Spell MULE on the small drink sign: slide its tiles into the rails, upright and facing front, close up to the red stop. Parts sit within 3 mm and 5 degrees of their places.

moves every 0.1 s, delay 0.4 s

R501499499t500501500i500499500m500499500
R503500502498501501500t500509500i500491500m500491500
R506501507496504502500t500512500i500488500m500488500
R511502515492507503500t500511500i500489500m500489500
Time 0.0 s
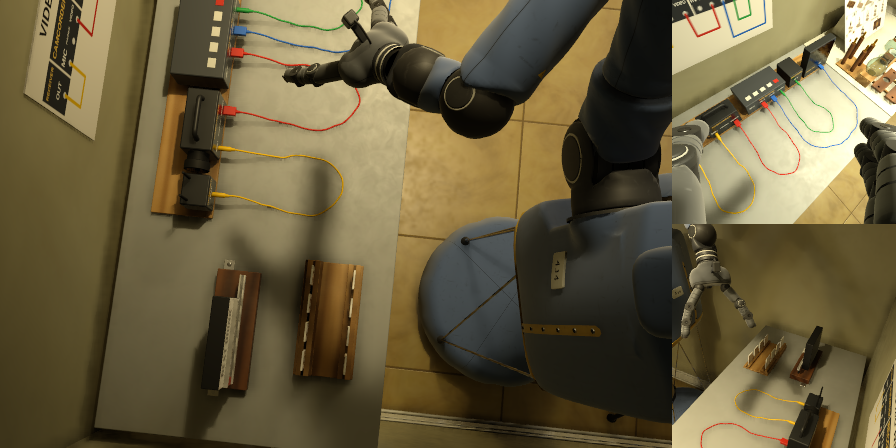C583 R497757358457575550575499566152t500408677i515590678m485590678e603654386

R514504521489510504500t500509499i500490499m500490499e524524535
R516507524487511504500t500507500i500489500m500489500e533522530
R516510521486511504500t500506500i500489500m500489500e532524530
R515511516486511504500t500506500i500489500m500489500e527532536
R514514515485511503500t500507500i500489500m500489500e526535535
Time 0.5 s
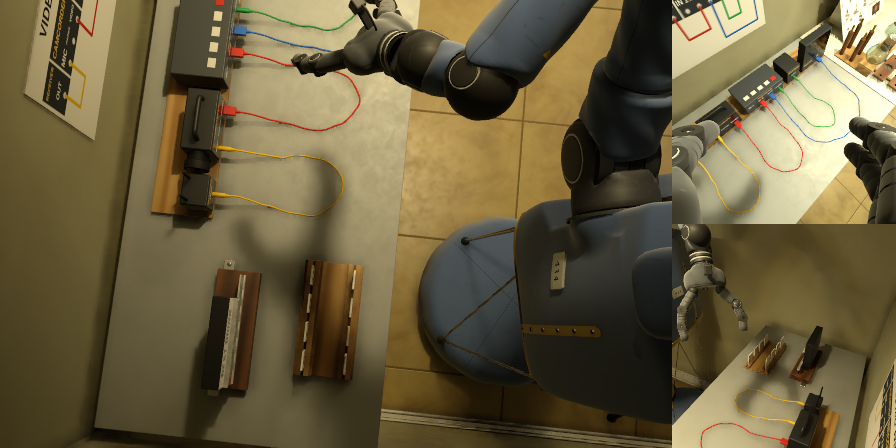C583 R500759364458579545581510558132t500422677i515576679m485576679e610660397

R512515514485510503500t500507500i500489500m500489500e525538535
R512515512485510503500t500508500i500489500m500489500e521544539
R511517508484509503500t500508500i500489500m500489500e517551541
R510519504484509502500t500509500i500488500m500488500
R508520500484509501500t500509500i500488500m500488500
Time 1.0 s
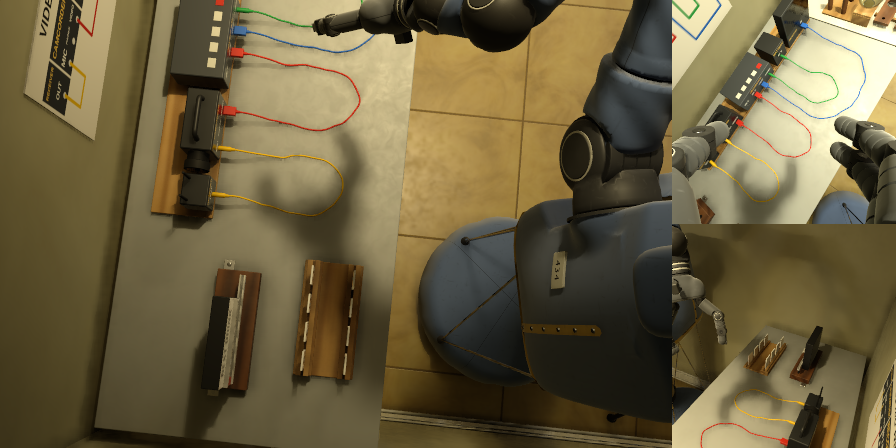C583 R508767374461587530589528535105t500432677i515559678m485559678e625676413

R506521497483508501500t500509500i500488500m500488500
R504521493483507501500t500509500i500489500m500489500
R503521490483506500500t500510500i500495500m500495500
R501520485482506499500t500511500i500496500m500496500
R499520481482505499500t500512500
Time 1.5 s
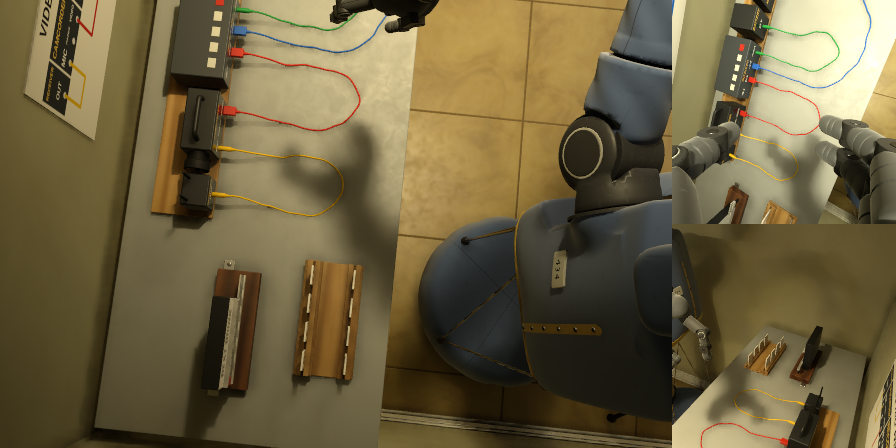C583 R512779375460591508592539509076t500445677i515543678m485543678e632703433

R498520476482504499500t500502499i500496499m500496499
R497518473482503498500t500509498i500491498m500491498e503535510
R495516468482502497500t500503499i500498499m500498499
R494515464481502496500t500511498i500495499m500495499
R494513459481500495500t500501501i500505501m500505501
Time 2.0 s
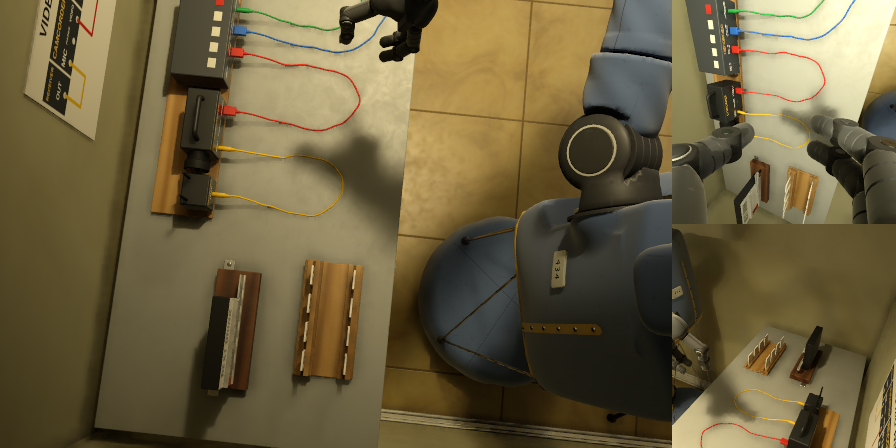C583 R512791366461590481592537486054t500459677i515536678m485536678e632731445

R494510455482499495500i500504501m500504501
R495507450483498494500
R496505447484496493500
R497502446485495493500
R499499446486495492500
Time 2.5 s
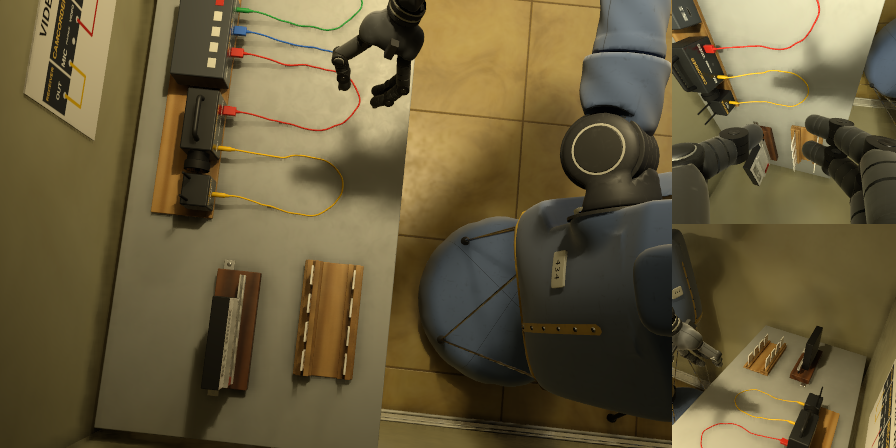C583 R509799345468582453594522474047t500465676i515534678m485534678e624746450

R502497447489494492500
R504496451491494492500
R505495454493494492500
R507494457495494493500e447536488
R508494458496493493500e447530485
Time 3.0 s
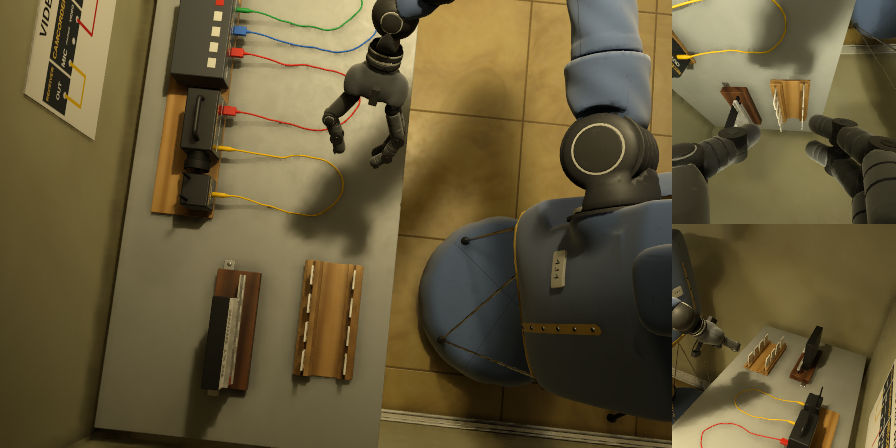C583 R508800316484571431598501479049t500464677i515535678m485535678e597766452

R511495459497493492500e446527481
R513495460499493491500e443526476
R515494460501493491500
R518496460503493491500
R521497461505493490500
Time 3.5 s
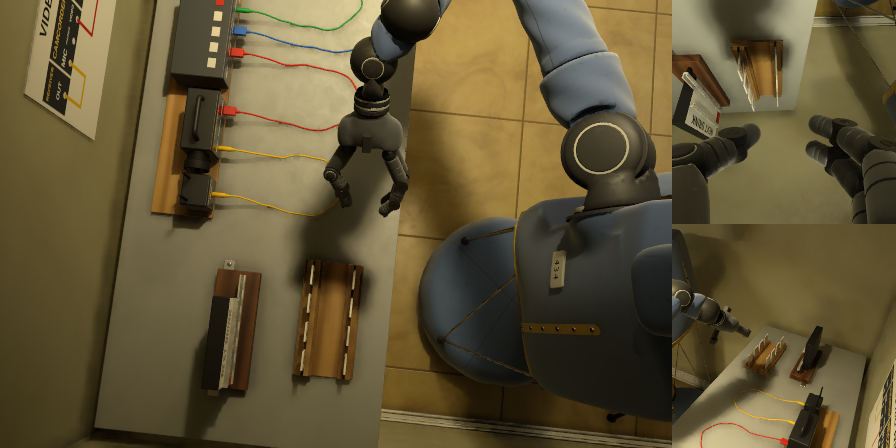C583 R512798293503566425599486491049t500464677i515535678m485535678e564787443

R523498463508493489500
R525500465511494489500
R525502470514496490500e445485455
R523504479516497491500e458473464
R518504488515499493500e470468474
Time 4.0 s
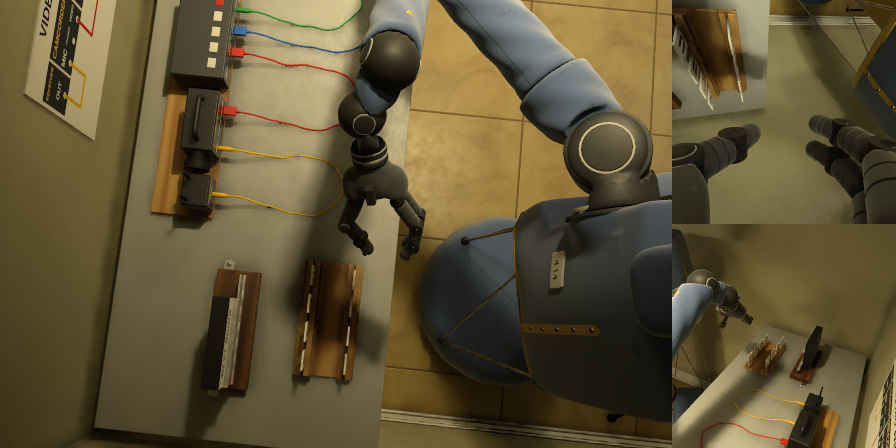C583 R523796273524568431595468502049t500464677i515535678m485535678e528794422

R513503494512500495500e483472485
R508502497508500497500e492482492
hold
hold
hold
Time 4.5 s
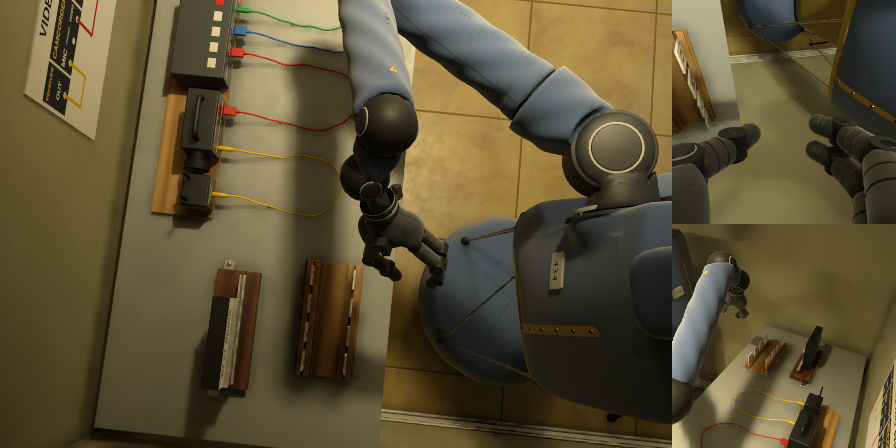C583 R533799264538579451589454495049t500464677i515535678m485535678e506781403

hold
hold
hold
R503498498
R503498497
hold
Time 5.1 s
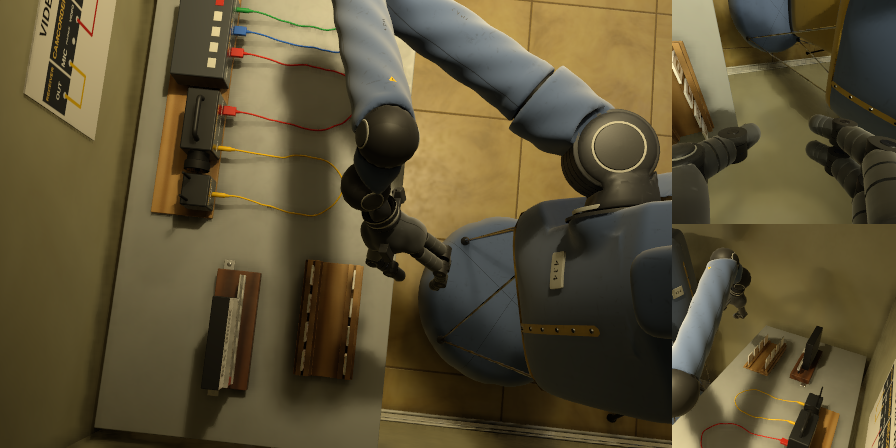C583 R534800264539580454588454493049t500464677i515535678m485535678e505779401

hold
hold
R493505497501500502500t500505500i500495500m500495500e506494505
R484513493501500505500e504484507
R476522489501500508500t500505500i500495500m500495500e505477508
R471529488501501511500t500505500i500495500m500495500e507473507
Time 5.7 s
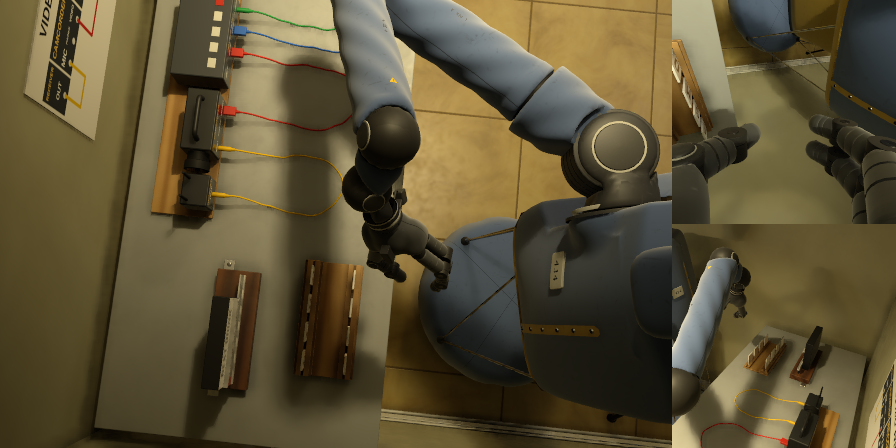C583 R534799264539580454588454493049t500464677i515535678m485535678e504779401

R468534488502501512500t500505500i500495500m500495500e505467506
R469538488502501513500t500502500i500498500m500498500e503470501
R469540488502501513500t500509497i500493498m500493498e497488495
R471540489502501513500t500503499i500498499m500498499
R477541490502500513500t500508498i500494499m500494499
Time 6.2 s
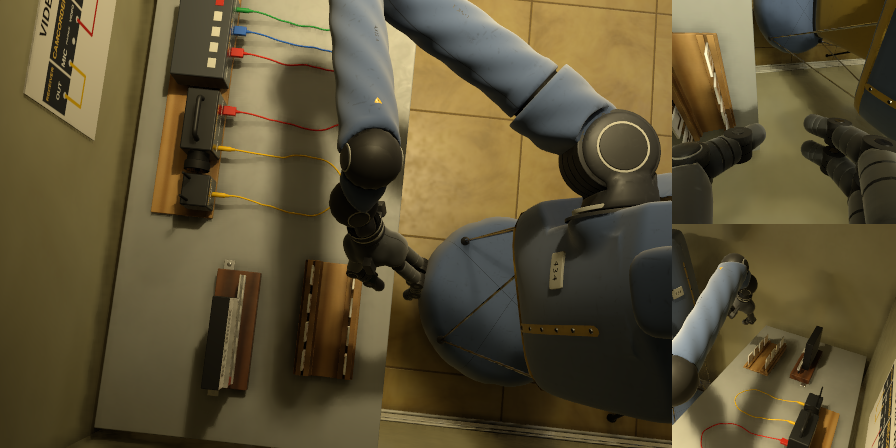C583 R522811259529585456593465493037t500470677i515529678m485529678e505770402

R484540492502500512500t500497501i500502501m500502501e493511490
R493532494502501510500e496498496
R500521497502501508500t500495502i500503501m500503501e498495498
R502510499
hold
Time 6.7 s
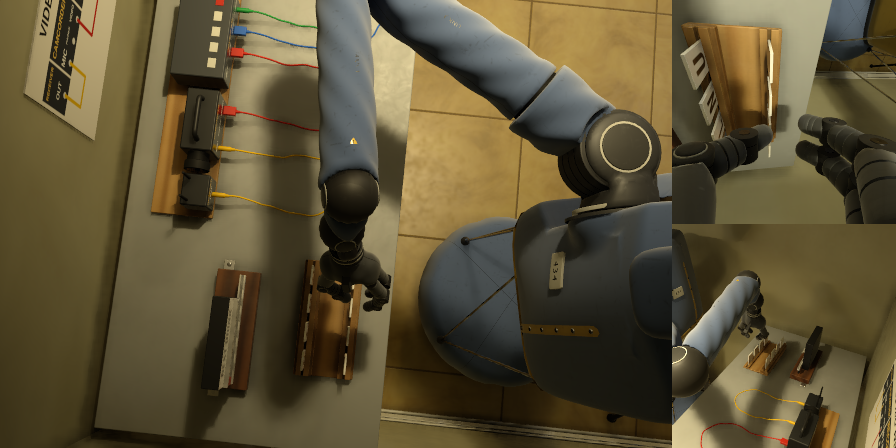C583 R506836253509591460599487493023t500478675i515523677m485523677e500767395

hold
R501499499
R501500498t500505500i500496500m500496500
R501507498
R501515497t500506500i500495500m500495500
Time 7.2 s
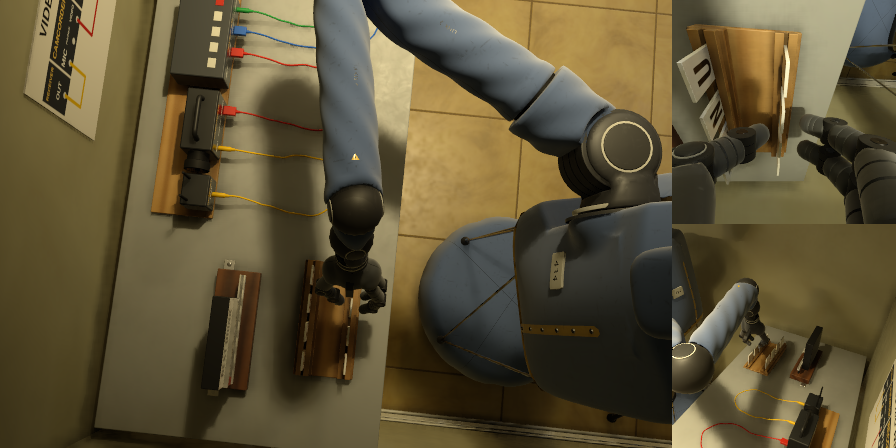C583 R506842253502592461599494492030t500473677i515525678m485525678e499765394

R501522496t500506500i500495500m500495500
R500526495t500505500i500496500m500496500
R501524496t500506500i500495500m500495500
R502518497t500505500i500495500m500495500
R501509498500500501500t500505500
Rt500505500i500495500m500495500
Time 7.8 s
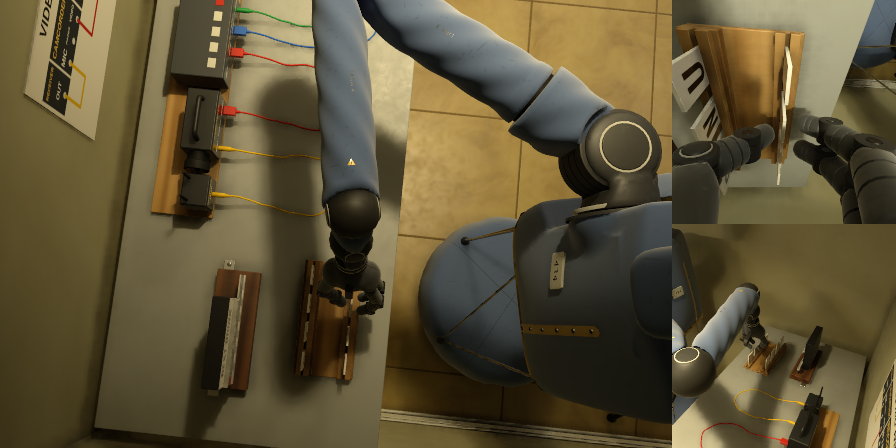C583 R505850252503592461599494492017t500480677i515520678m485520678e497772392

Rt500505500i500495500m500495500
Rt500505500i500495500m500495500
Rt500501500i500499500m500499500
Rt500509495i500494497m500494497
Rt500517491i500487494m500487494
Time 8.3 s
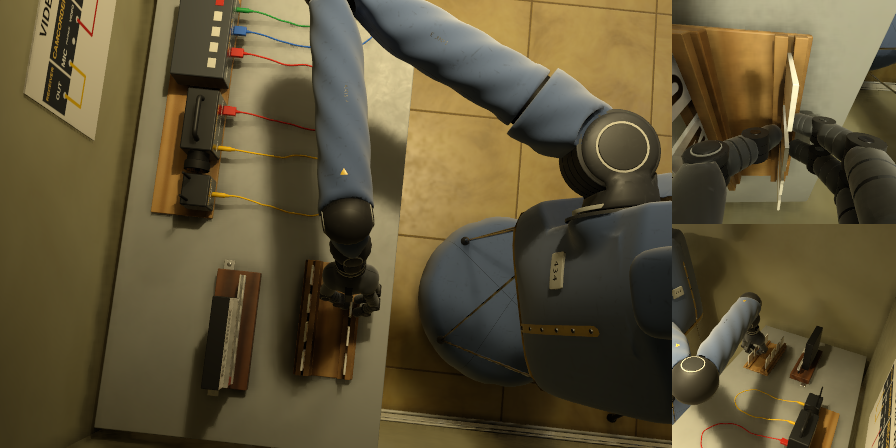C583 R505857251502592461599494492004t500488677i515514678m485514678e497776391

Rt500524486i500482491m500482491
Rt500522488
Rt500522488
hold
hold
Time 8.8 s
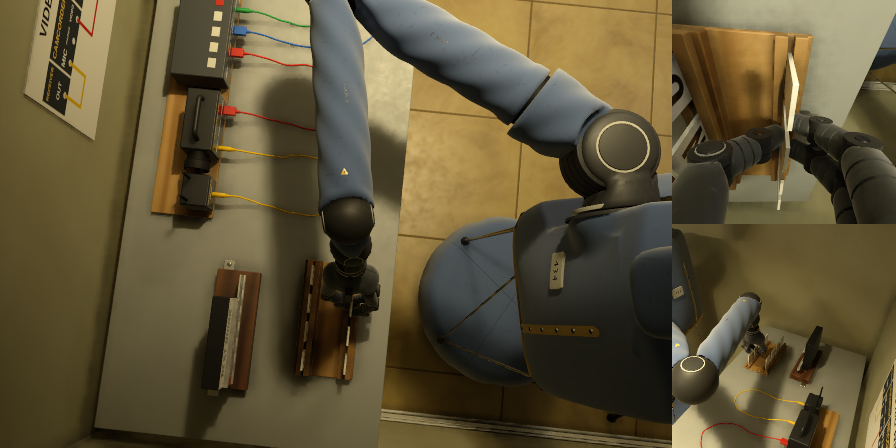C583 R505857251502592461599494492000t500490676i515512678m485512678e497776391

hold
R501489499
R501477499e502482504
R501463499
R499454500
R487457503
R473467506
R461483509e509493512
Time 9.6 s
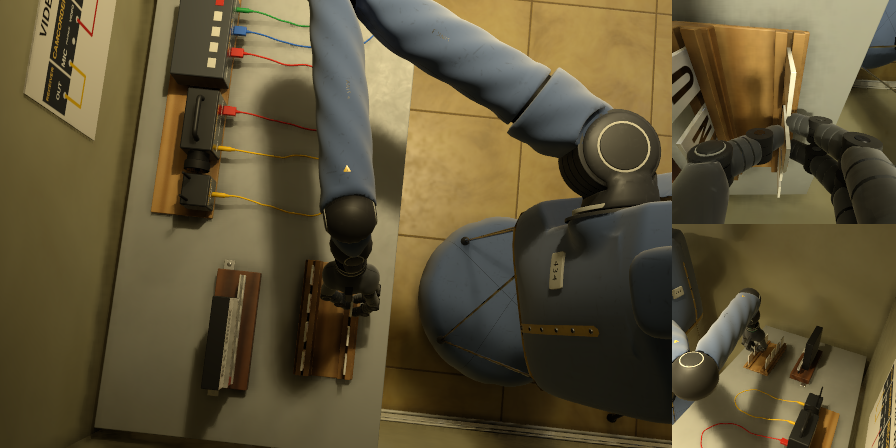C583 R505848251502592461600494492000t500491676i515511677m485511677e497769391

R453496512e508501510
R451503513e506506508
R450504513e504506505
R451504512e502504503
R451503512e501501502
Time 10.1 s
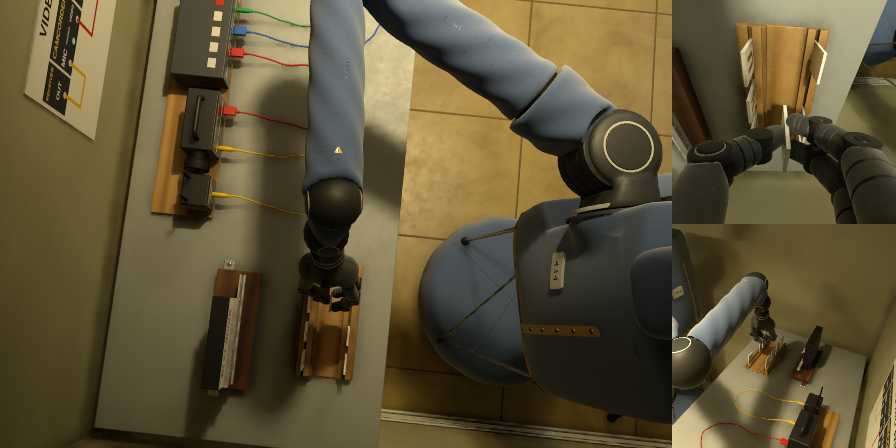C583 R489834255503592461599494492000t500491676i515511677m485511677e500761395

R451502512
R454502511
R465502508
R477502505
R488500503
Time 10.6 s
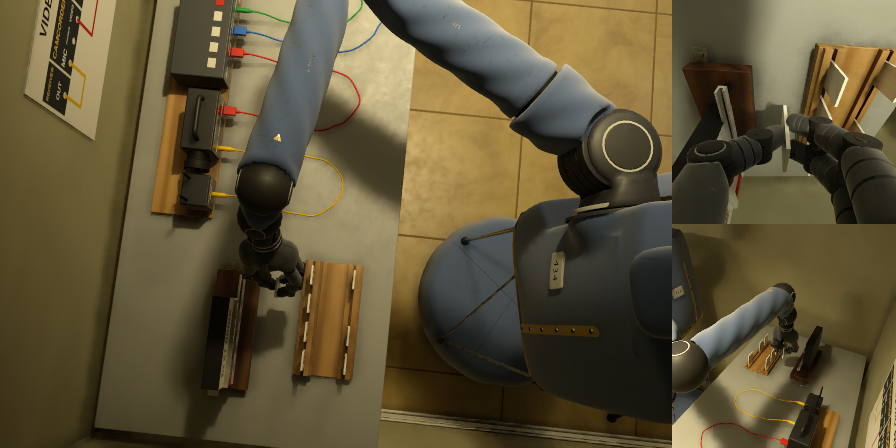C583 R462837262503592461599493492000t500491676i515511677m485511677e501762396

R496498501
hold
hold
hold
R500500498
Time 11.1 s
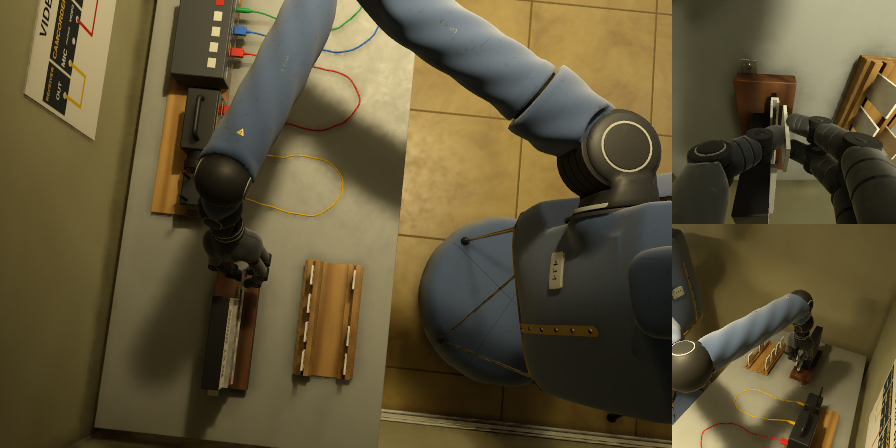C583 R450838265503592461599494492000t500491676i515511677m485511677e499763394

R499502498
R498503498
R498502498500499500500
R499502498
R499503498
R499503498
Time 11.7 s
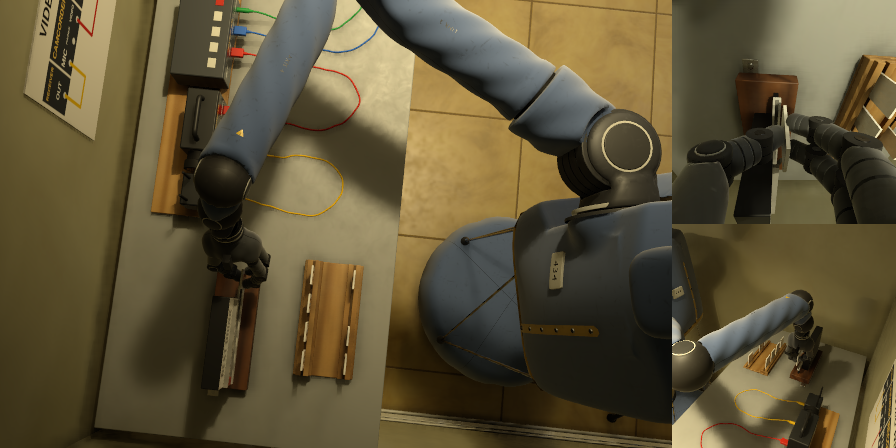C583 R449839265502592461599494492000t500491676i515511677m485511677e499763394

R499503498
R499503499
R498502499
R499502500
R500503499
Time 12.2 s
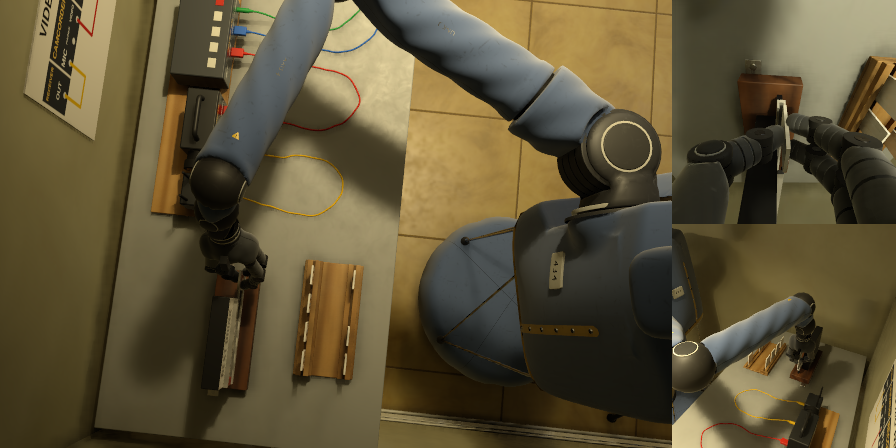C583 R448841265503592461600494493000t500491676i515511677m485511677e498764393

R501503499
R501503499
R501502499
R501502499
R502502499
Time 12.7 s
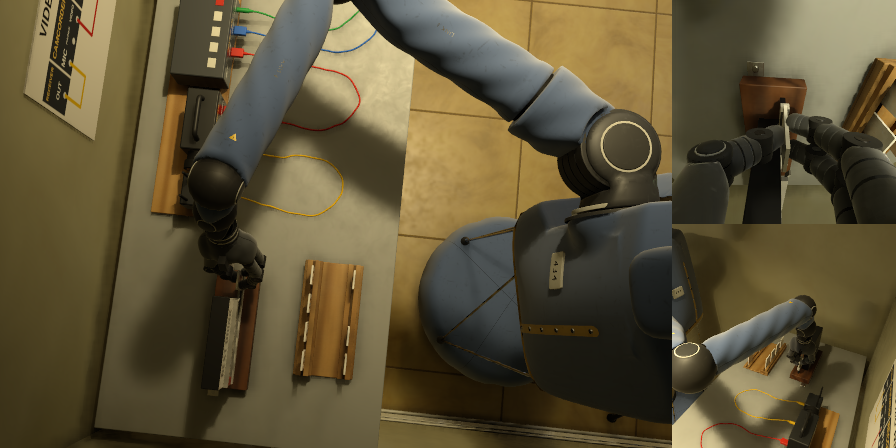C583 R447843264503592461600494493000t500491676i515511677m485511677e498765392

R501498499
hold
R501499499
hold
hold
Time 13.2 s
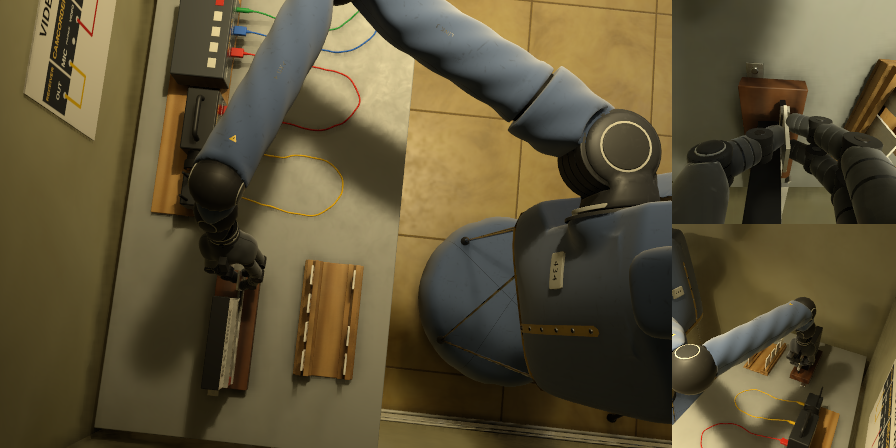C583 R447844264503592461600494493000t500491676i515511677m485511677e498766392

hold
hold
R501499498500499501500
R501498495
R501498493500500501500
R501499493
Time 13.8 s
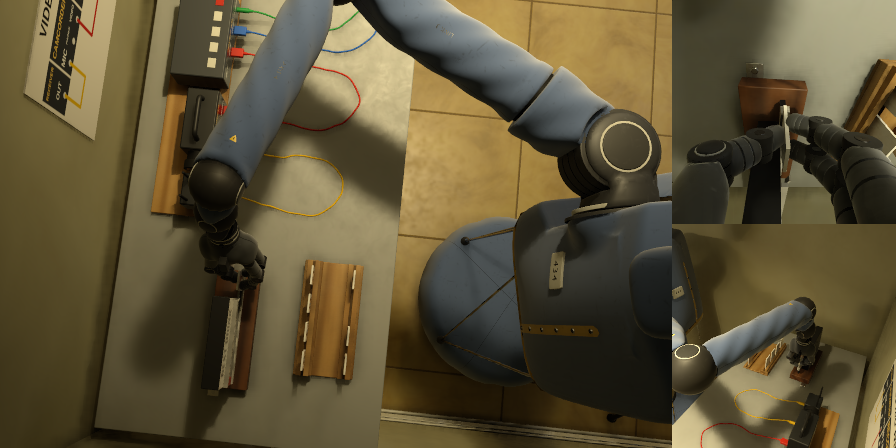C583 R447844264503592461600494493000t500491676i515511677m485511677e498766392

R501499494
R501498494
R500499494
R500499494
R500498494
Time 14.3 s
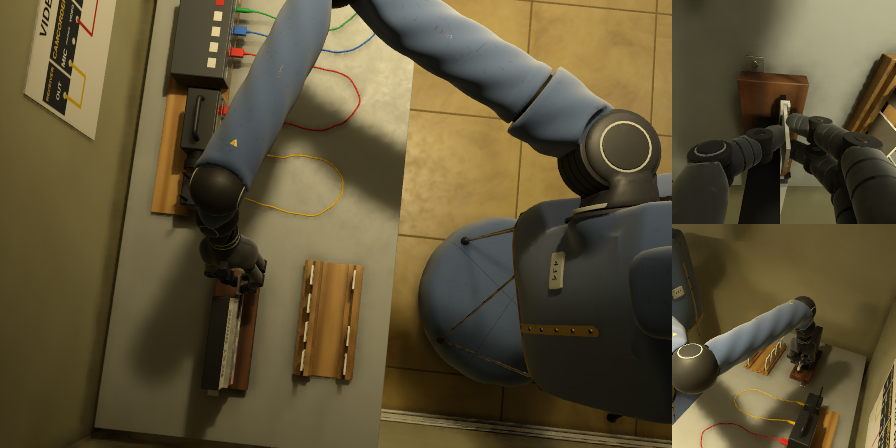C583 R447844262502592461600495493000t500491676i515511677m485511677e497766391

R501499494t500521489m500482492
R501499495
hold
hold
hold
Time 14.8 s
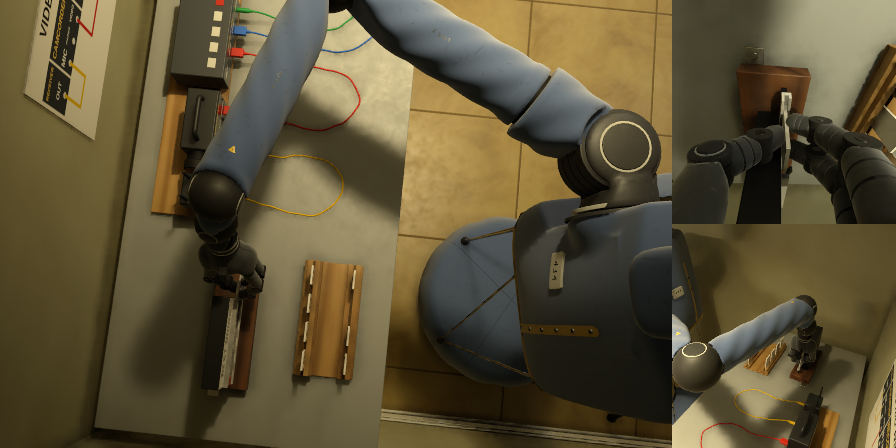C583 R446844259502592461600495493000t500491676i515511677m485511677e496766389

Rt500513494i500489496m500489496
R501499498t500502499i500498499m500498499
Rt500499500i500501500m500501500
Rt500498500i500503500m500503500
R501499500t500497500i500503500m500503500
R501498501t500492500i500506500m500506500
R502494506t500484500i500513500m500513500
R504488513t500487500i500510500m500510500
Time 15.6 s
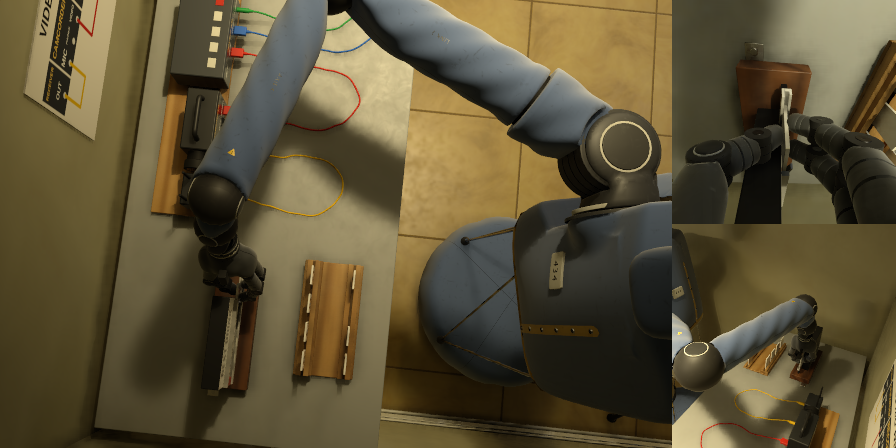C583 R446844258502592461600495493001t500489676i515513678m485513678e495766388

R510482521e515487520
R517481525e520477524
R531487518e520485524
R542495508e517496520
R547501502500500499500e515505519
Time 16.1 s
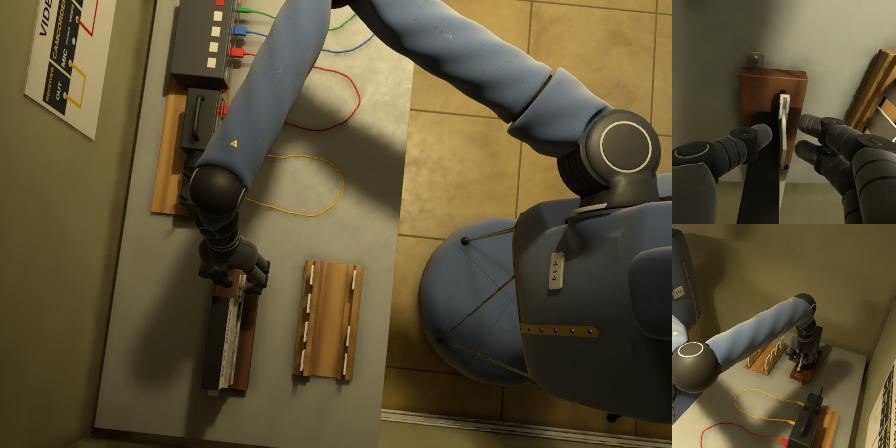C583 R447841263502592461600495493027t500474676i515524678m485524678e497765391

R547501500e514504517
R547501500
R544501501500500498500
R534501501
R524500500499500499500
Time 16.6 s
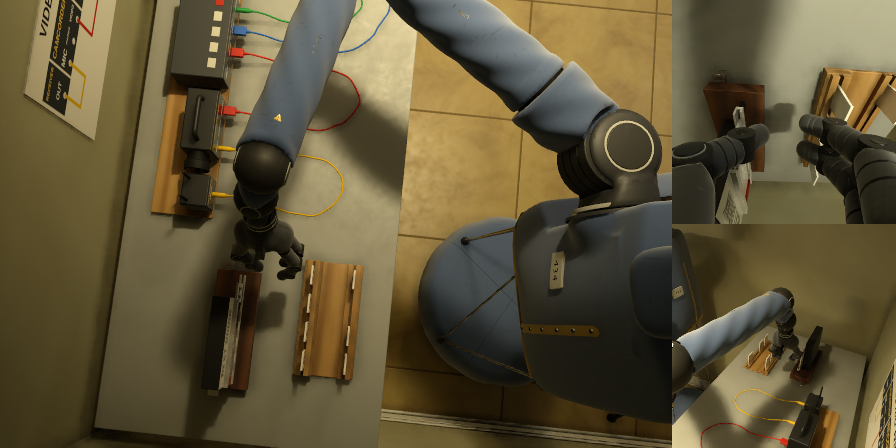C583 R469837270501592461600496493029t500473676i515525678m485525678e508760404

R512499499
R505499499
hold
hold
R501506497t500503500i500497500m500497500
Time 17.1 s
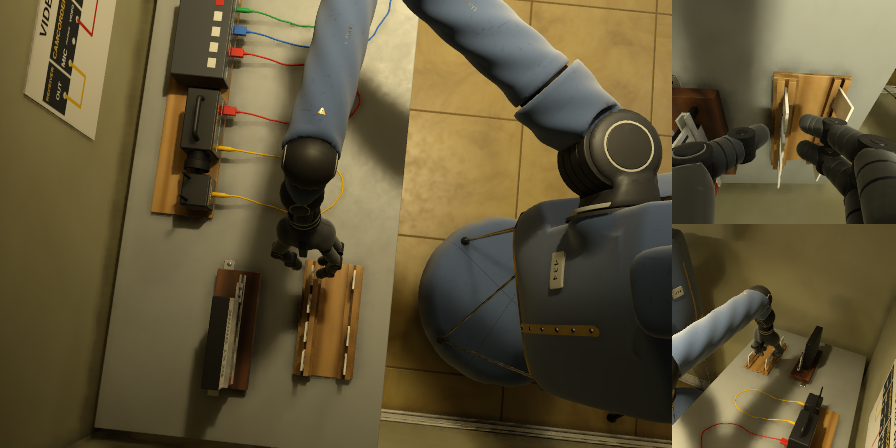C583 R484838271502592460600495492029t500473676i515525678m485525678e512761409

R501515495t500504500i500496500m500496500
R500523493e496512496
R500526494t500504500i500496500m500496500e497512496
R501523495t500504500i500496500m500496500
R502519497t500504500
R501510498t500504500i500496500m500496500
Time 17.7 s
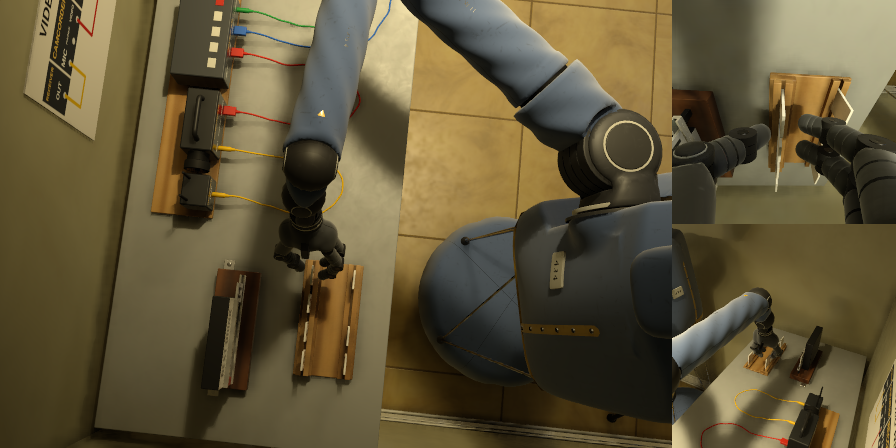C583 R485841270502592460600494492025t500475676i515523678m485523678e511763408

Rt500504500i500496500m500496500
Rt500504500m500496500
Rt500504500i500496500m500496500
R501498499501500500500t500504500i500496500m500496500
Rt500504500m500496500
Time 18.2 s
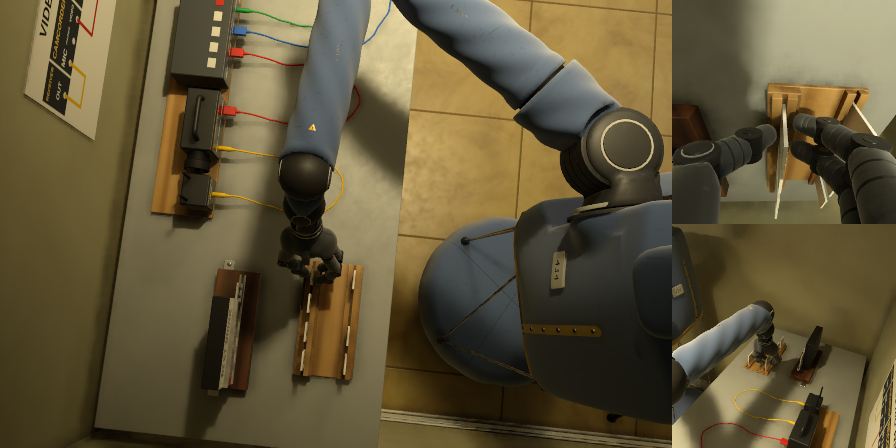C583 R485853268503591460600494492013t500482676i515517678m485517678e509769407

Rt500504500i500496500m500496500
R501499499t500504500i500496500m500496500
R501498499t500500499i500501500m500501500
R501490499t500508496i500495497m500494497
R501479499t500517491i500488494m500487494
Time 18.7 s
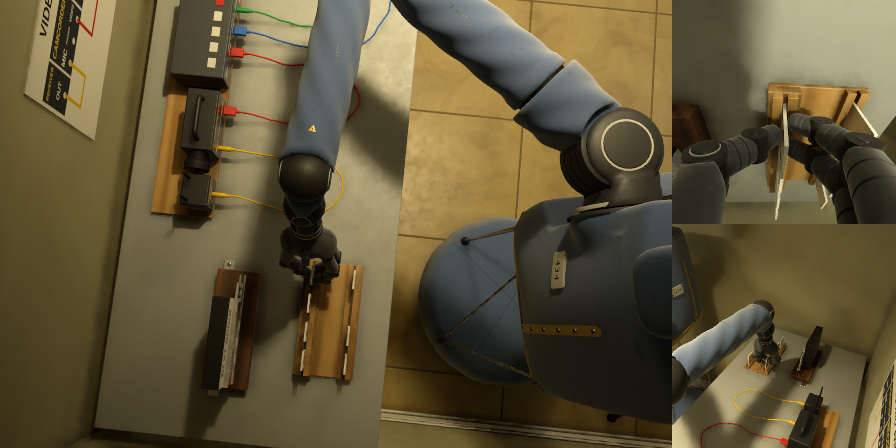C583 R485853268503592460600494492002t500487676i515512678m485512678e509768406

R501466499t500523488i500483492m500482492
R497460499t500521489
R481467499
R465481500
R456495501
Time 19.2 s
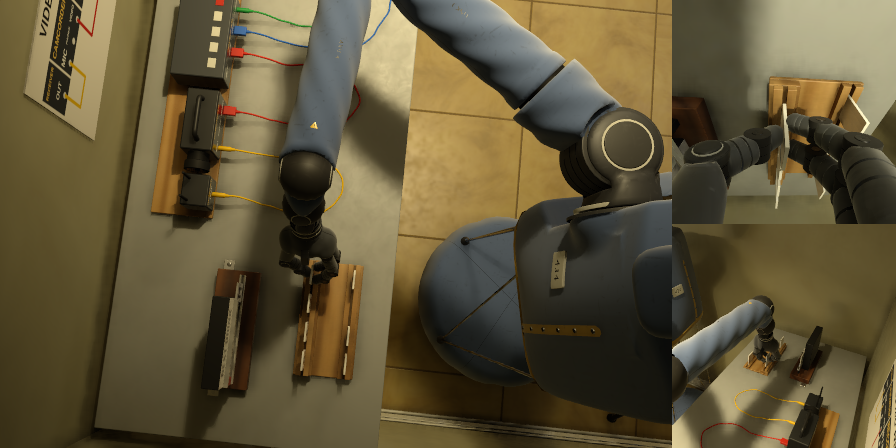C583 R484844268502592460600494492000t500490675i515511677m485510677e509764406

R453503501
R454507501e492501491
R456506501
R467504501
R478501500
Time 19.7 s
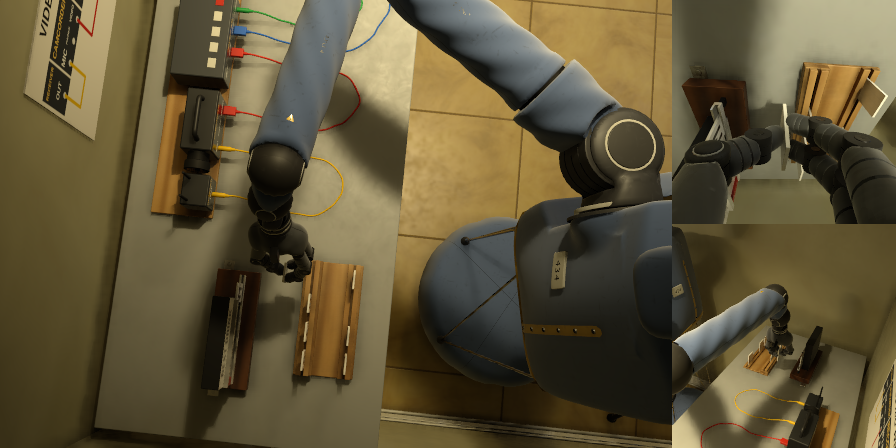C583 R469836268503592460600493493000t500490675i515511677m485510677e507760403

R489502500
R495500500
hold
hold
hold
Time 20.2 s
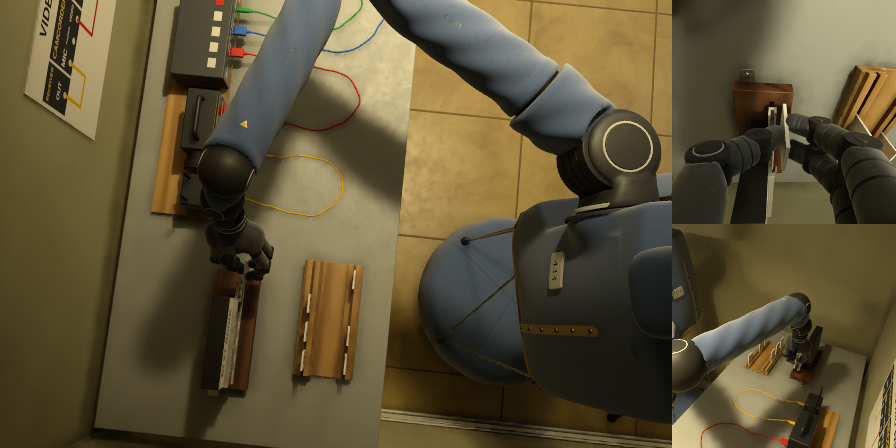C583 R450839269503592460599493493000t500490675i515511677m485510677e502761397

R500500499
R499501499500498501500
R498502499
R498503500499498500500
R499503500
R499502499
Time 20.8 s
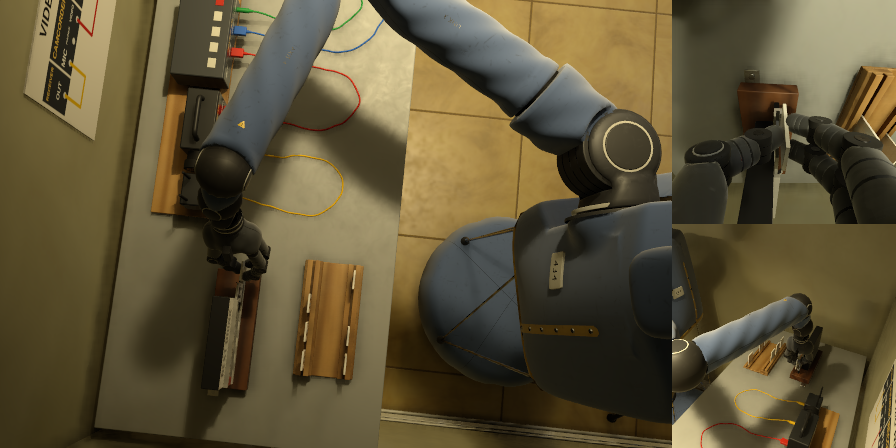C583 R449840269503592460600494494000t500490675i515511677m485510677e501761397

R499502499
R499503499
R501504499
R502503499
R501502499
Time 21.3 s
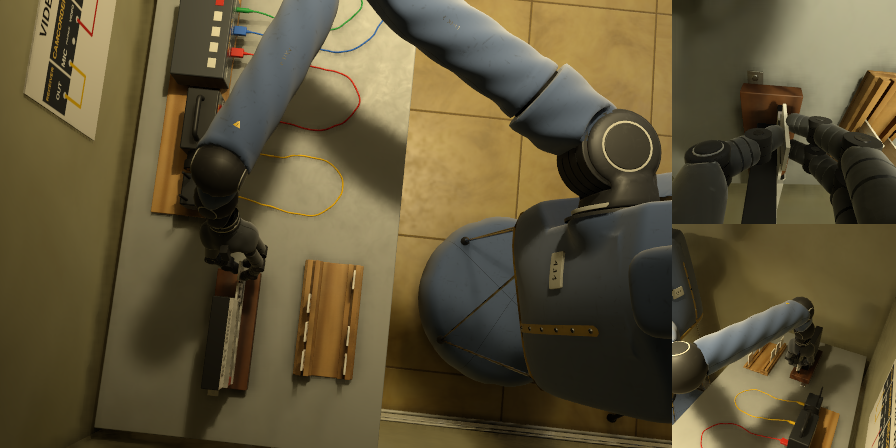C583 R447841269504591460600494495000t500490675i515511677m485510677e501762397

R501501499
R501501499
R501502499
R501499499
hold
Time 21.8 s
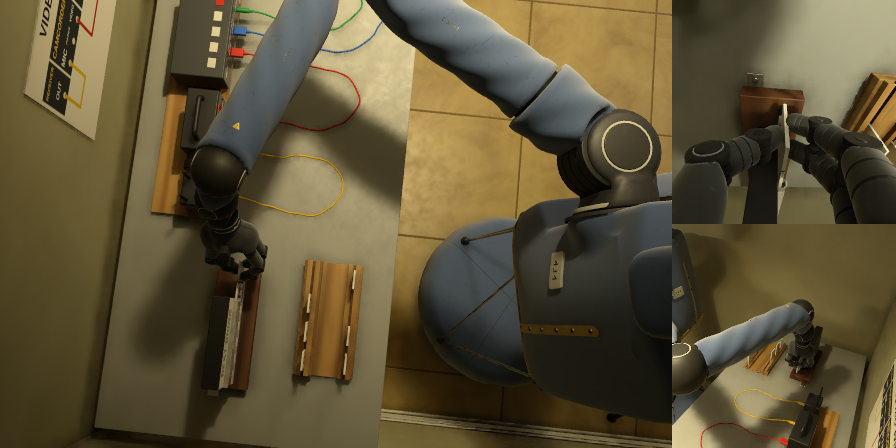C583 R447844269504591460600494495000t500490675i515511677m485510677e501764397

R501499499
hold
hold
hold
hold
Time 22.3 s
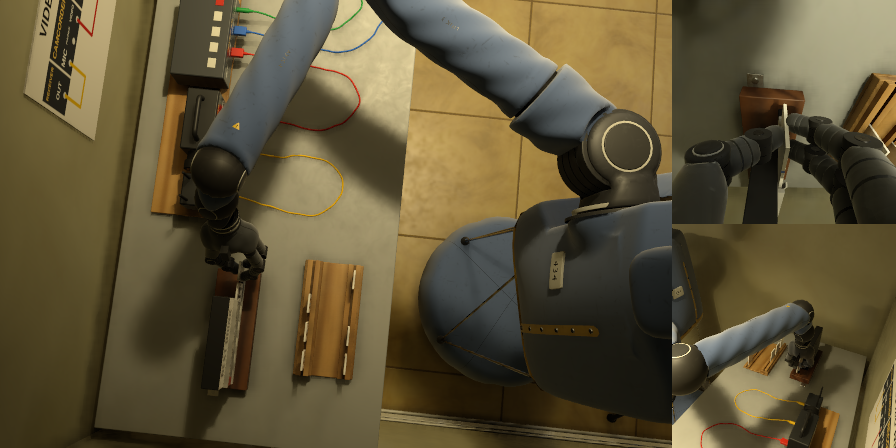C583 R447844269504591460600494495000t500490675i515511677m485510677e501764397

R501499497501500501500t500519491i500483493m500483492
R501498495
R501499493
R501499493
R501499494
R501499494
R500499494
R500499493
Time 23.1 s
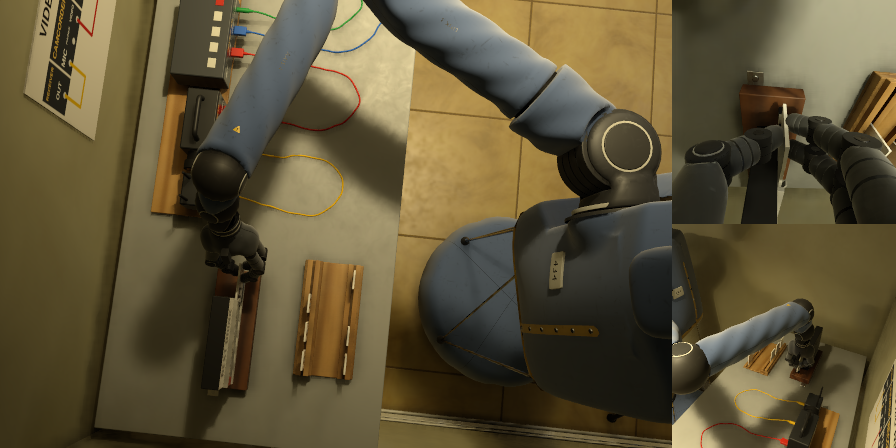C583 R447844267503592460600495495000t500490675i515511677m485510677e500763395

R501499493
R501499494
R500499494
R500499493
R500499493
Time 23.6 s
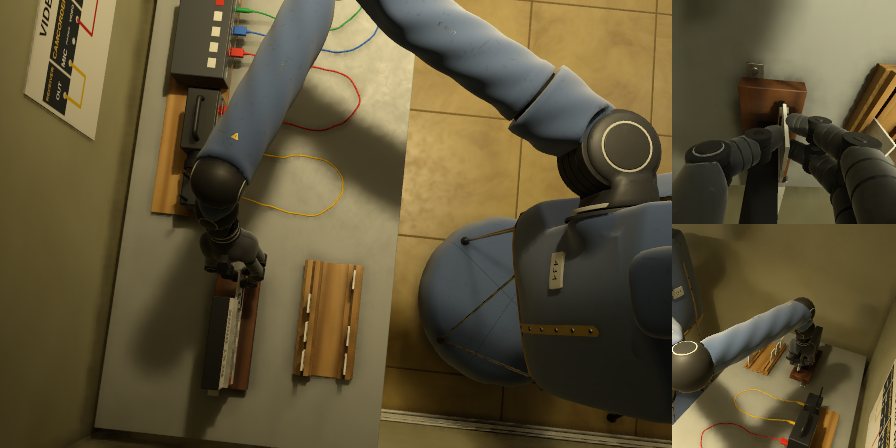C583 R447844265503592460600495495000t500490675i515510677m485510677e499763393

R501499494
R501499494
R501499494
R500499494
R500499494
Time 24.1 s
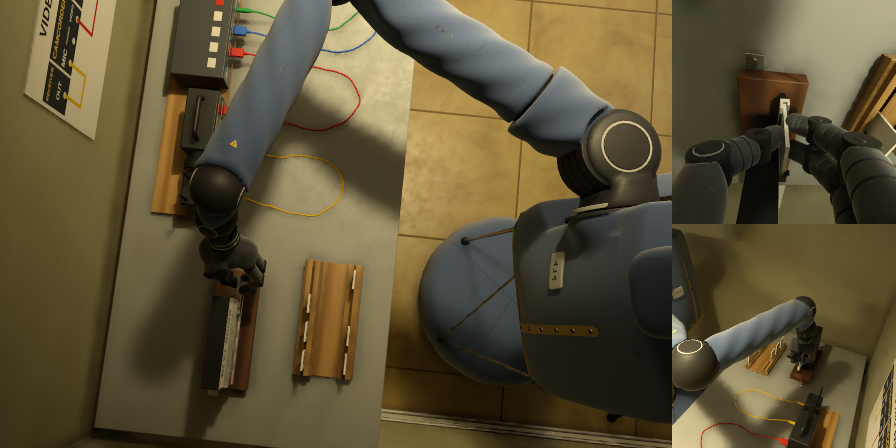C583 R447844261503592460600495495000t500490675i515510677m485510677e497764391

R501499495
hold
hold
R501499498t500518491i500485493m500484493
Rt500508496i500493497m500493497
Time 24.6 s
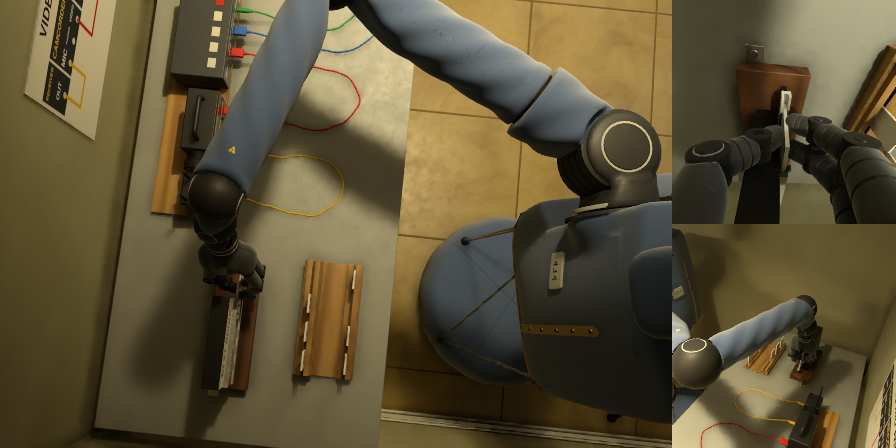C583 R447844259503592460600495495000t500490675i515510677m485510677e496764389

Rt500499500i500501500m500501500
Rt500498500i500502500m500502500
Rt500497500i500503500m500503500
R501498501t500497500i500504500m500504500
R502493508t500489500i500510500m500510500
R505486516t500487501i500511501m500512501
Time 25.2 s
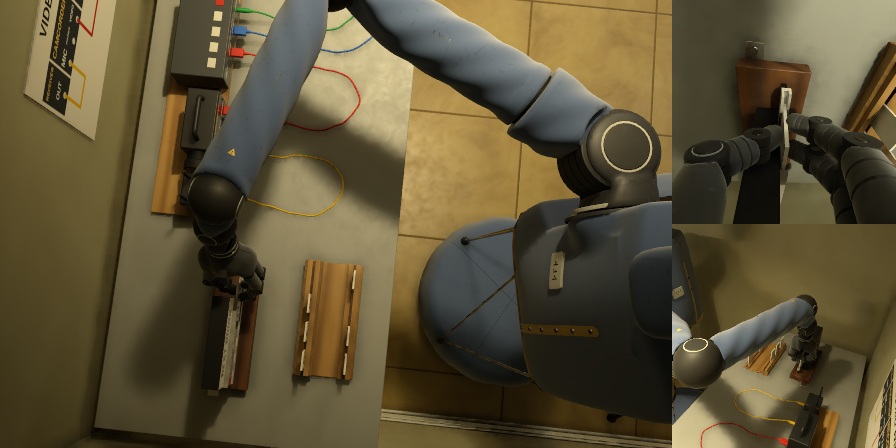C583 R447844258503592460600495495001t500488676i515512677m485511677e495764388

R517481519i500509501
R530482516e518492524
R542489502500501500500i500503500
R548496487500501499500
R547501474m500501500
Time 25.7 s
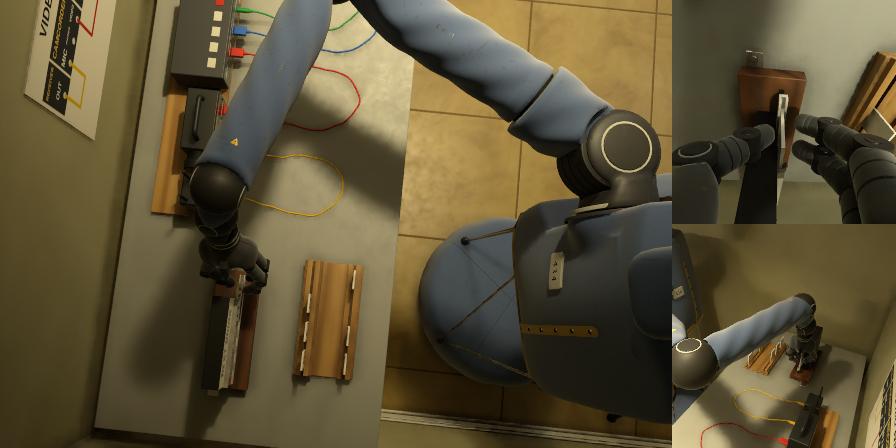C583 R449839264502592460600495495025t500475676i515523678m485523678e499762394

R542502465499500499500
R535501459499501499500e484503478
R528501456499501499500e481500474
R520501462
R513500473
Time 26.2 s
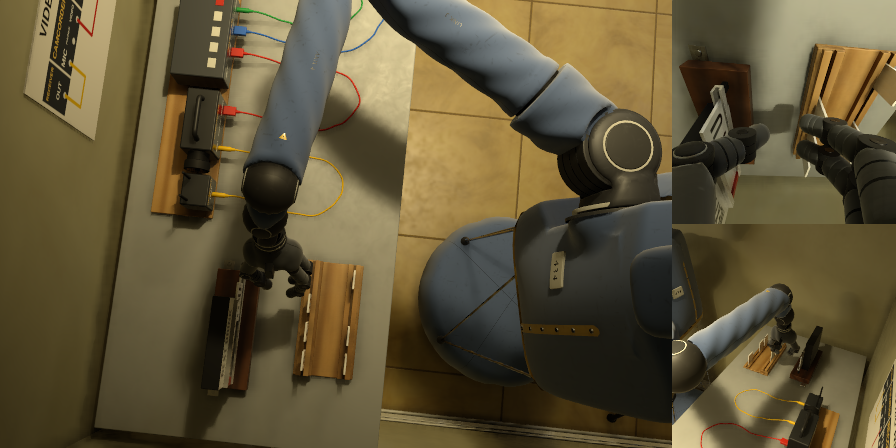C583 R471837259502592460600495494030t500473677i515526678m485525678e502761397

R507498486
hold
hold
hold
R500507497t500505500i500496500m500495500
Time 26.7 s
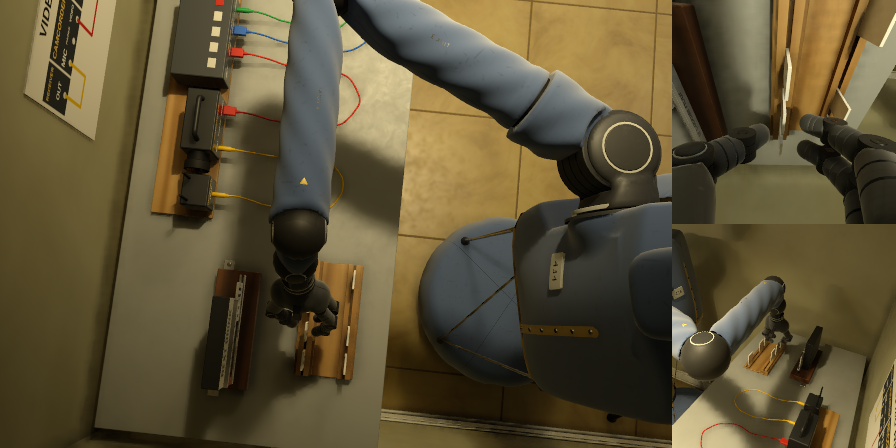C583 R482838241502591459600495493030t500473677i515526678m485525678e493761384

R499515496i500495500
R499523495499501499500t500505500m500495500
R500526495t500505500i500495500m500494500
R501524496500500500500t500505500i500495500m500494500
R500518496t500505500i500495500m500494500
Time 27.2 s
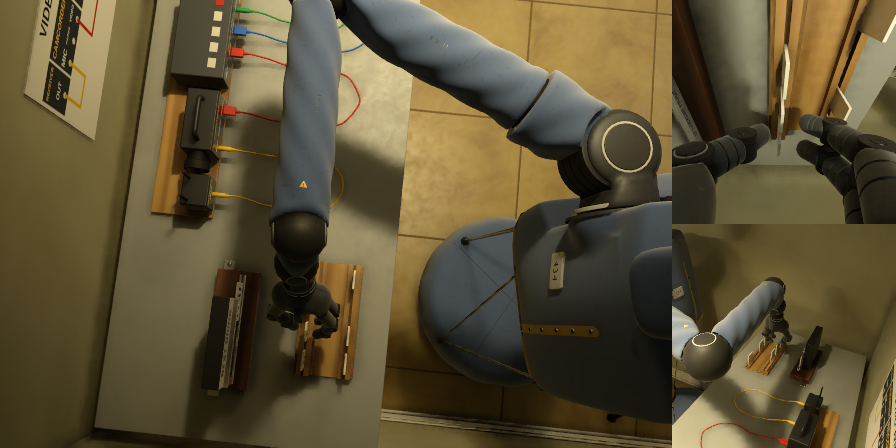C583 R482842240502591459600494493024t500477677i515523678m485522678e492764382

R501510497t500505500i500495500m500494500
Rt500505500i500495500m500494500
Rt500505500i500495500m500494500
Rt500505500i500495500m500494500
Rt500502500i500495500m500498500
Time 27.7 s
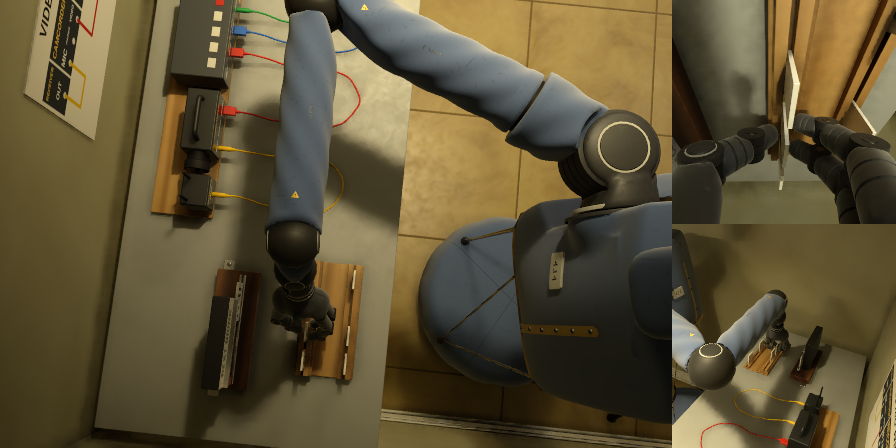C583 R481853238503591458599493492010t500484677i515516678m485515678e490772381

Rt500500499i500495500m500499499
Rt500506497i500496498m500494497
Rt500516493i500491495m500487494
R501497499t500524488i500485492m500482492
R501489499t500524487i500483492m500481491e501492504
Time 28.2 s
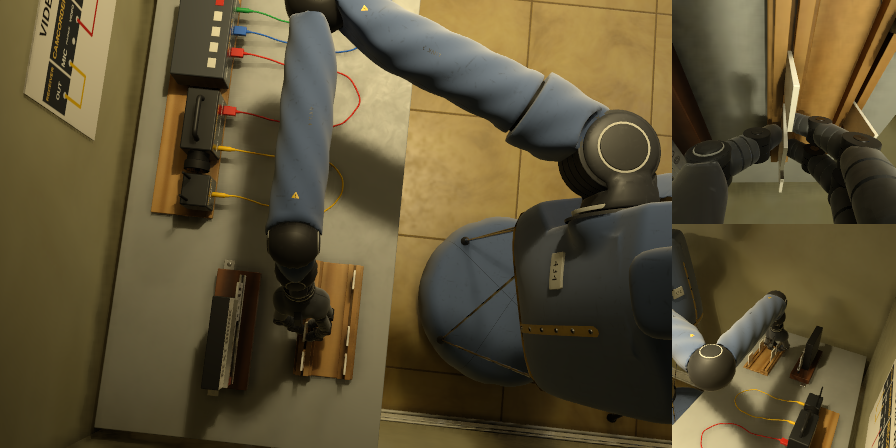C583 R481853238503591458599493492001t500487677i515511679m485511679e491772381

R501478499t500523488
R501465500
R500458504
R494464519i500483492
R487477534e521488533
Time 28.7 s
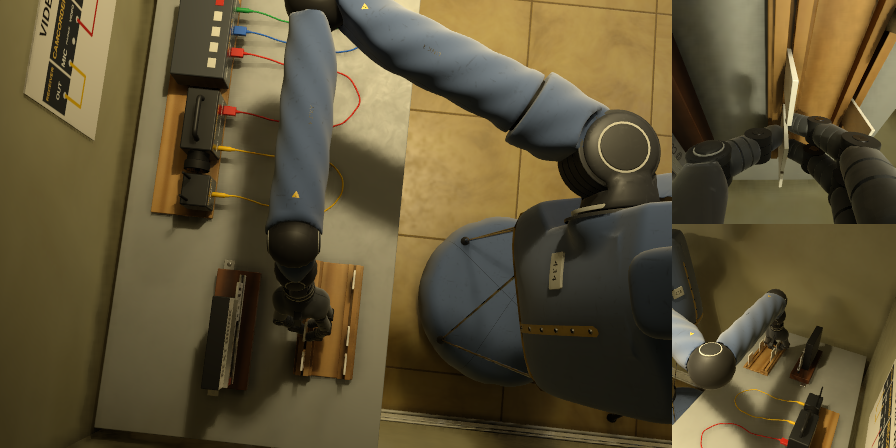C583 R481850238503591458599493492000t500489676i515510678m485509678e491770381

R482490543
R478499544
R470505538
R463507531
R460508523
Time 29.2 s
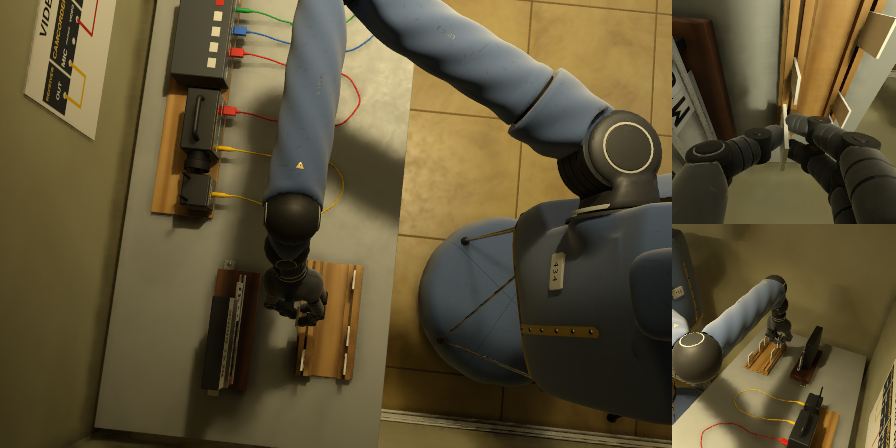C583 R477834249502591458599494492000t500489676i515510678m485509678e496760389

R459508517e500501500
R467506511
R478503506
R490501503
R496499501
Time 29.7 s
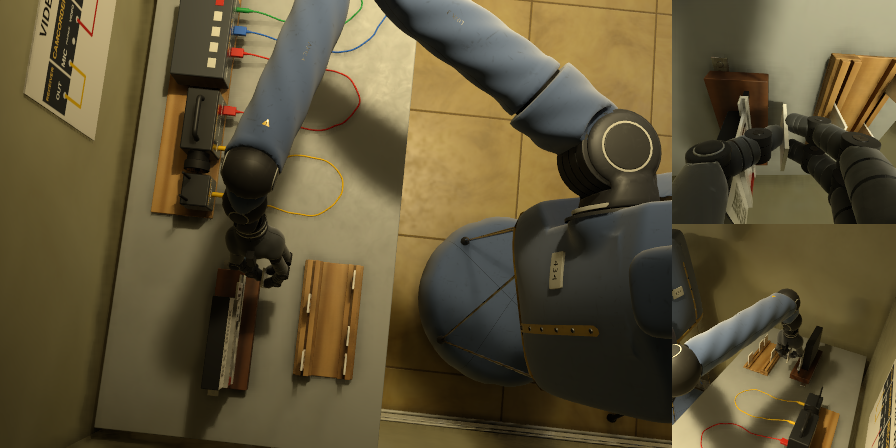C583 R456838267504591458599493493000t500489676i515510678m485509678e503762399

hold
hold
hold
R501500499500500501500
R499502499500498502500
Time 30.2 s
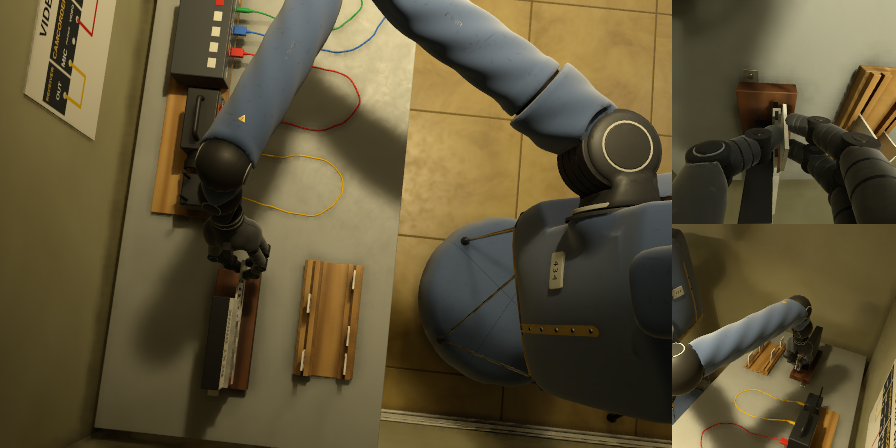C583 R449839270503591458599493492000t500489676i515510678m485509678e503762399

R499503500501497502500
R499503499501498502500
R499503499500499501500
R498502500
R498502500
R500503499
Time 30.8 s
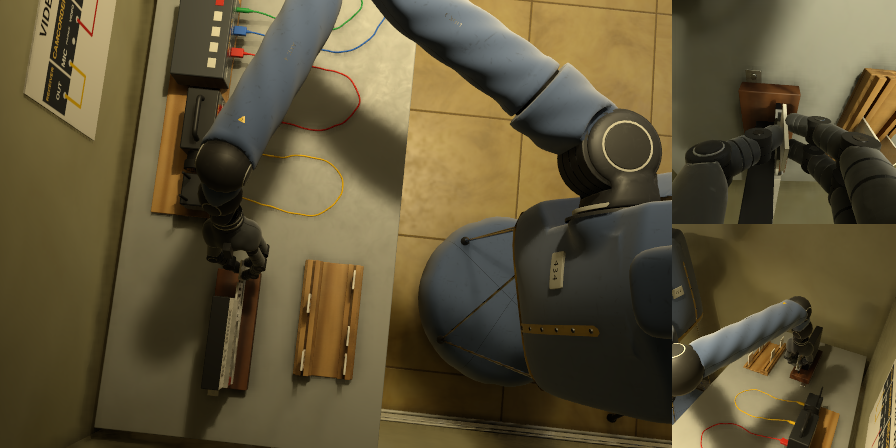C583 R449841270502591459600496495000t500489676i515510678m485509678e502763398

R501504499
R501503499
R501502499
R502502499
hold
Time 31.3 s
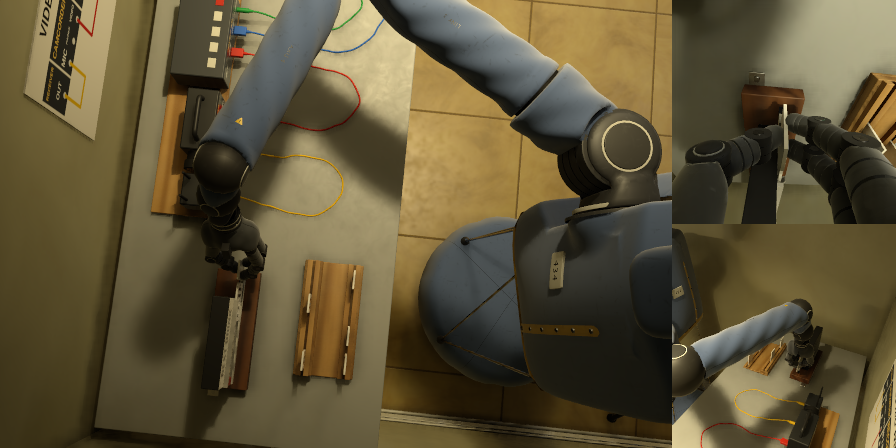C583 R448843270502591459600496496000t500490676i515510678m485509678e502764398

R501499499
hold
hold
hold
hold
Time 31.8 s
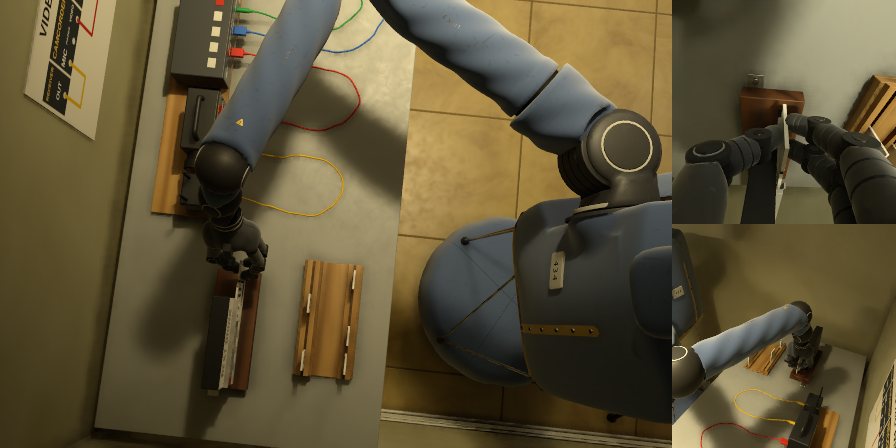C583 R448844270502591458600496496000t500489676i515510678m485509678e502765398

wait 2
R501499498
R501498496
R501498494
R501499494
R501499494
R500498494
R500499493
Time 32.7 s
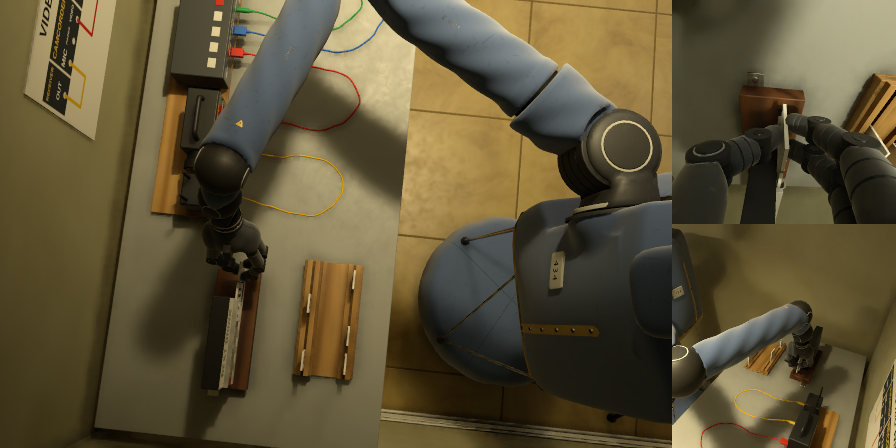C583 R448844268502591459600496496000t500489676i515510678m485509678e502765397

R501499493t500522489i500482491
R501498494
R501499494
R501499494
R500499494
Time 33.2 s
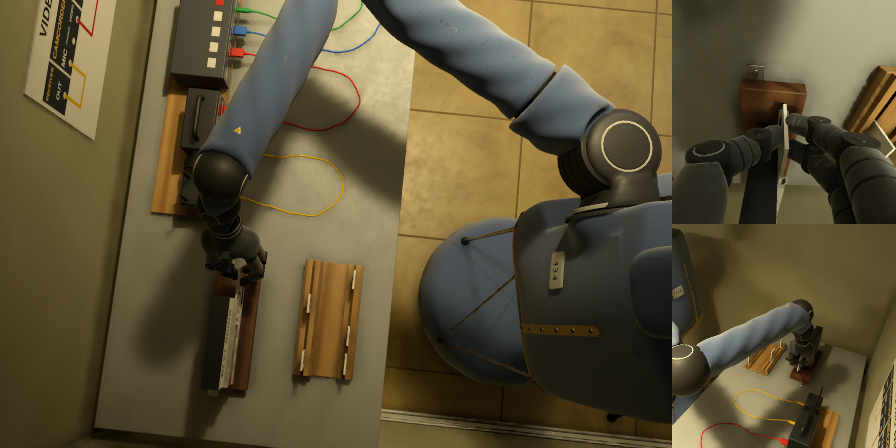C583 R447844265502591459600496496000t500489676i515510678m485509678e500765395

R500499494
R501498494
R501499494
R500499493
R500498493
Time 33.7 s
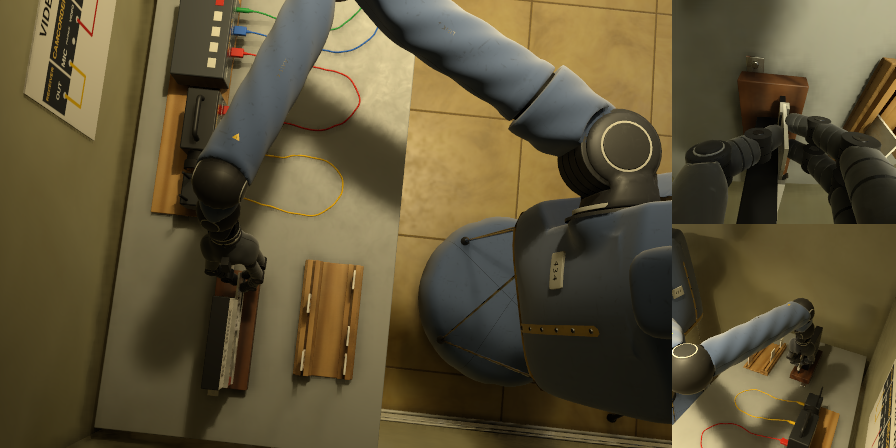C583 R447844263502591459600496496000t500489676i515510677m485509678e499765394

R501499494
R501499494
R501498494
R500499495
hold
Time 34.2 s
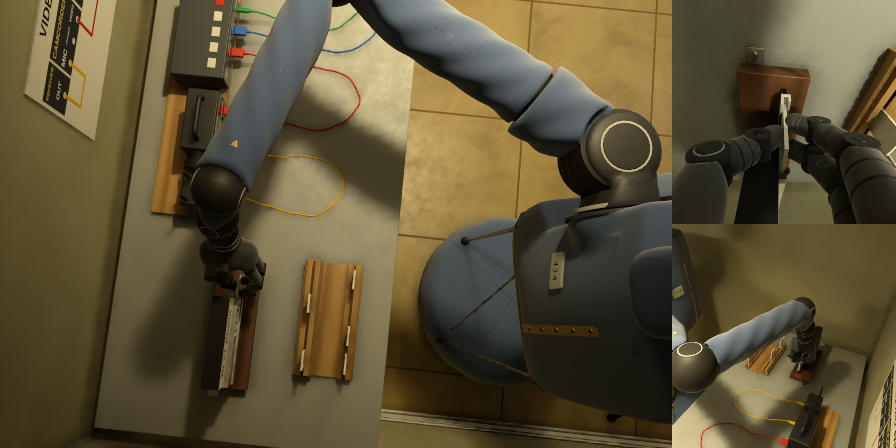C583 R447844260502591459600496496000t500489676i515510677m485509678e497765391

hold
hold
Rt500521490i500483492m500482492
Rt500510496i500492497m500491497
R501499498t500499500i500500501m500500501
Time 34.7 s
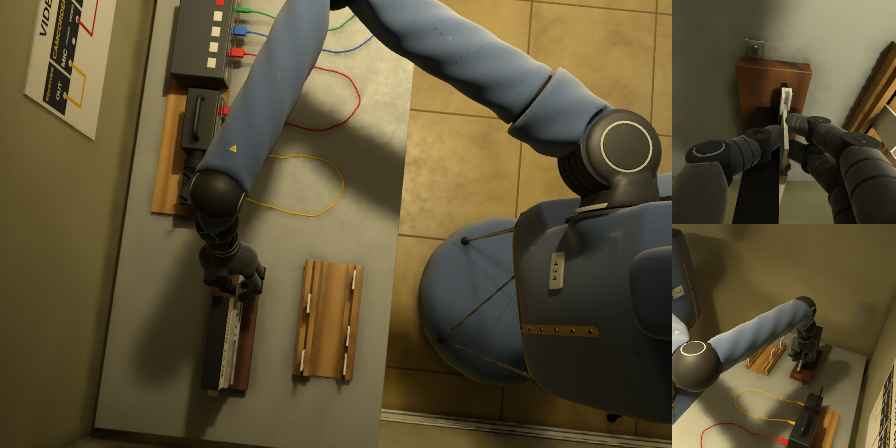C583 R447844258502591459600496496000t500489676i515510677m485509678e496765390

Rt500498500i500502500m500502500
R501499499t500497500i500503500m500503500
Rt500497499i500504499m500504499
R501498501t500492500i500509500m500510500
R502493507t500487500i500512500m500513500
R505487514
R514482520
R525481519i500503500
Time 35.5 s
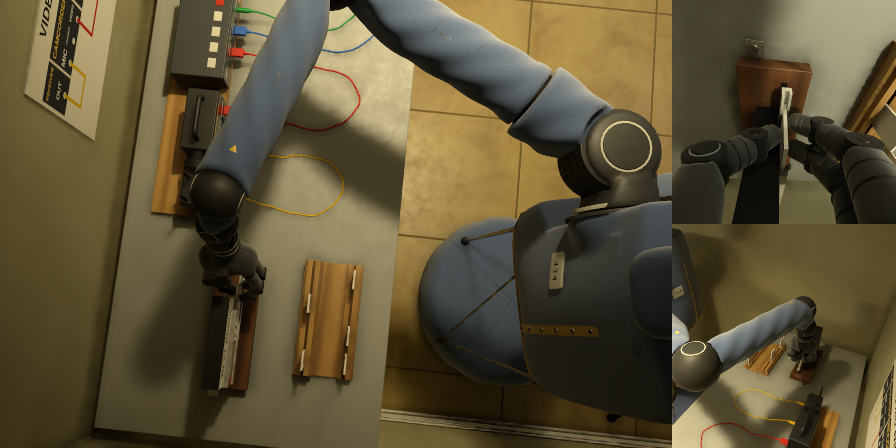C583 R447844258502591459600496496006t500485676i515514678m485513678e496765390

R536487506e514493517
R544495490501501499500
R546500478
R544501472
R538500465500500499500
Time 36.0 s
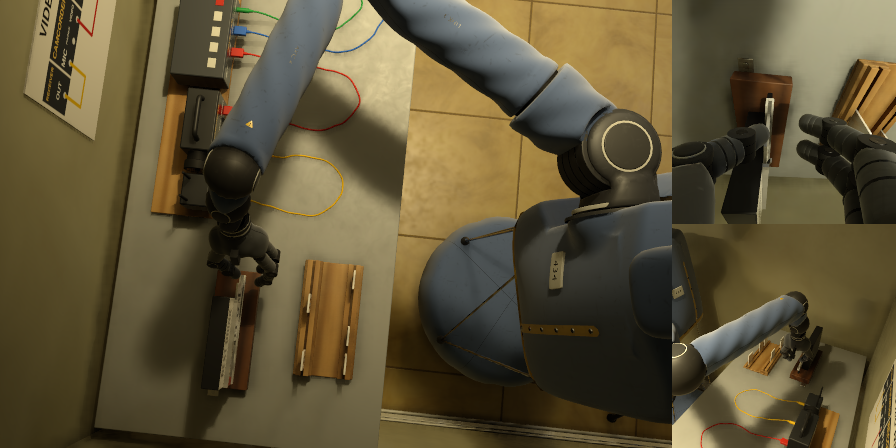C583 R456837266501591458600497495030t500473676i515525678m485525678e503762399

R532500460500501499500
R528500455e478499468
R525499454500500499500e478496464
R525500454500500499500
R527501456
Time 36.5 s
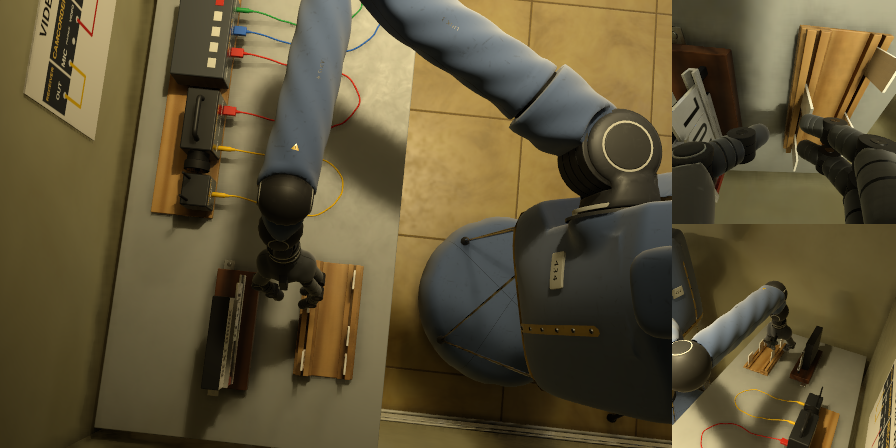C583 R476837253501591459600496494030t500473676i515525678m485525678e500762395

R532504463
R536508473
R532509484
R524507492
R513504497
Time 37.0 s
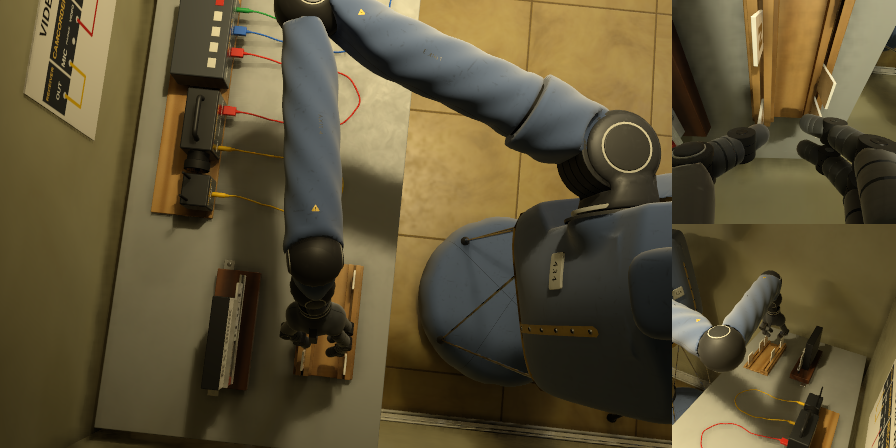C583 R490838229502592460600495493030t500473676i515525678m485525678e487761373

hold
R501499499500500499500
R501499499
R501500499t500504500i500496500m500495499
R501507498m500494499
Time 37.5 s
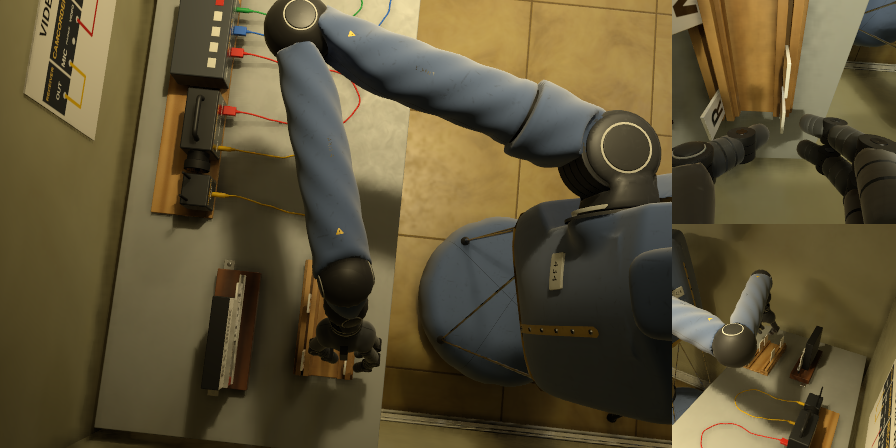C583 R503842224502591460600495493030t500473676i515525678m485525678e483764364

R501515496500501500500t500504500i500496500m500494500e499510501
R500522494t500504500i500496500m500495500
R500525494t500504500i500496500m500496500
R501525496t500504500i500496500m500495500
R501518497t500504500i500496500m500495500
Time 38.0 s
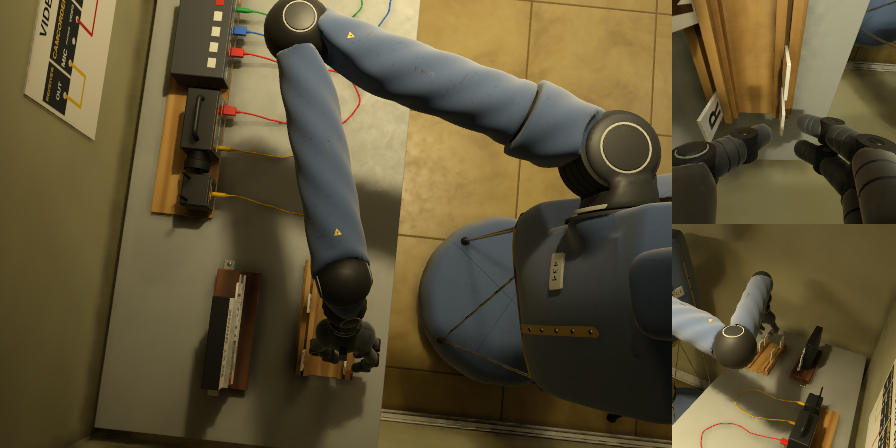C583 R503846223502591459600494492022t500477676i515522678m485520678e482766363

R501509498t500504500i500496500m500495500
Rt500504500i500496500m500495500
Rt500504500i500496500m500495500
Rt500504500i500496500m500495500
R501499499t500504500i500496500m500495500
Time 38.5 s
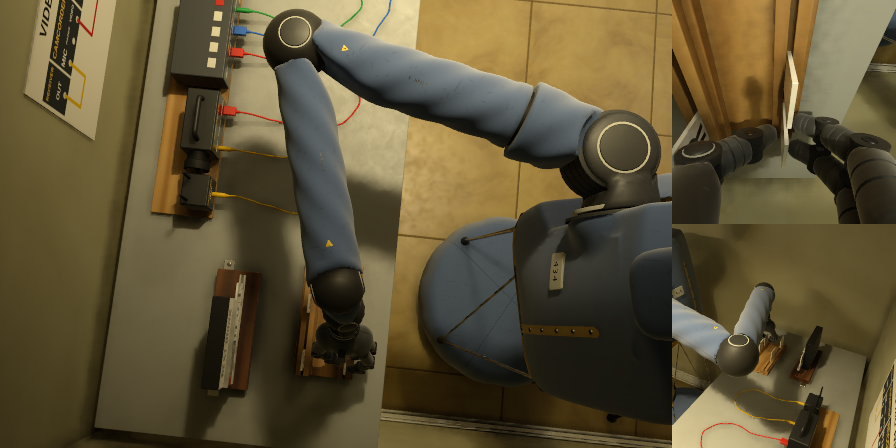C583 R502856221502591459599494492012t500482676i515517678m485515678e481773362

Rt500499500i500495500m500499500
Rt500499500i500495500
Rt500501500i500499500m500498499
R501498499t500511496i500496498m500492497
R501488499t500520492i500490495m500486494
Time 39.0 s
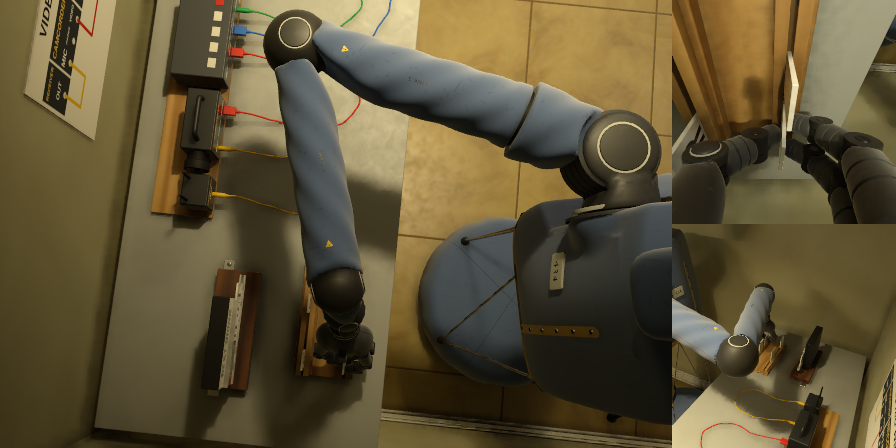C583 R502857221502591459600494492002t500486677i515511678m485509679e481774362

R501476499t500525488i500483492m500481491
R501461499t500523488i500483492m500481491e502472503
R500453502i500482491m500480490e504466507
R491457513
R481468526
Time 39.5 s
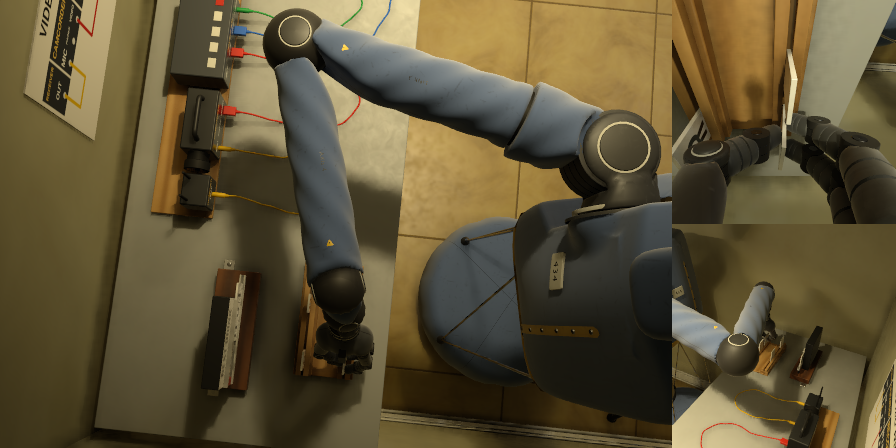C583 R502852221502591459599494492000t500488676i515510678m485509678e481771362

R474483537
R470494543
R469500544e525505546
R468501544e526503544
R468501542
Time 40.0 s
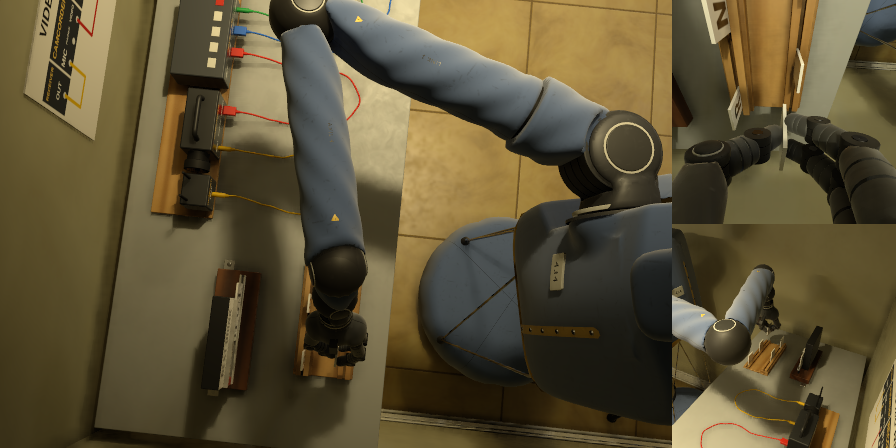C583 R495833231502591459599494492000t500489676i515510678m485508678e488759374

R466501540
R461503537
R457505532
R454507525e506503508
R455509518e501501502
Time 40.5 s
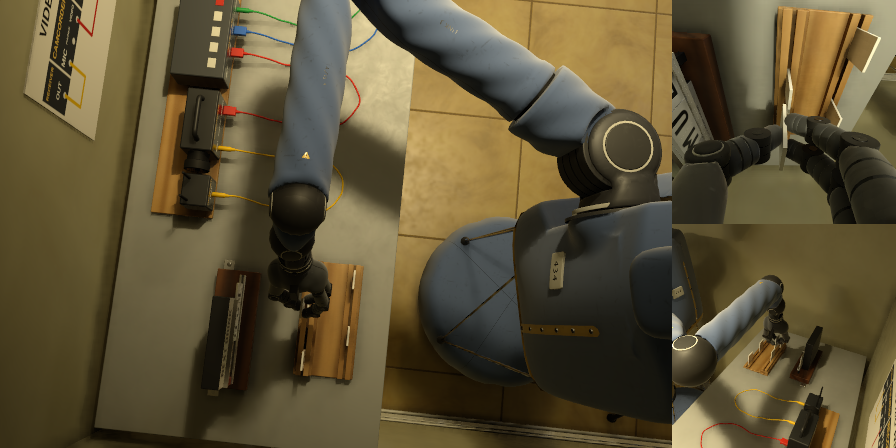C583 R477834255503591459599494492000t500489676i515510678m485508678e500761395

R464507512
R476504507
R487501503
R495500501
hold
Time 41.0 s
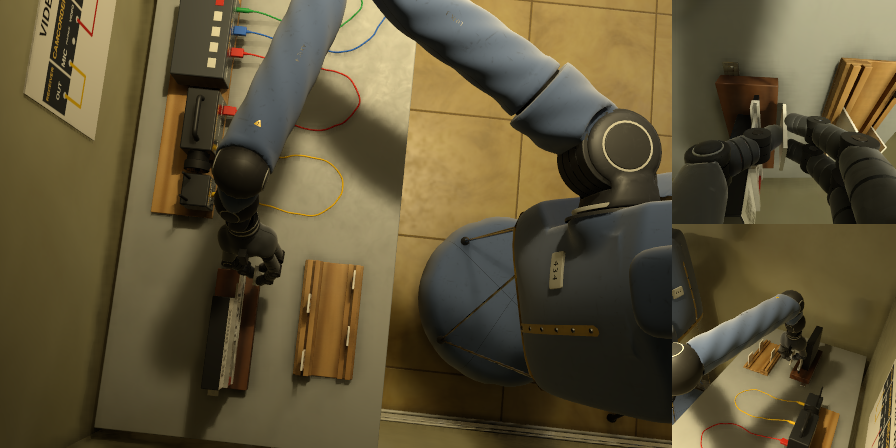C583 R453839268503591459599493492000t500489676i515510678m485508678e503762398

hold
hold
R500499498500499501500
R499501498500497503500
R499503499500497503500
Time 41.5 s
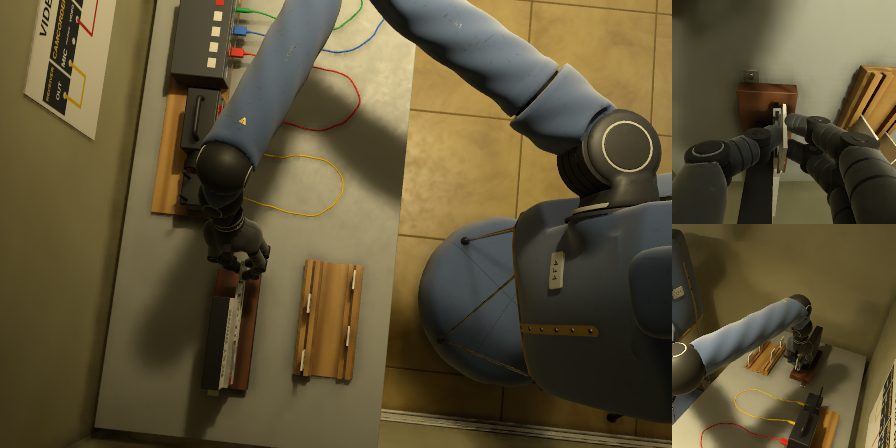C583 R449839269502591459599494492000t500489676i515510678m485508678e502763398

R500503499500498502500
R499502499
R498502500
R499502500
R500503499
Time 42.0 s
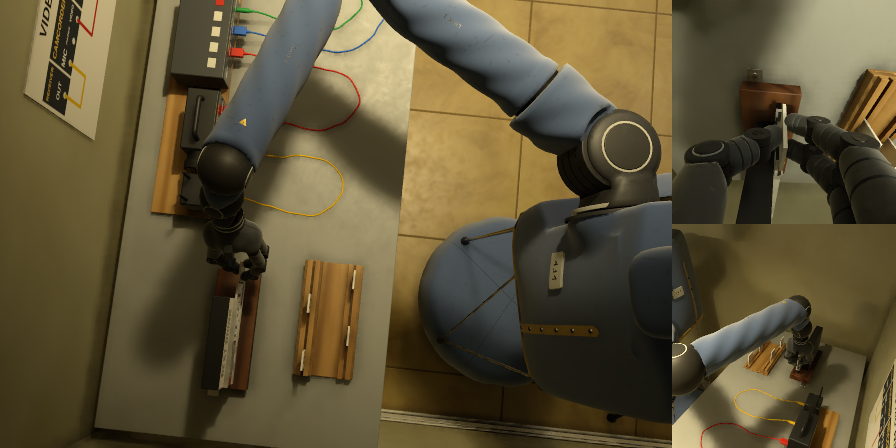C583 R449841269501591459600497495000t500489676i515510678m485508678e502763398

R501503499
R501503499
R501502499
R502501499
R502501499
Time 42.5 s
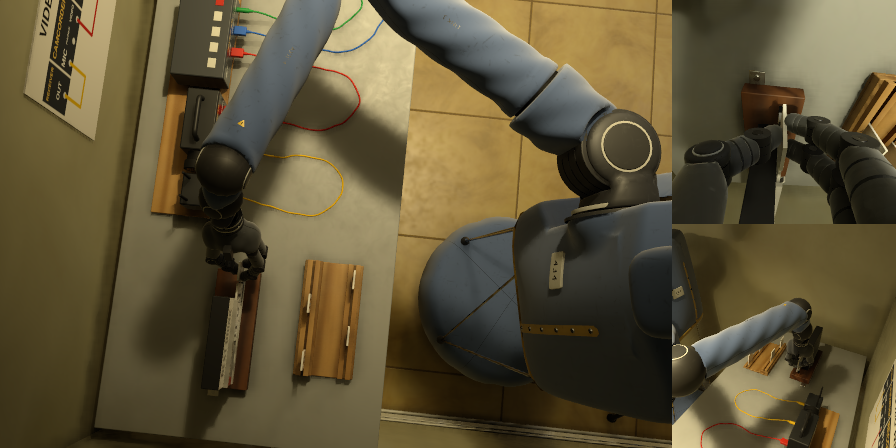C583 R448843269501591459600497496000t500489676i515510678m485508678e502764398

R501502500
R501499499
hold
hold
hold
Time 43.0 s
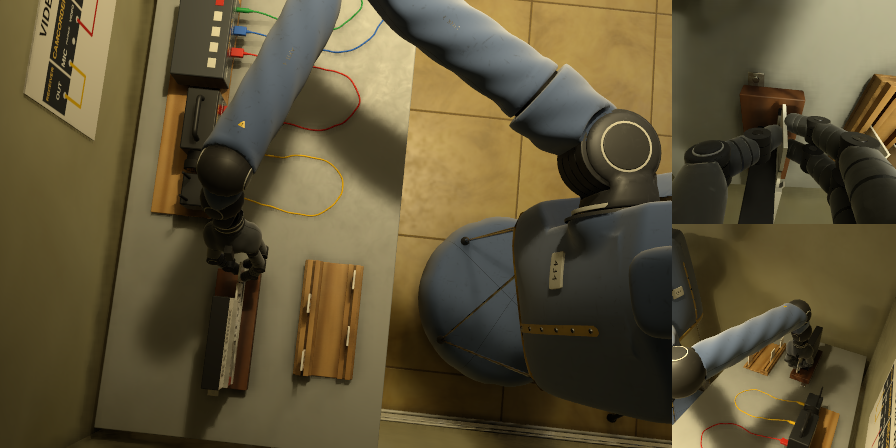C583 R448844269501591459600497496000t500489676i515510678m485508678e502765398

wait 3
R501499498
R501498496501499501500
R501498494
R501499493
R501499493
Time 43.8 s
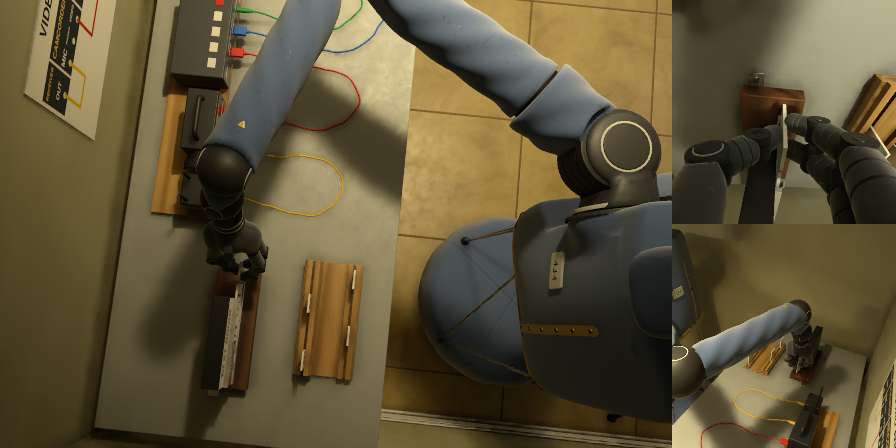C583 R448844269501591459600497496000t500489676i515510678m485508678e502765398

R500499493
R500499493
R501499494
R501499494
R500499494
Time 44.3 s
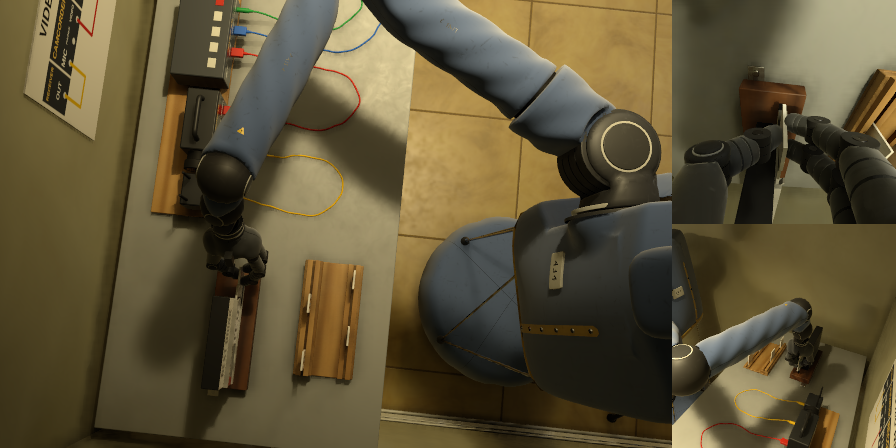C583 R448844266500592460600498497000t500489676i515510678m485508678e500765395

R500499493
R501499493
R501499493
R501499494
R500499494
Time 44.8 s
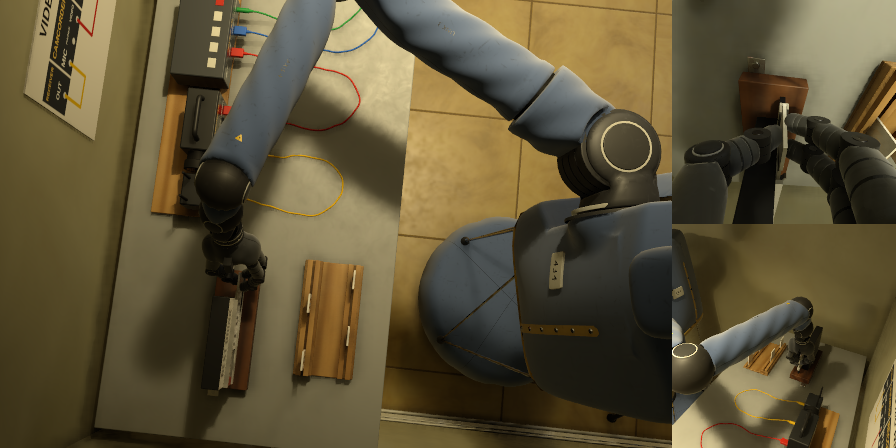C583 R447844263500592460600498497000t500489676i515510678m485508678e499765394

R500499493
R501499493
R501499494
R501499496
hold
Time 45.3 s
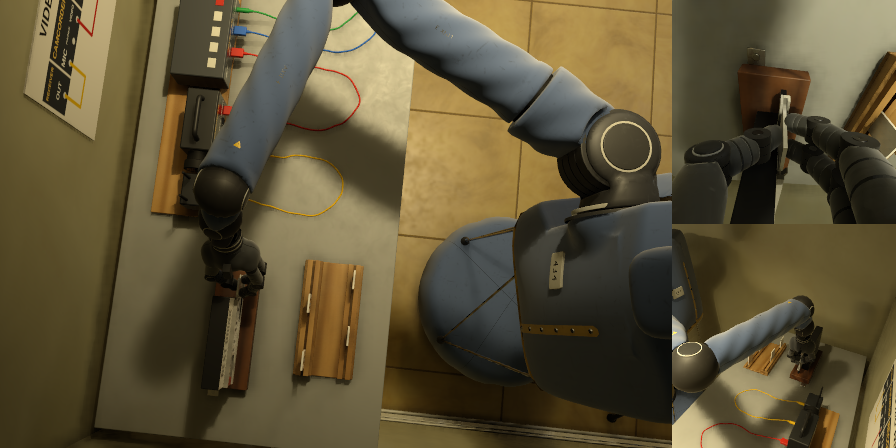C583 R447844260500592460600498497000t500489676i515510678m485508678e497765391

hold
R501499498t500514494i500488495m500487495
Rt500503499i500497499m500497499
Rt500499500i500501500m500501500
Rt500498500i500502500m500502500
Rt500497500i500503500m500503500
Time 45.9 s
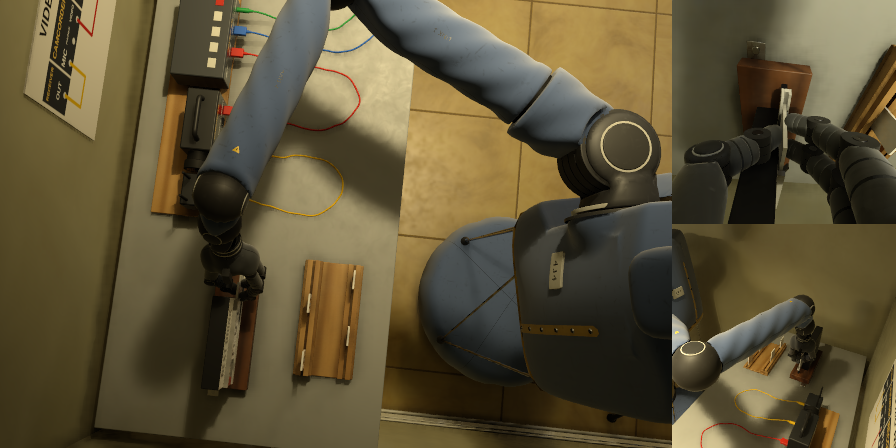C583 R447844258500592460600498497000t500489676i515510678m485508678e496765390

R502499501t500495500i500505500m500507500
R502498509t500493500i500507500m500509500
R502498518t500496500m500507500
R500498525i500503500
R497499525m500501500e513498518
R494499512e505498506
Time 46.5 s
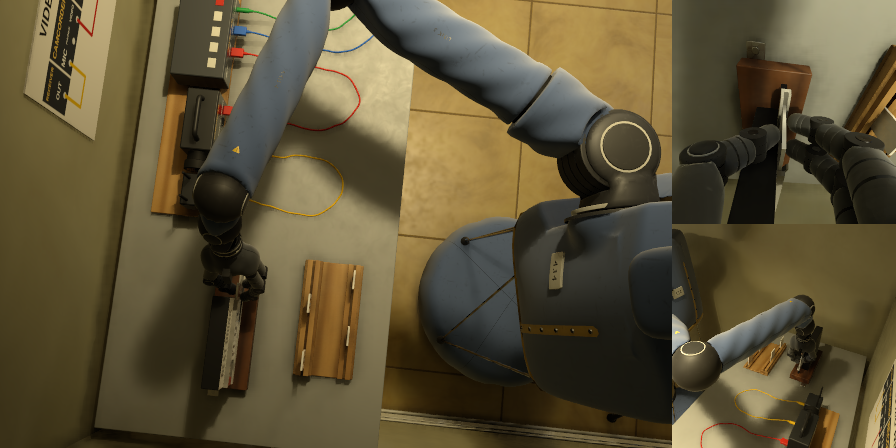C583 R447844260500592460600498497011t500482677i515515678m485515678e497765391

R494499496
R496499486
R498498483
R499498484
R500498486
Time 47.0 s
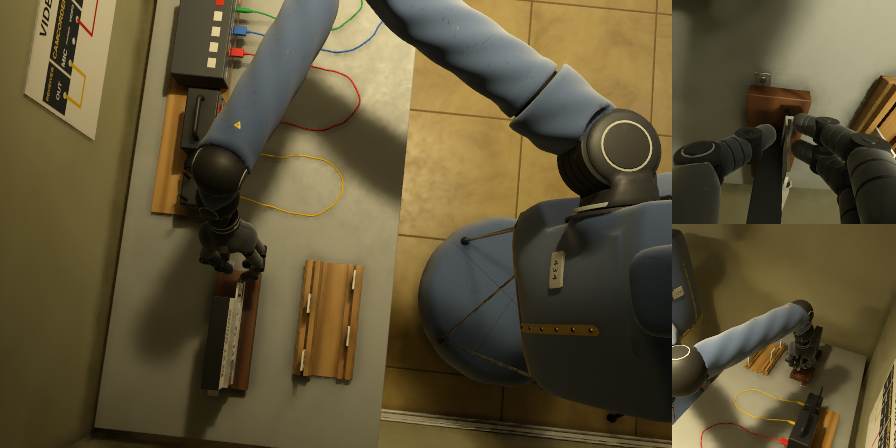C583 R445844268500591460600498497016t500480677i515518678m485519678e500765396

R500499491500500500500
hold
R501499499
hold
hold
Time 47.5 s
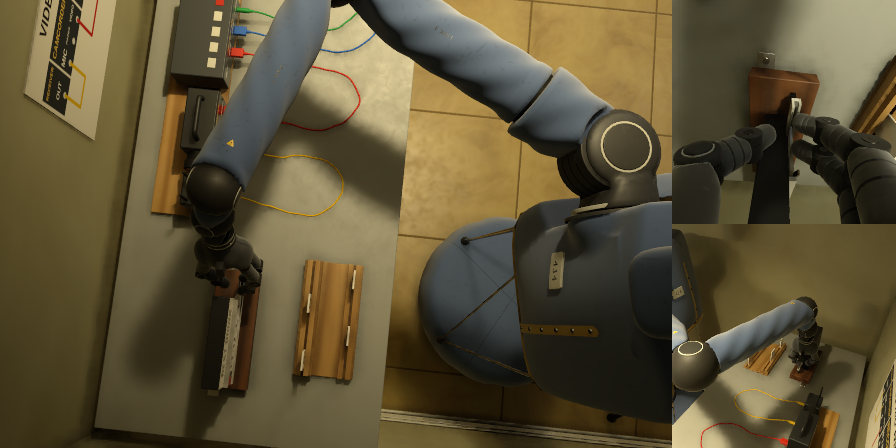C583 R444844261501592460600498497016t500480677i515518678m485519678e497765390

R501498497
R501498495
R501499494
R500499495
R500499496
R501498496
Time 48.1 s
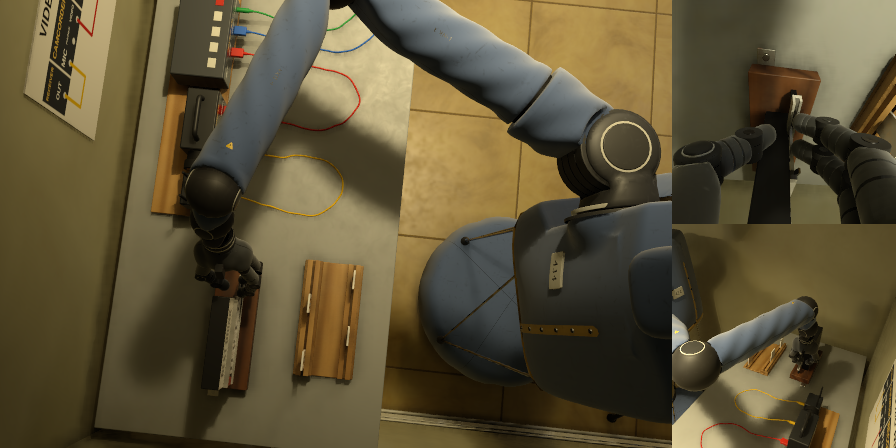C583 R444844260501592460600498497016t500480677i515518678m485519678e496765390

R501498496
R501499496
R501499496
R501499496
R501499499
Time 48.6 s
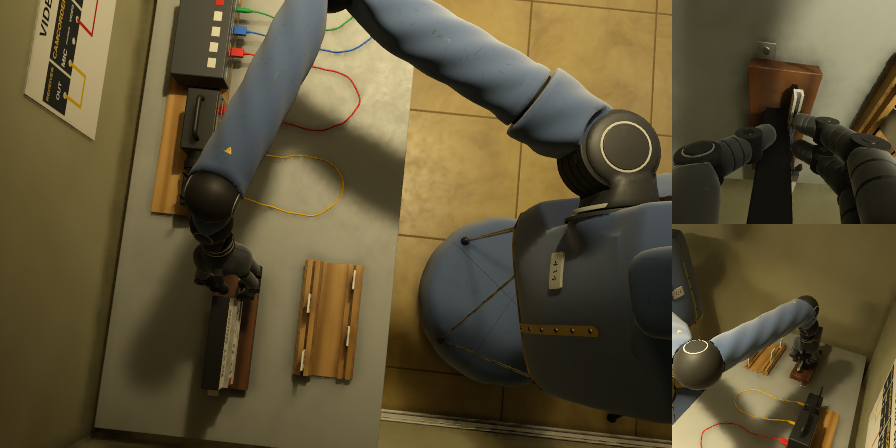C583 R444844258501592460600498497016t500480677i515518678m485519678e495765388

hold
Rm500499499
hold
hold
Rm500498500
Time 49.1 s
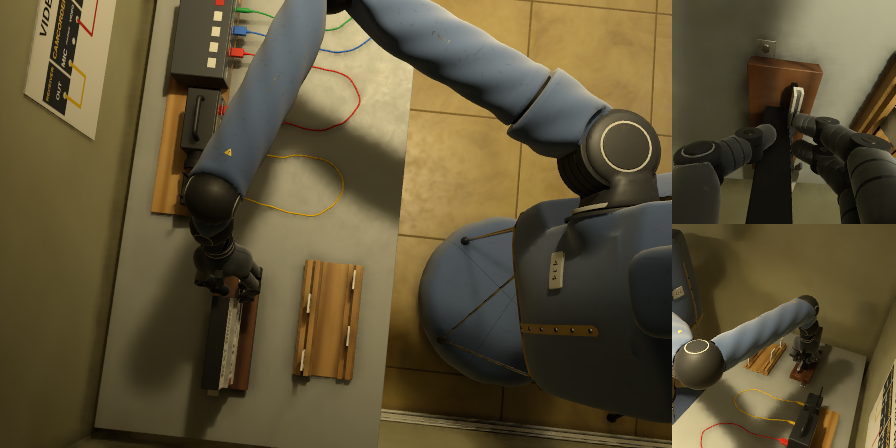C583 R444844258501592460600498497016t500480677i515518678m485519678e495765388

R501498500t500495500i500505500m500503500
R502495507t500485500i500513500m500513500
R505492516t500482500i500517500m500520499
R512487524500502500500t500487500m500515500
R520484528500504499500m500507500
R529483524499509499500t500499500
R536485518499513498500
R540485515499515498500e527498531
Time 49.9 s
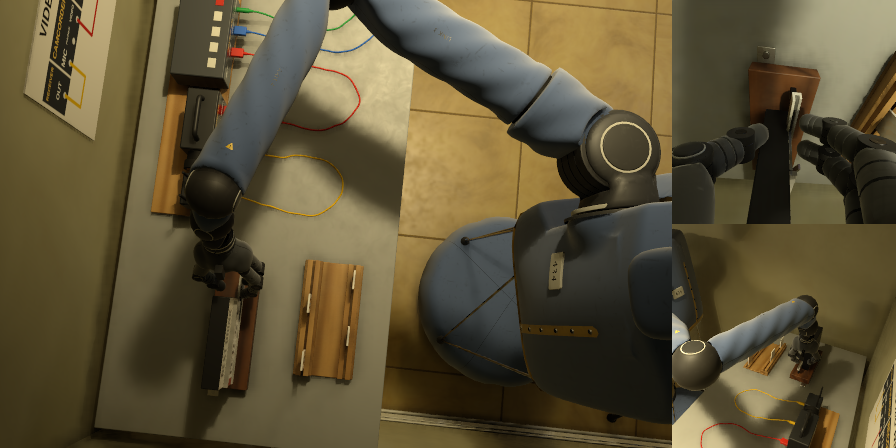C583 R445842263500592460600498496043t500466677i515531678m485532678e499764394

R539485514499515498500
R532488511499512498500
R522491507499508498500
R511496503
R504498500
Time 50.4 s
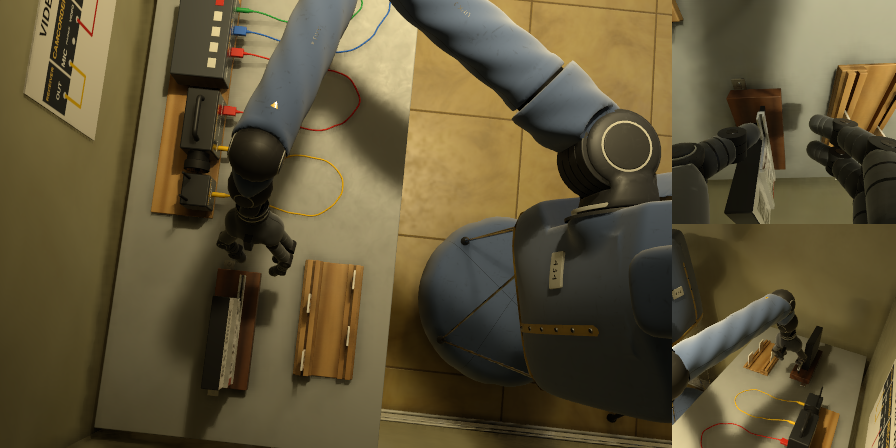C583 R460835274494591459597496478051t500463677i515536678m485536678e510763407

hold
hold
hold
hold
hold
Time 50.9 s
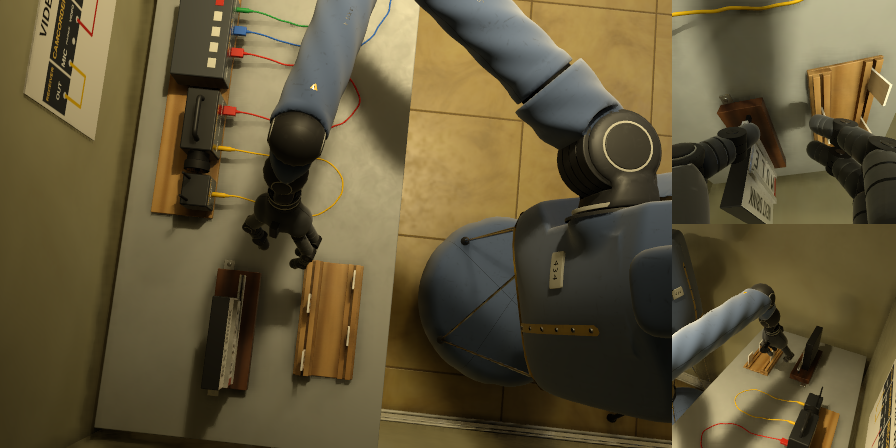C583 R469831278490591459594494465051t500463677i515536678m485536678e516763413

hold
hold
hold
hold
hold
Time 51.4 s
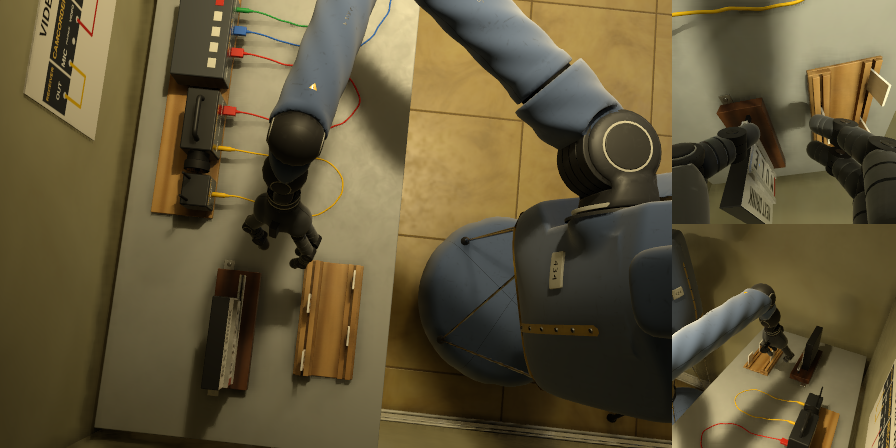C583 R469831278491591459594494465051t500463677i515536678m485536678e516763413

hold
hold
hold
hold
hold
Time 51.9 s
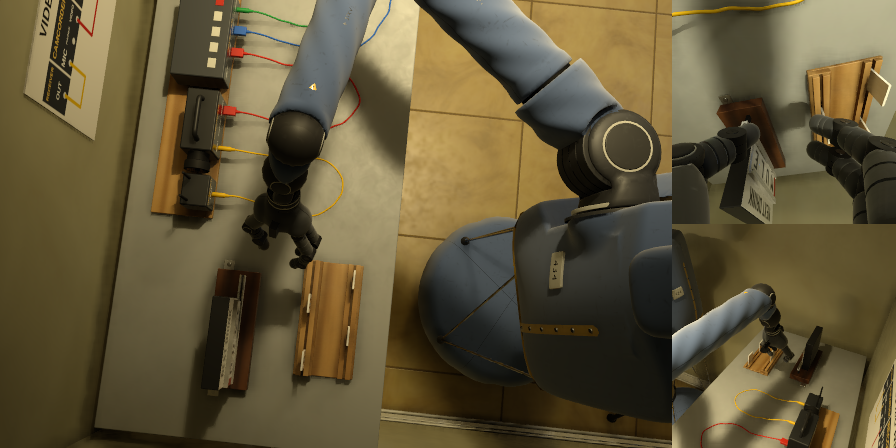C583 R469831278491591459594494465051t500463677i515536678m485536678e516763413

done
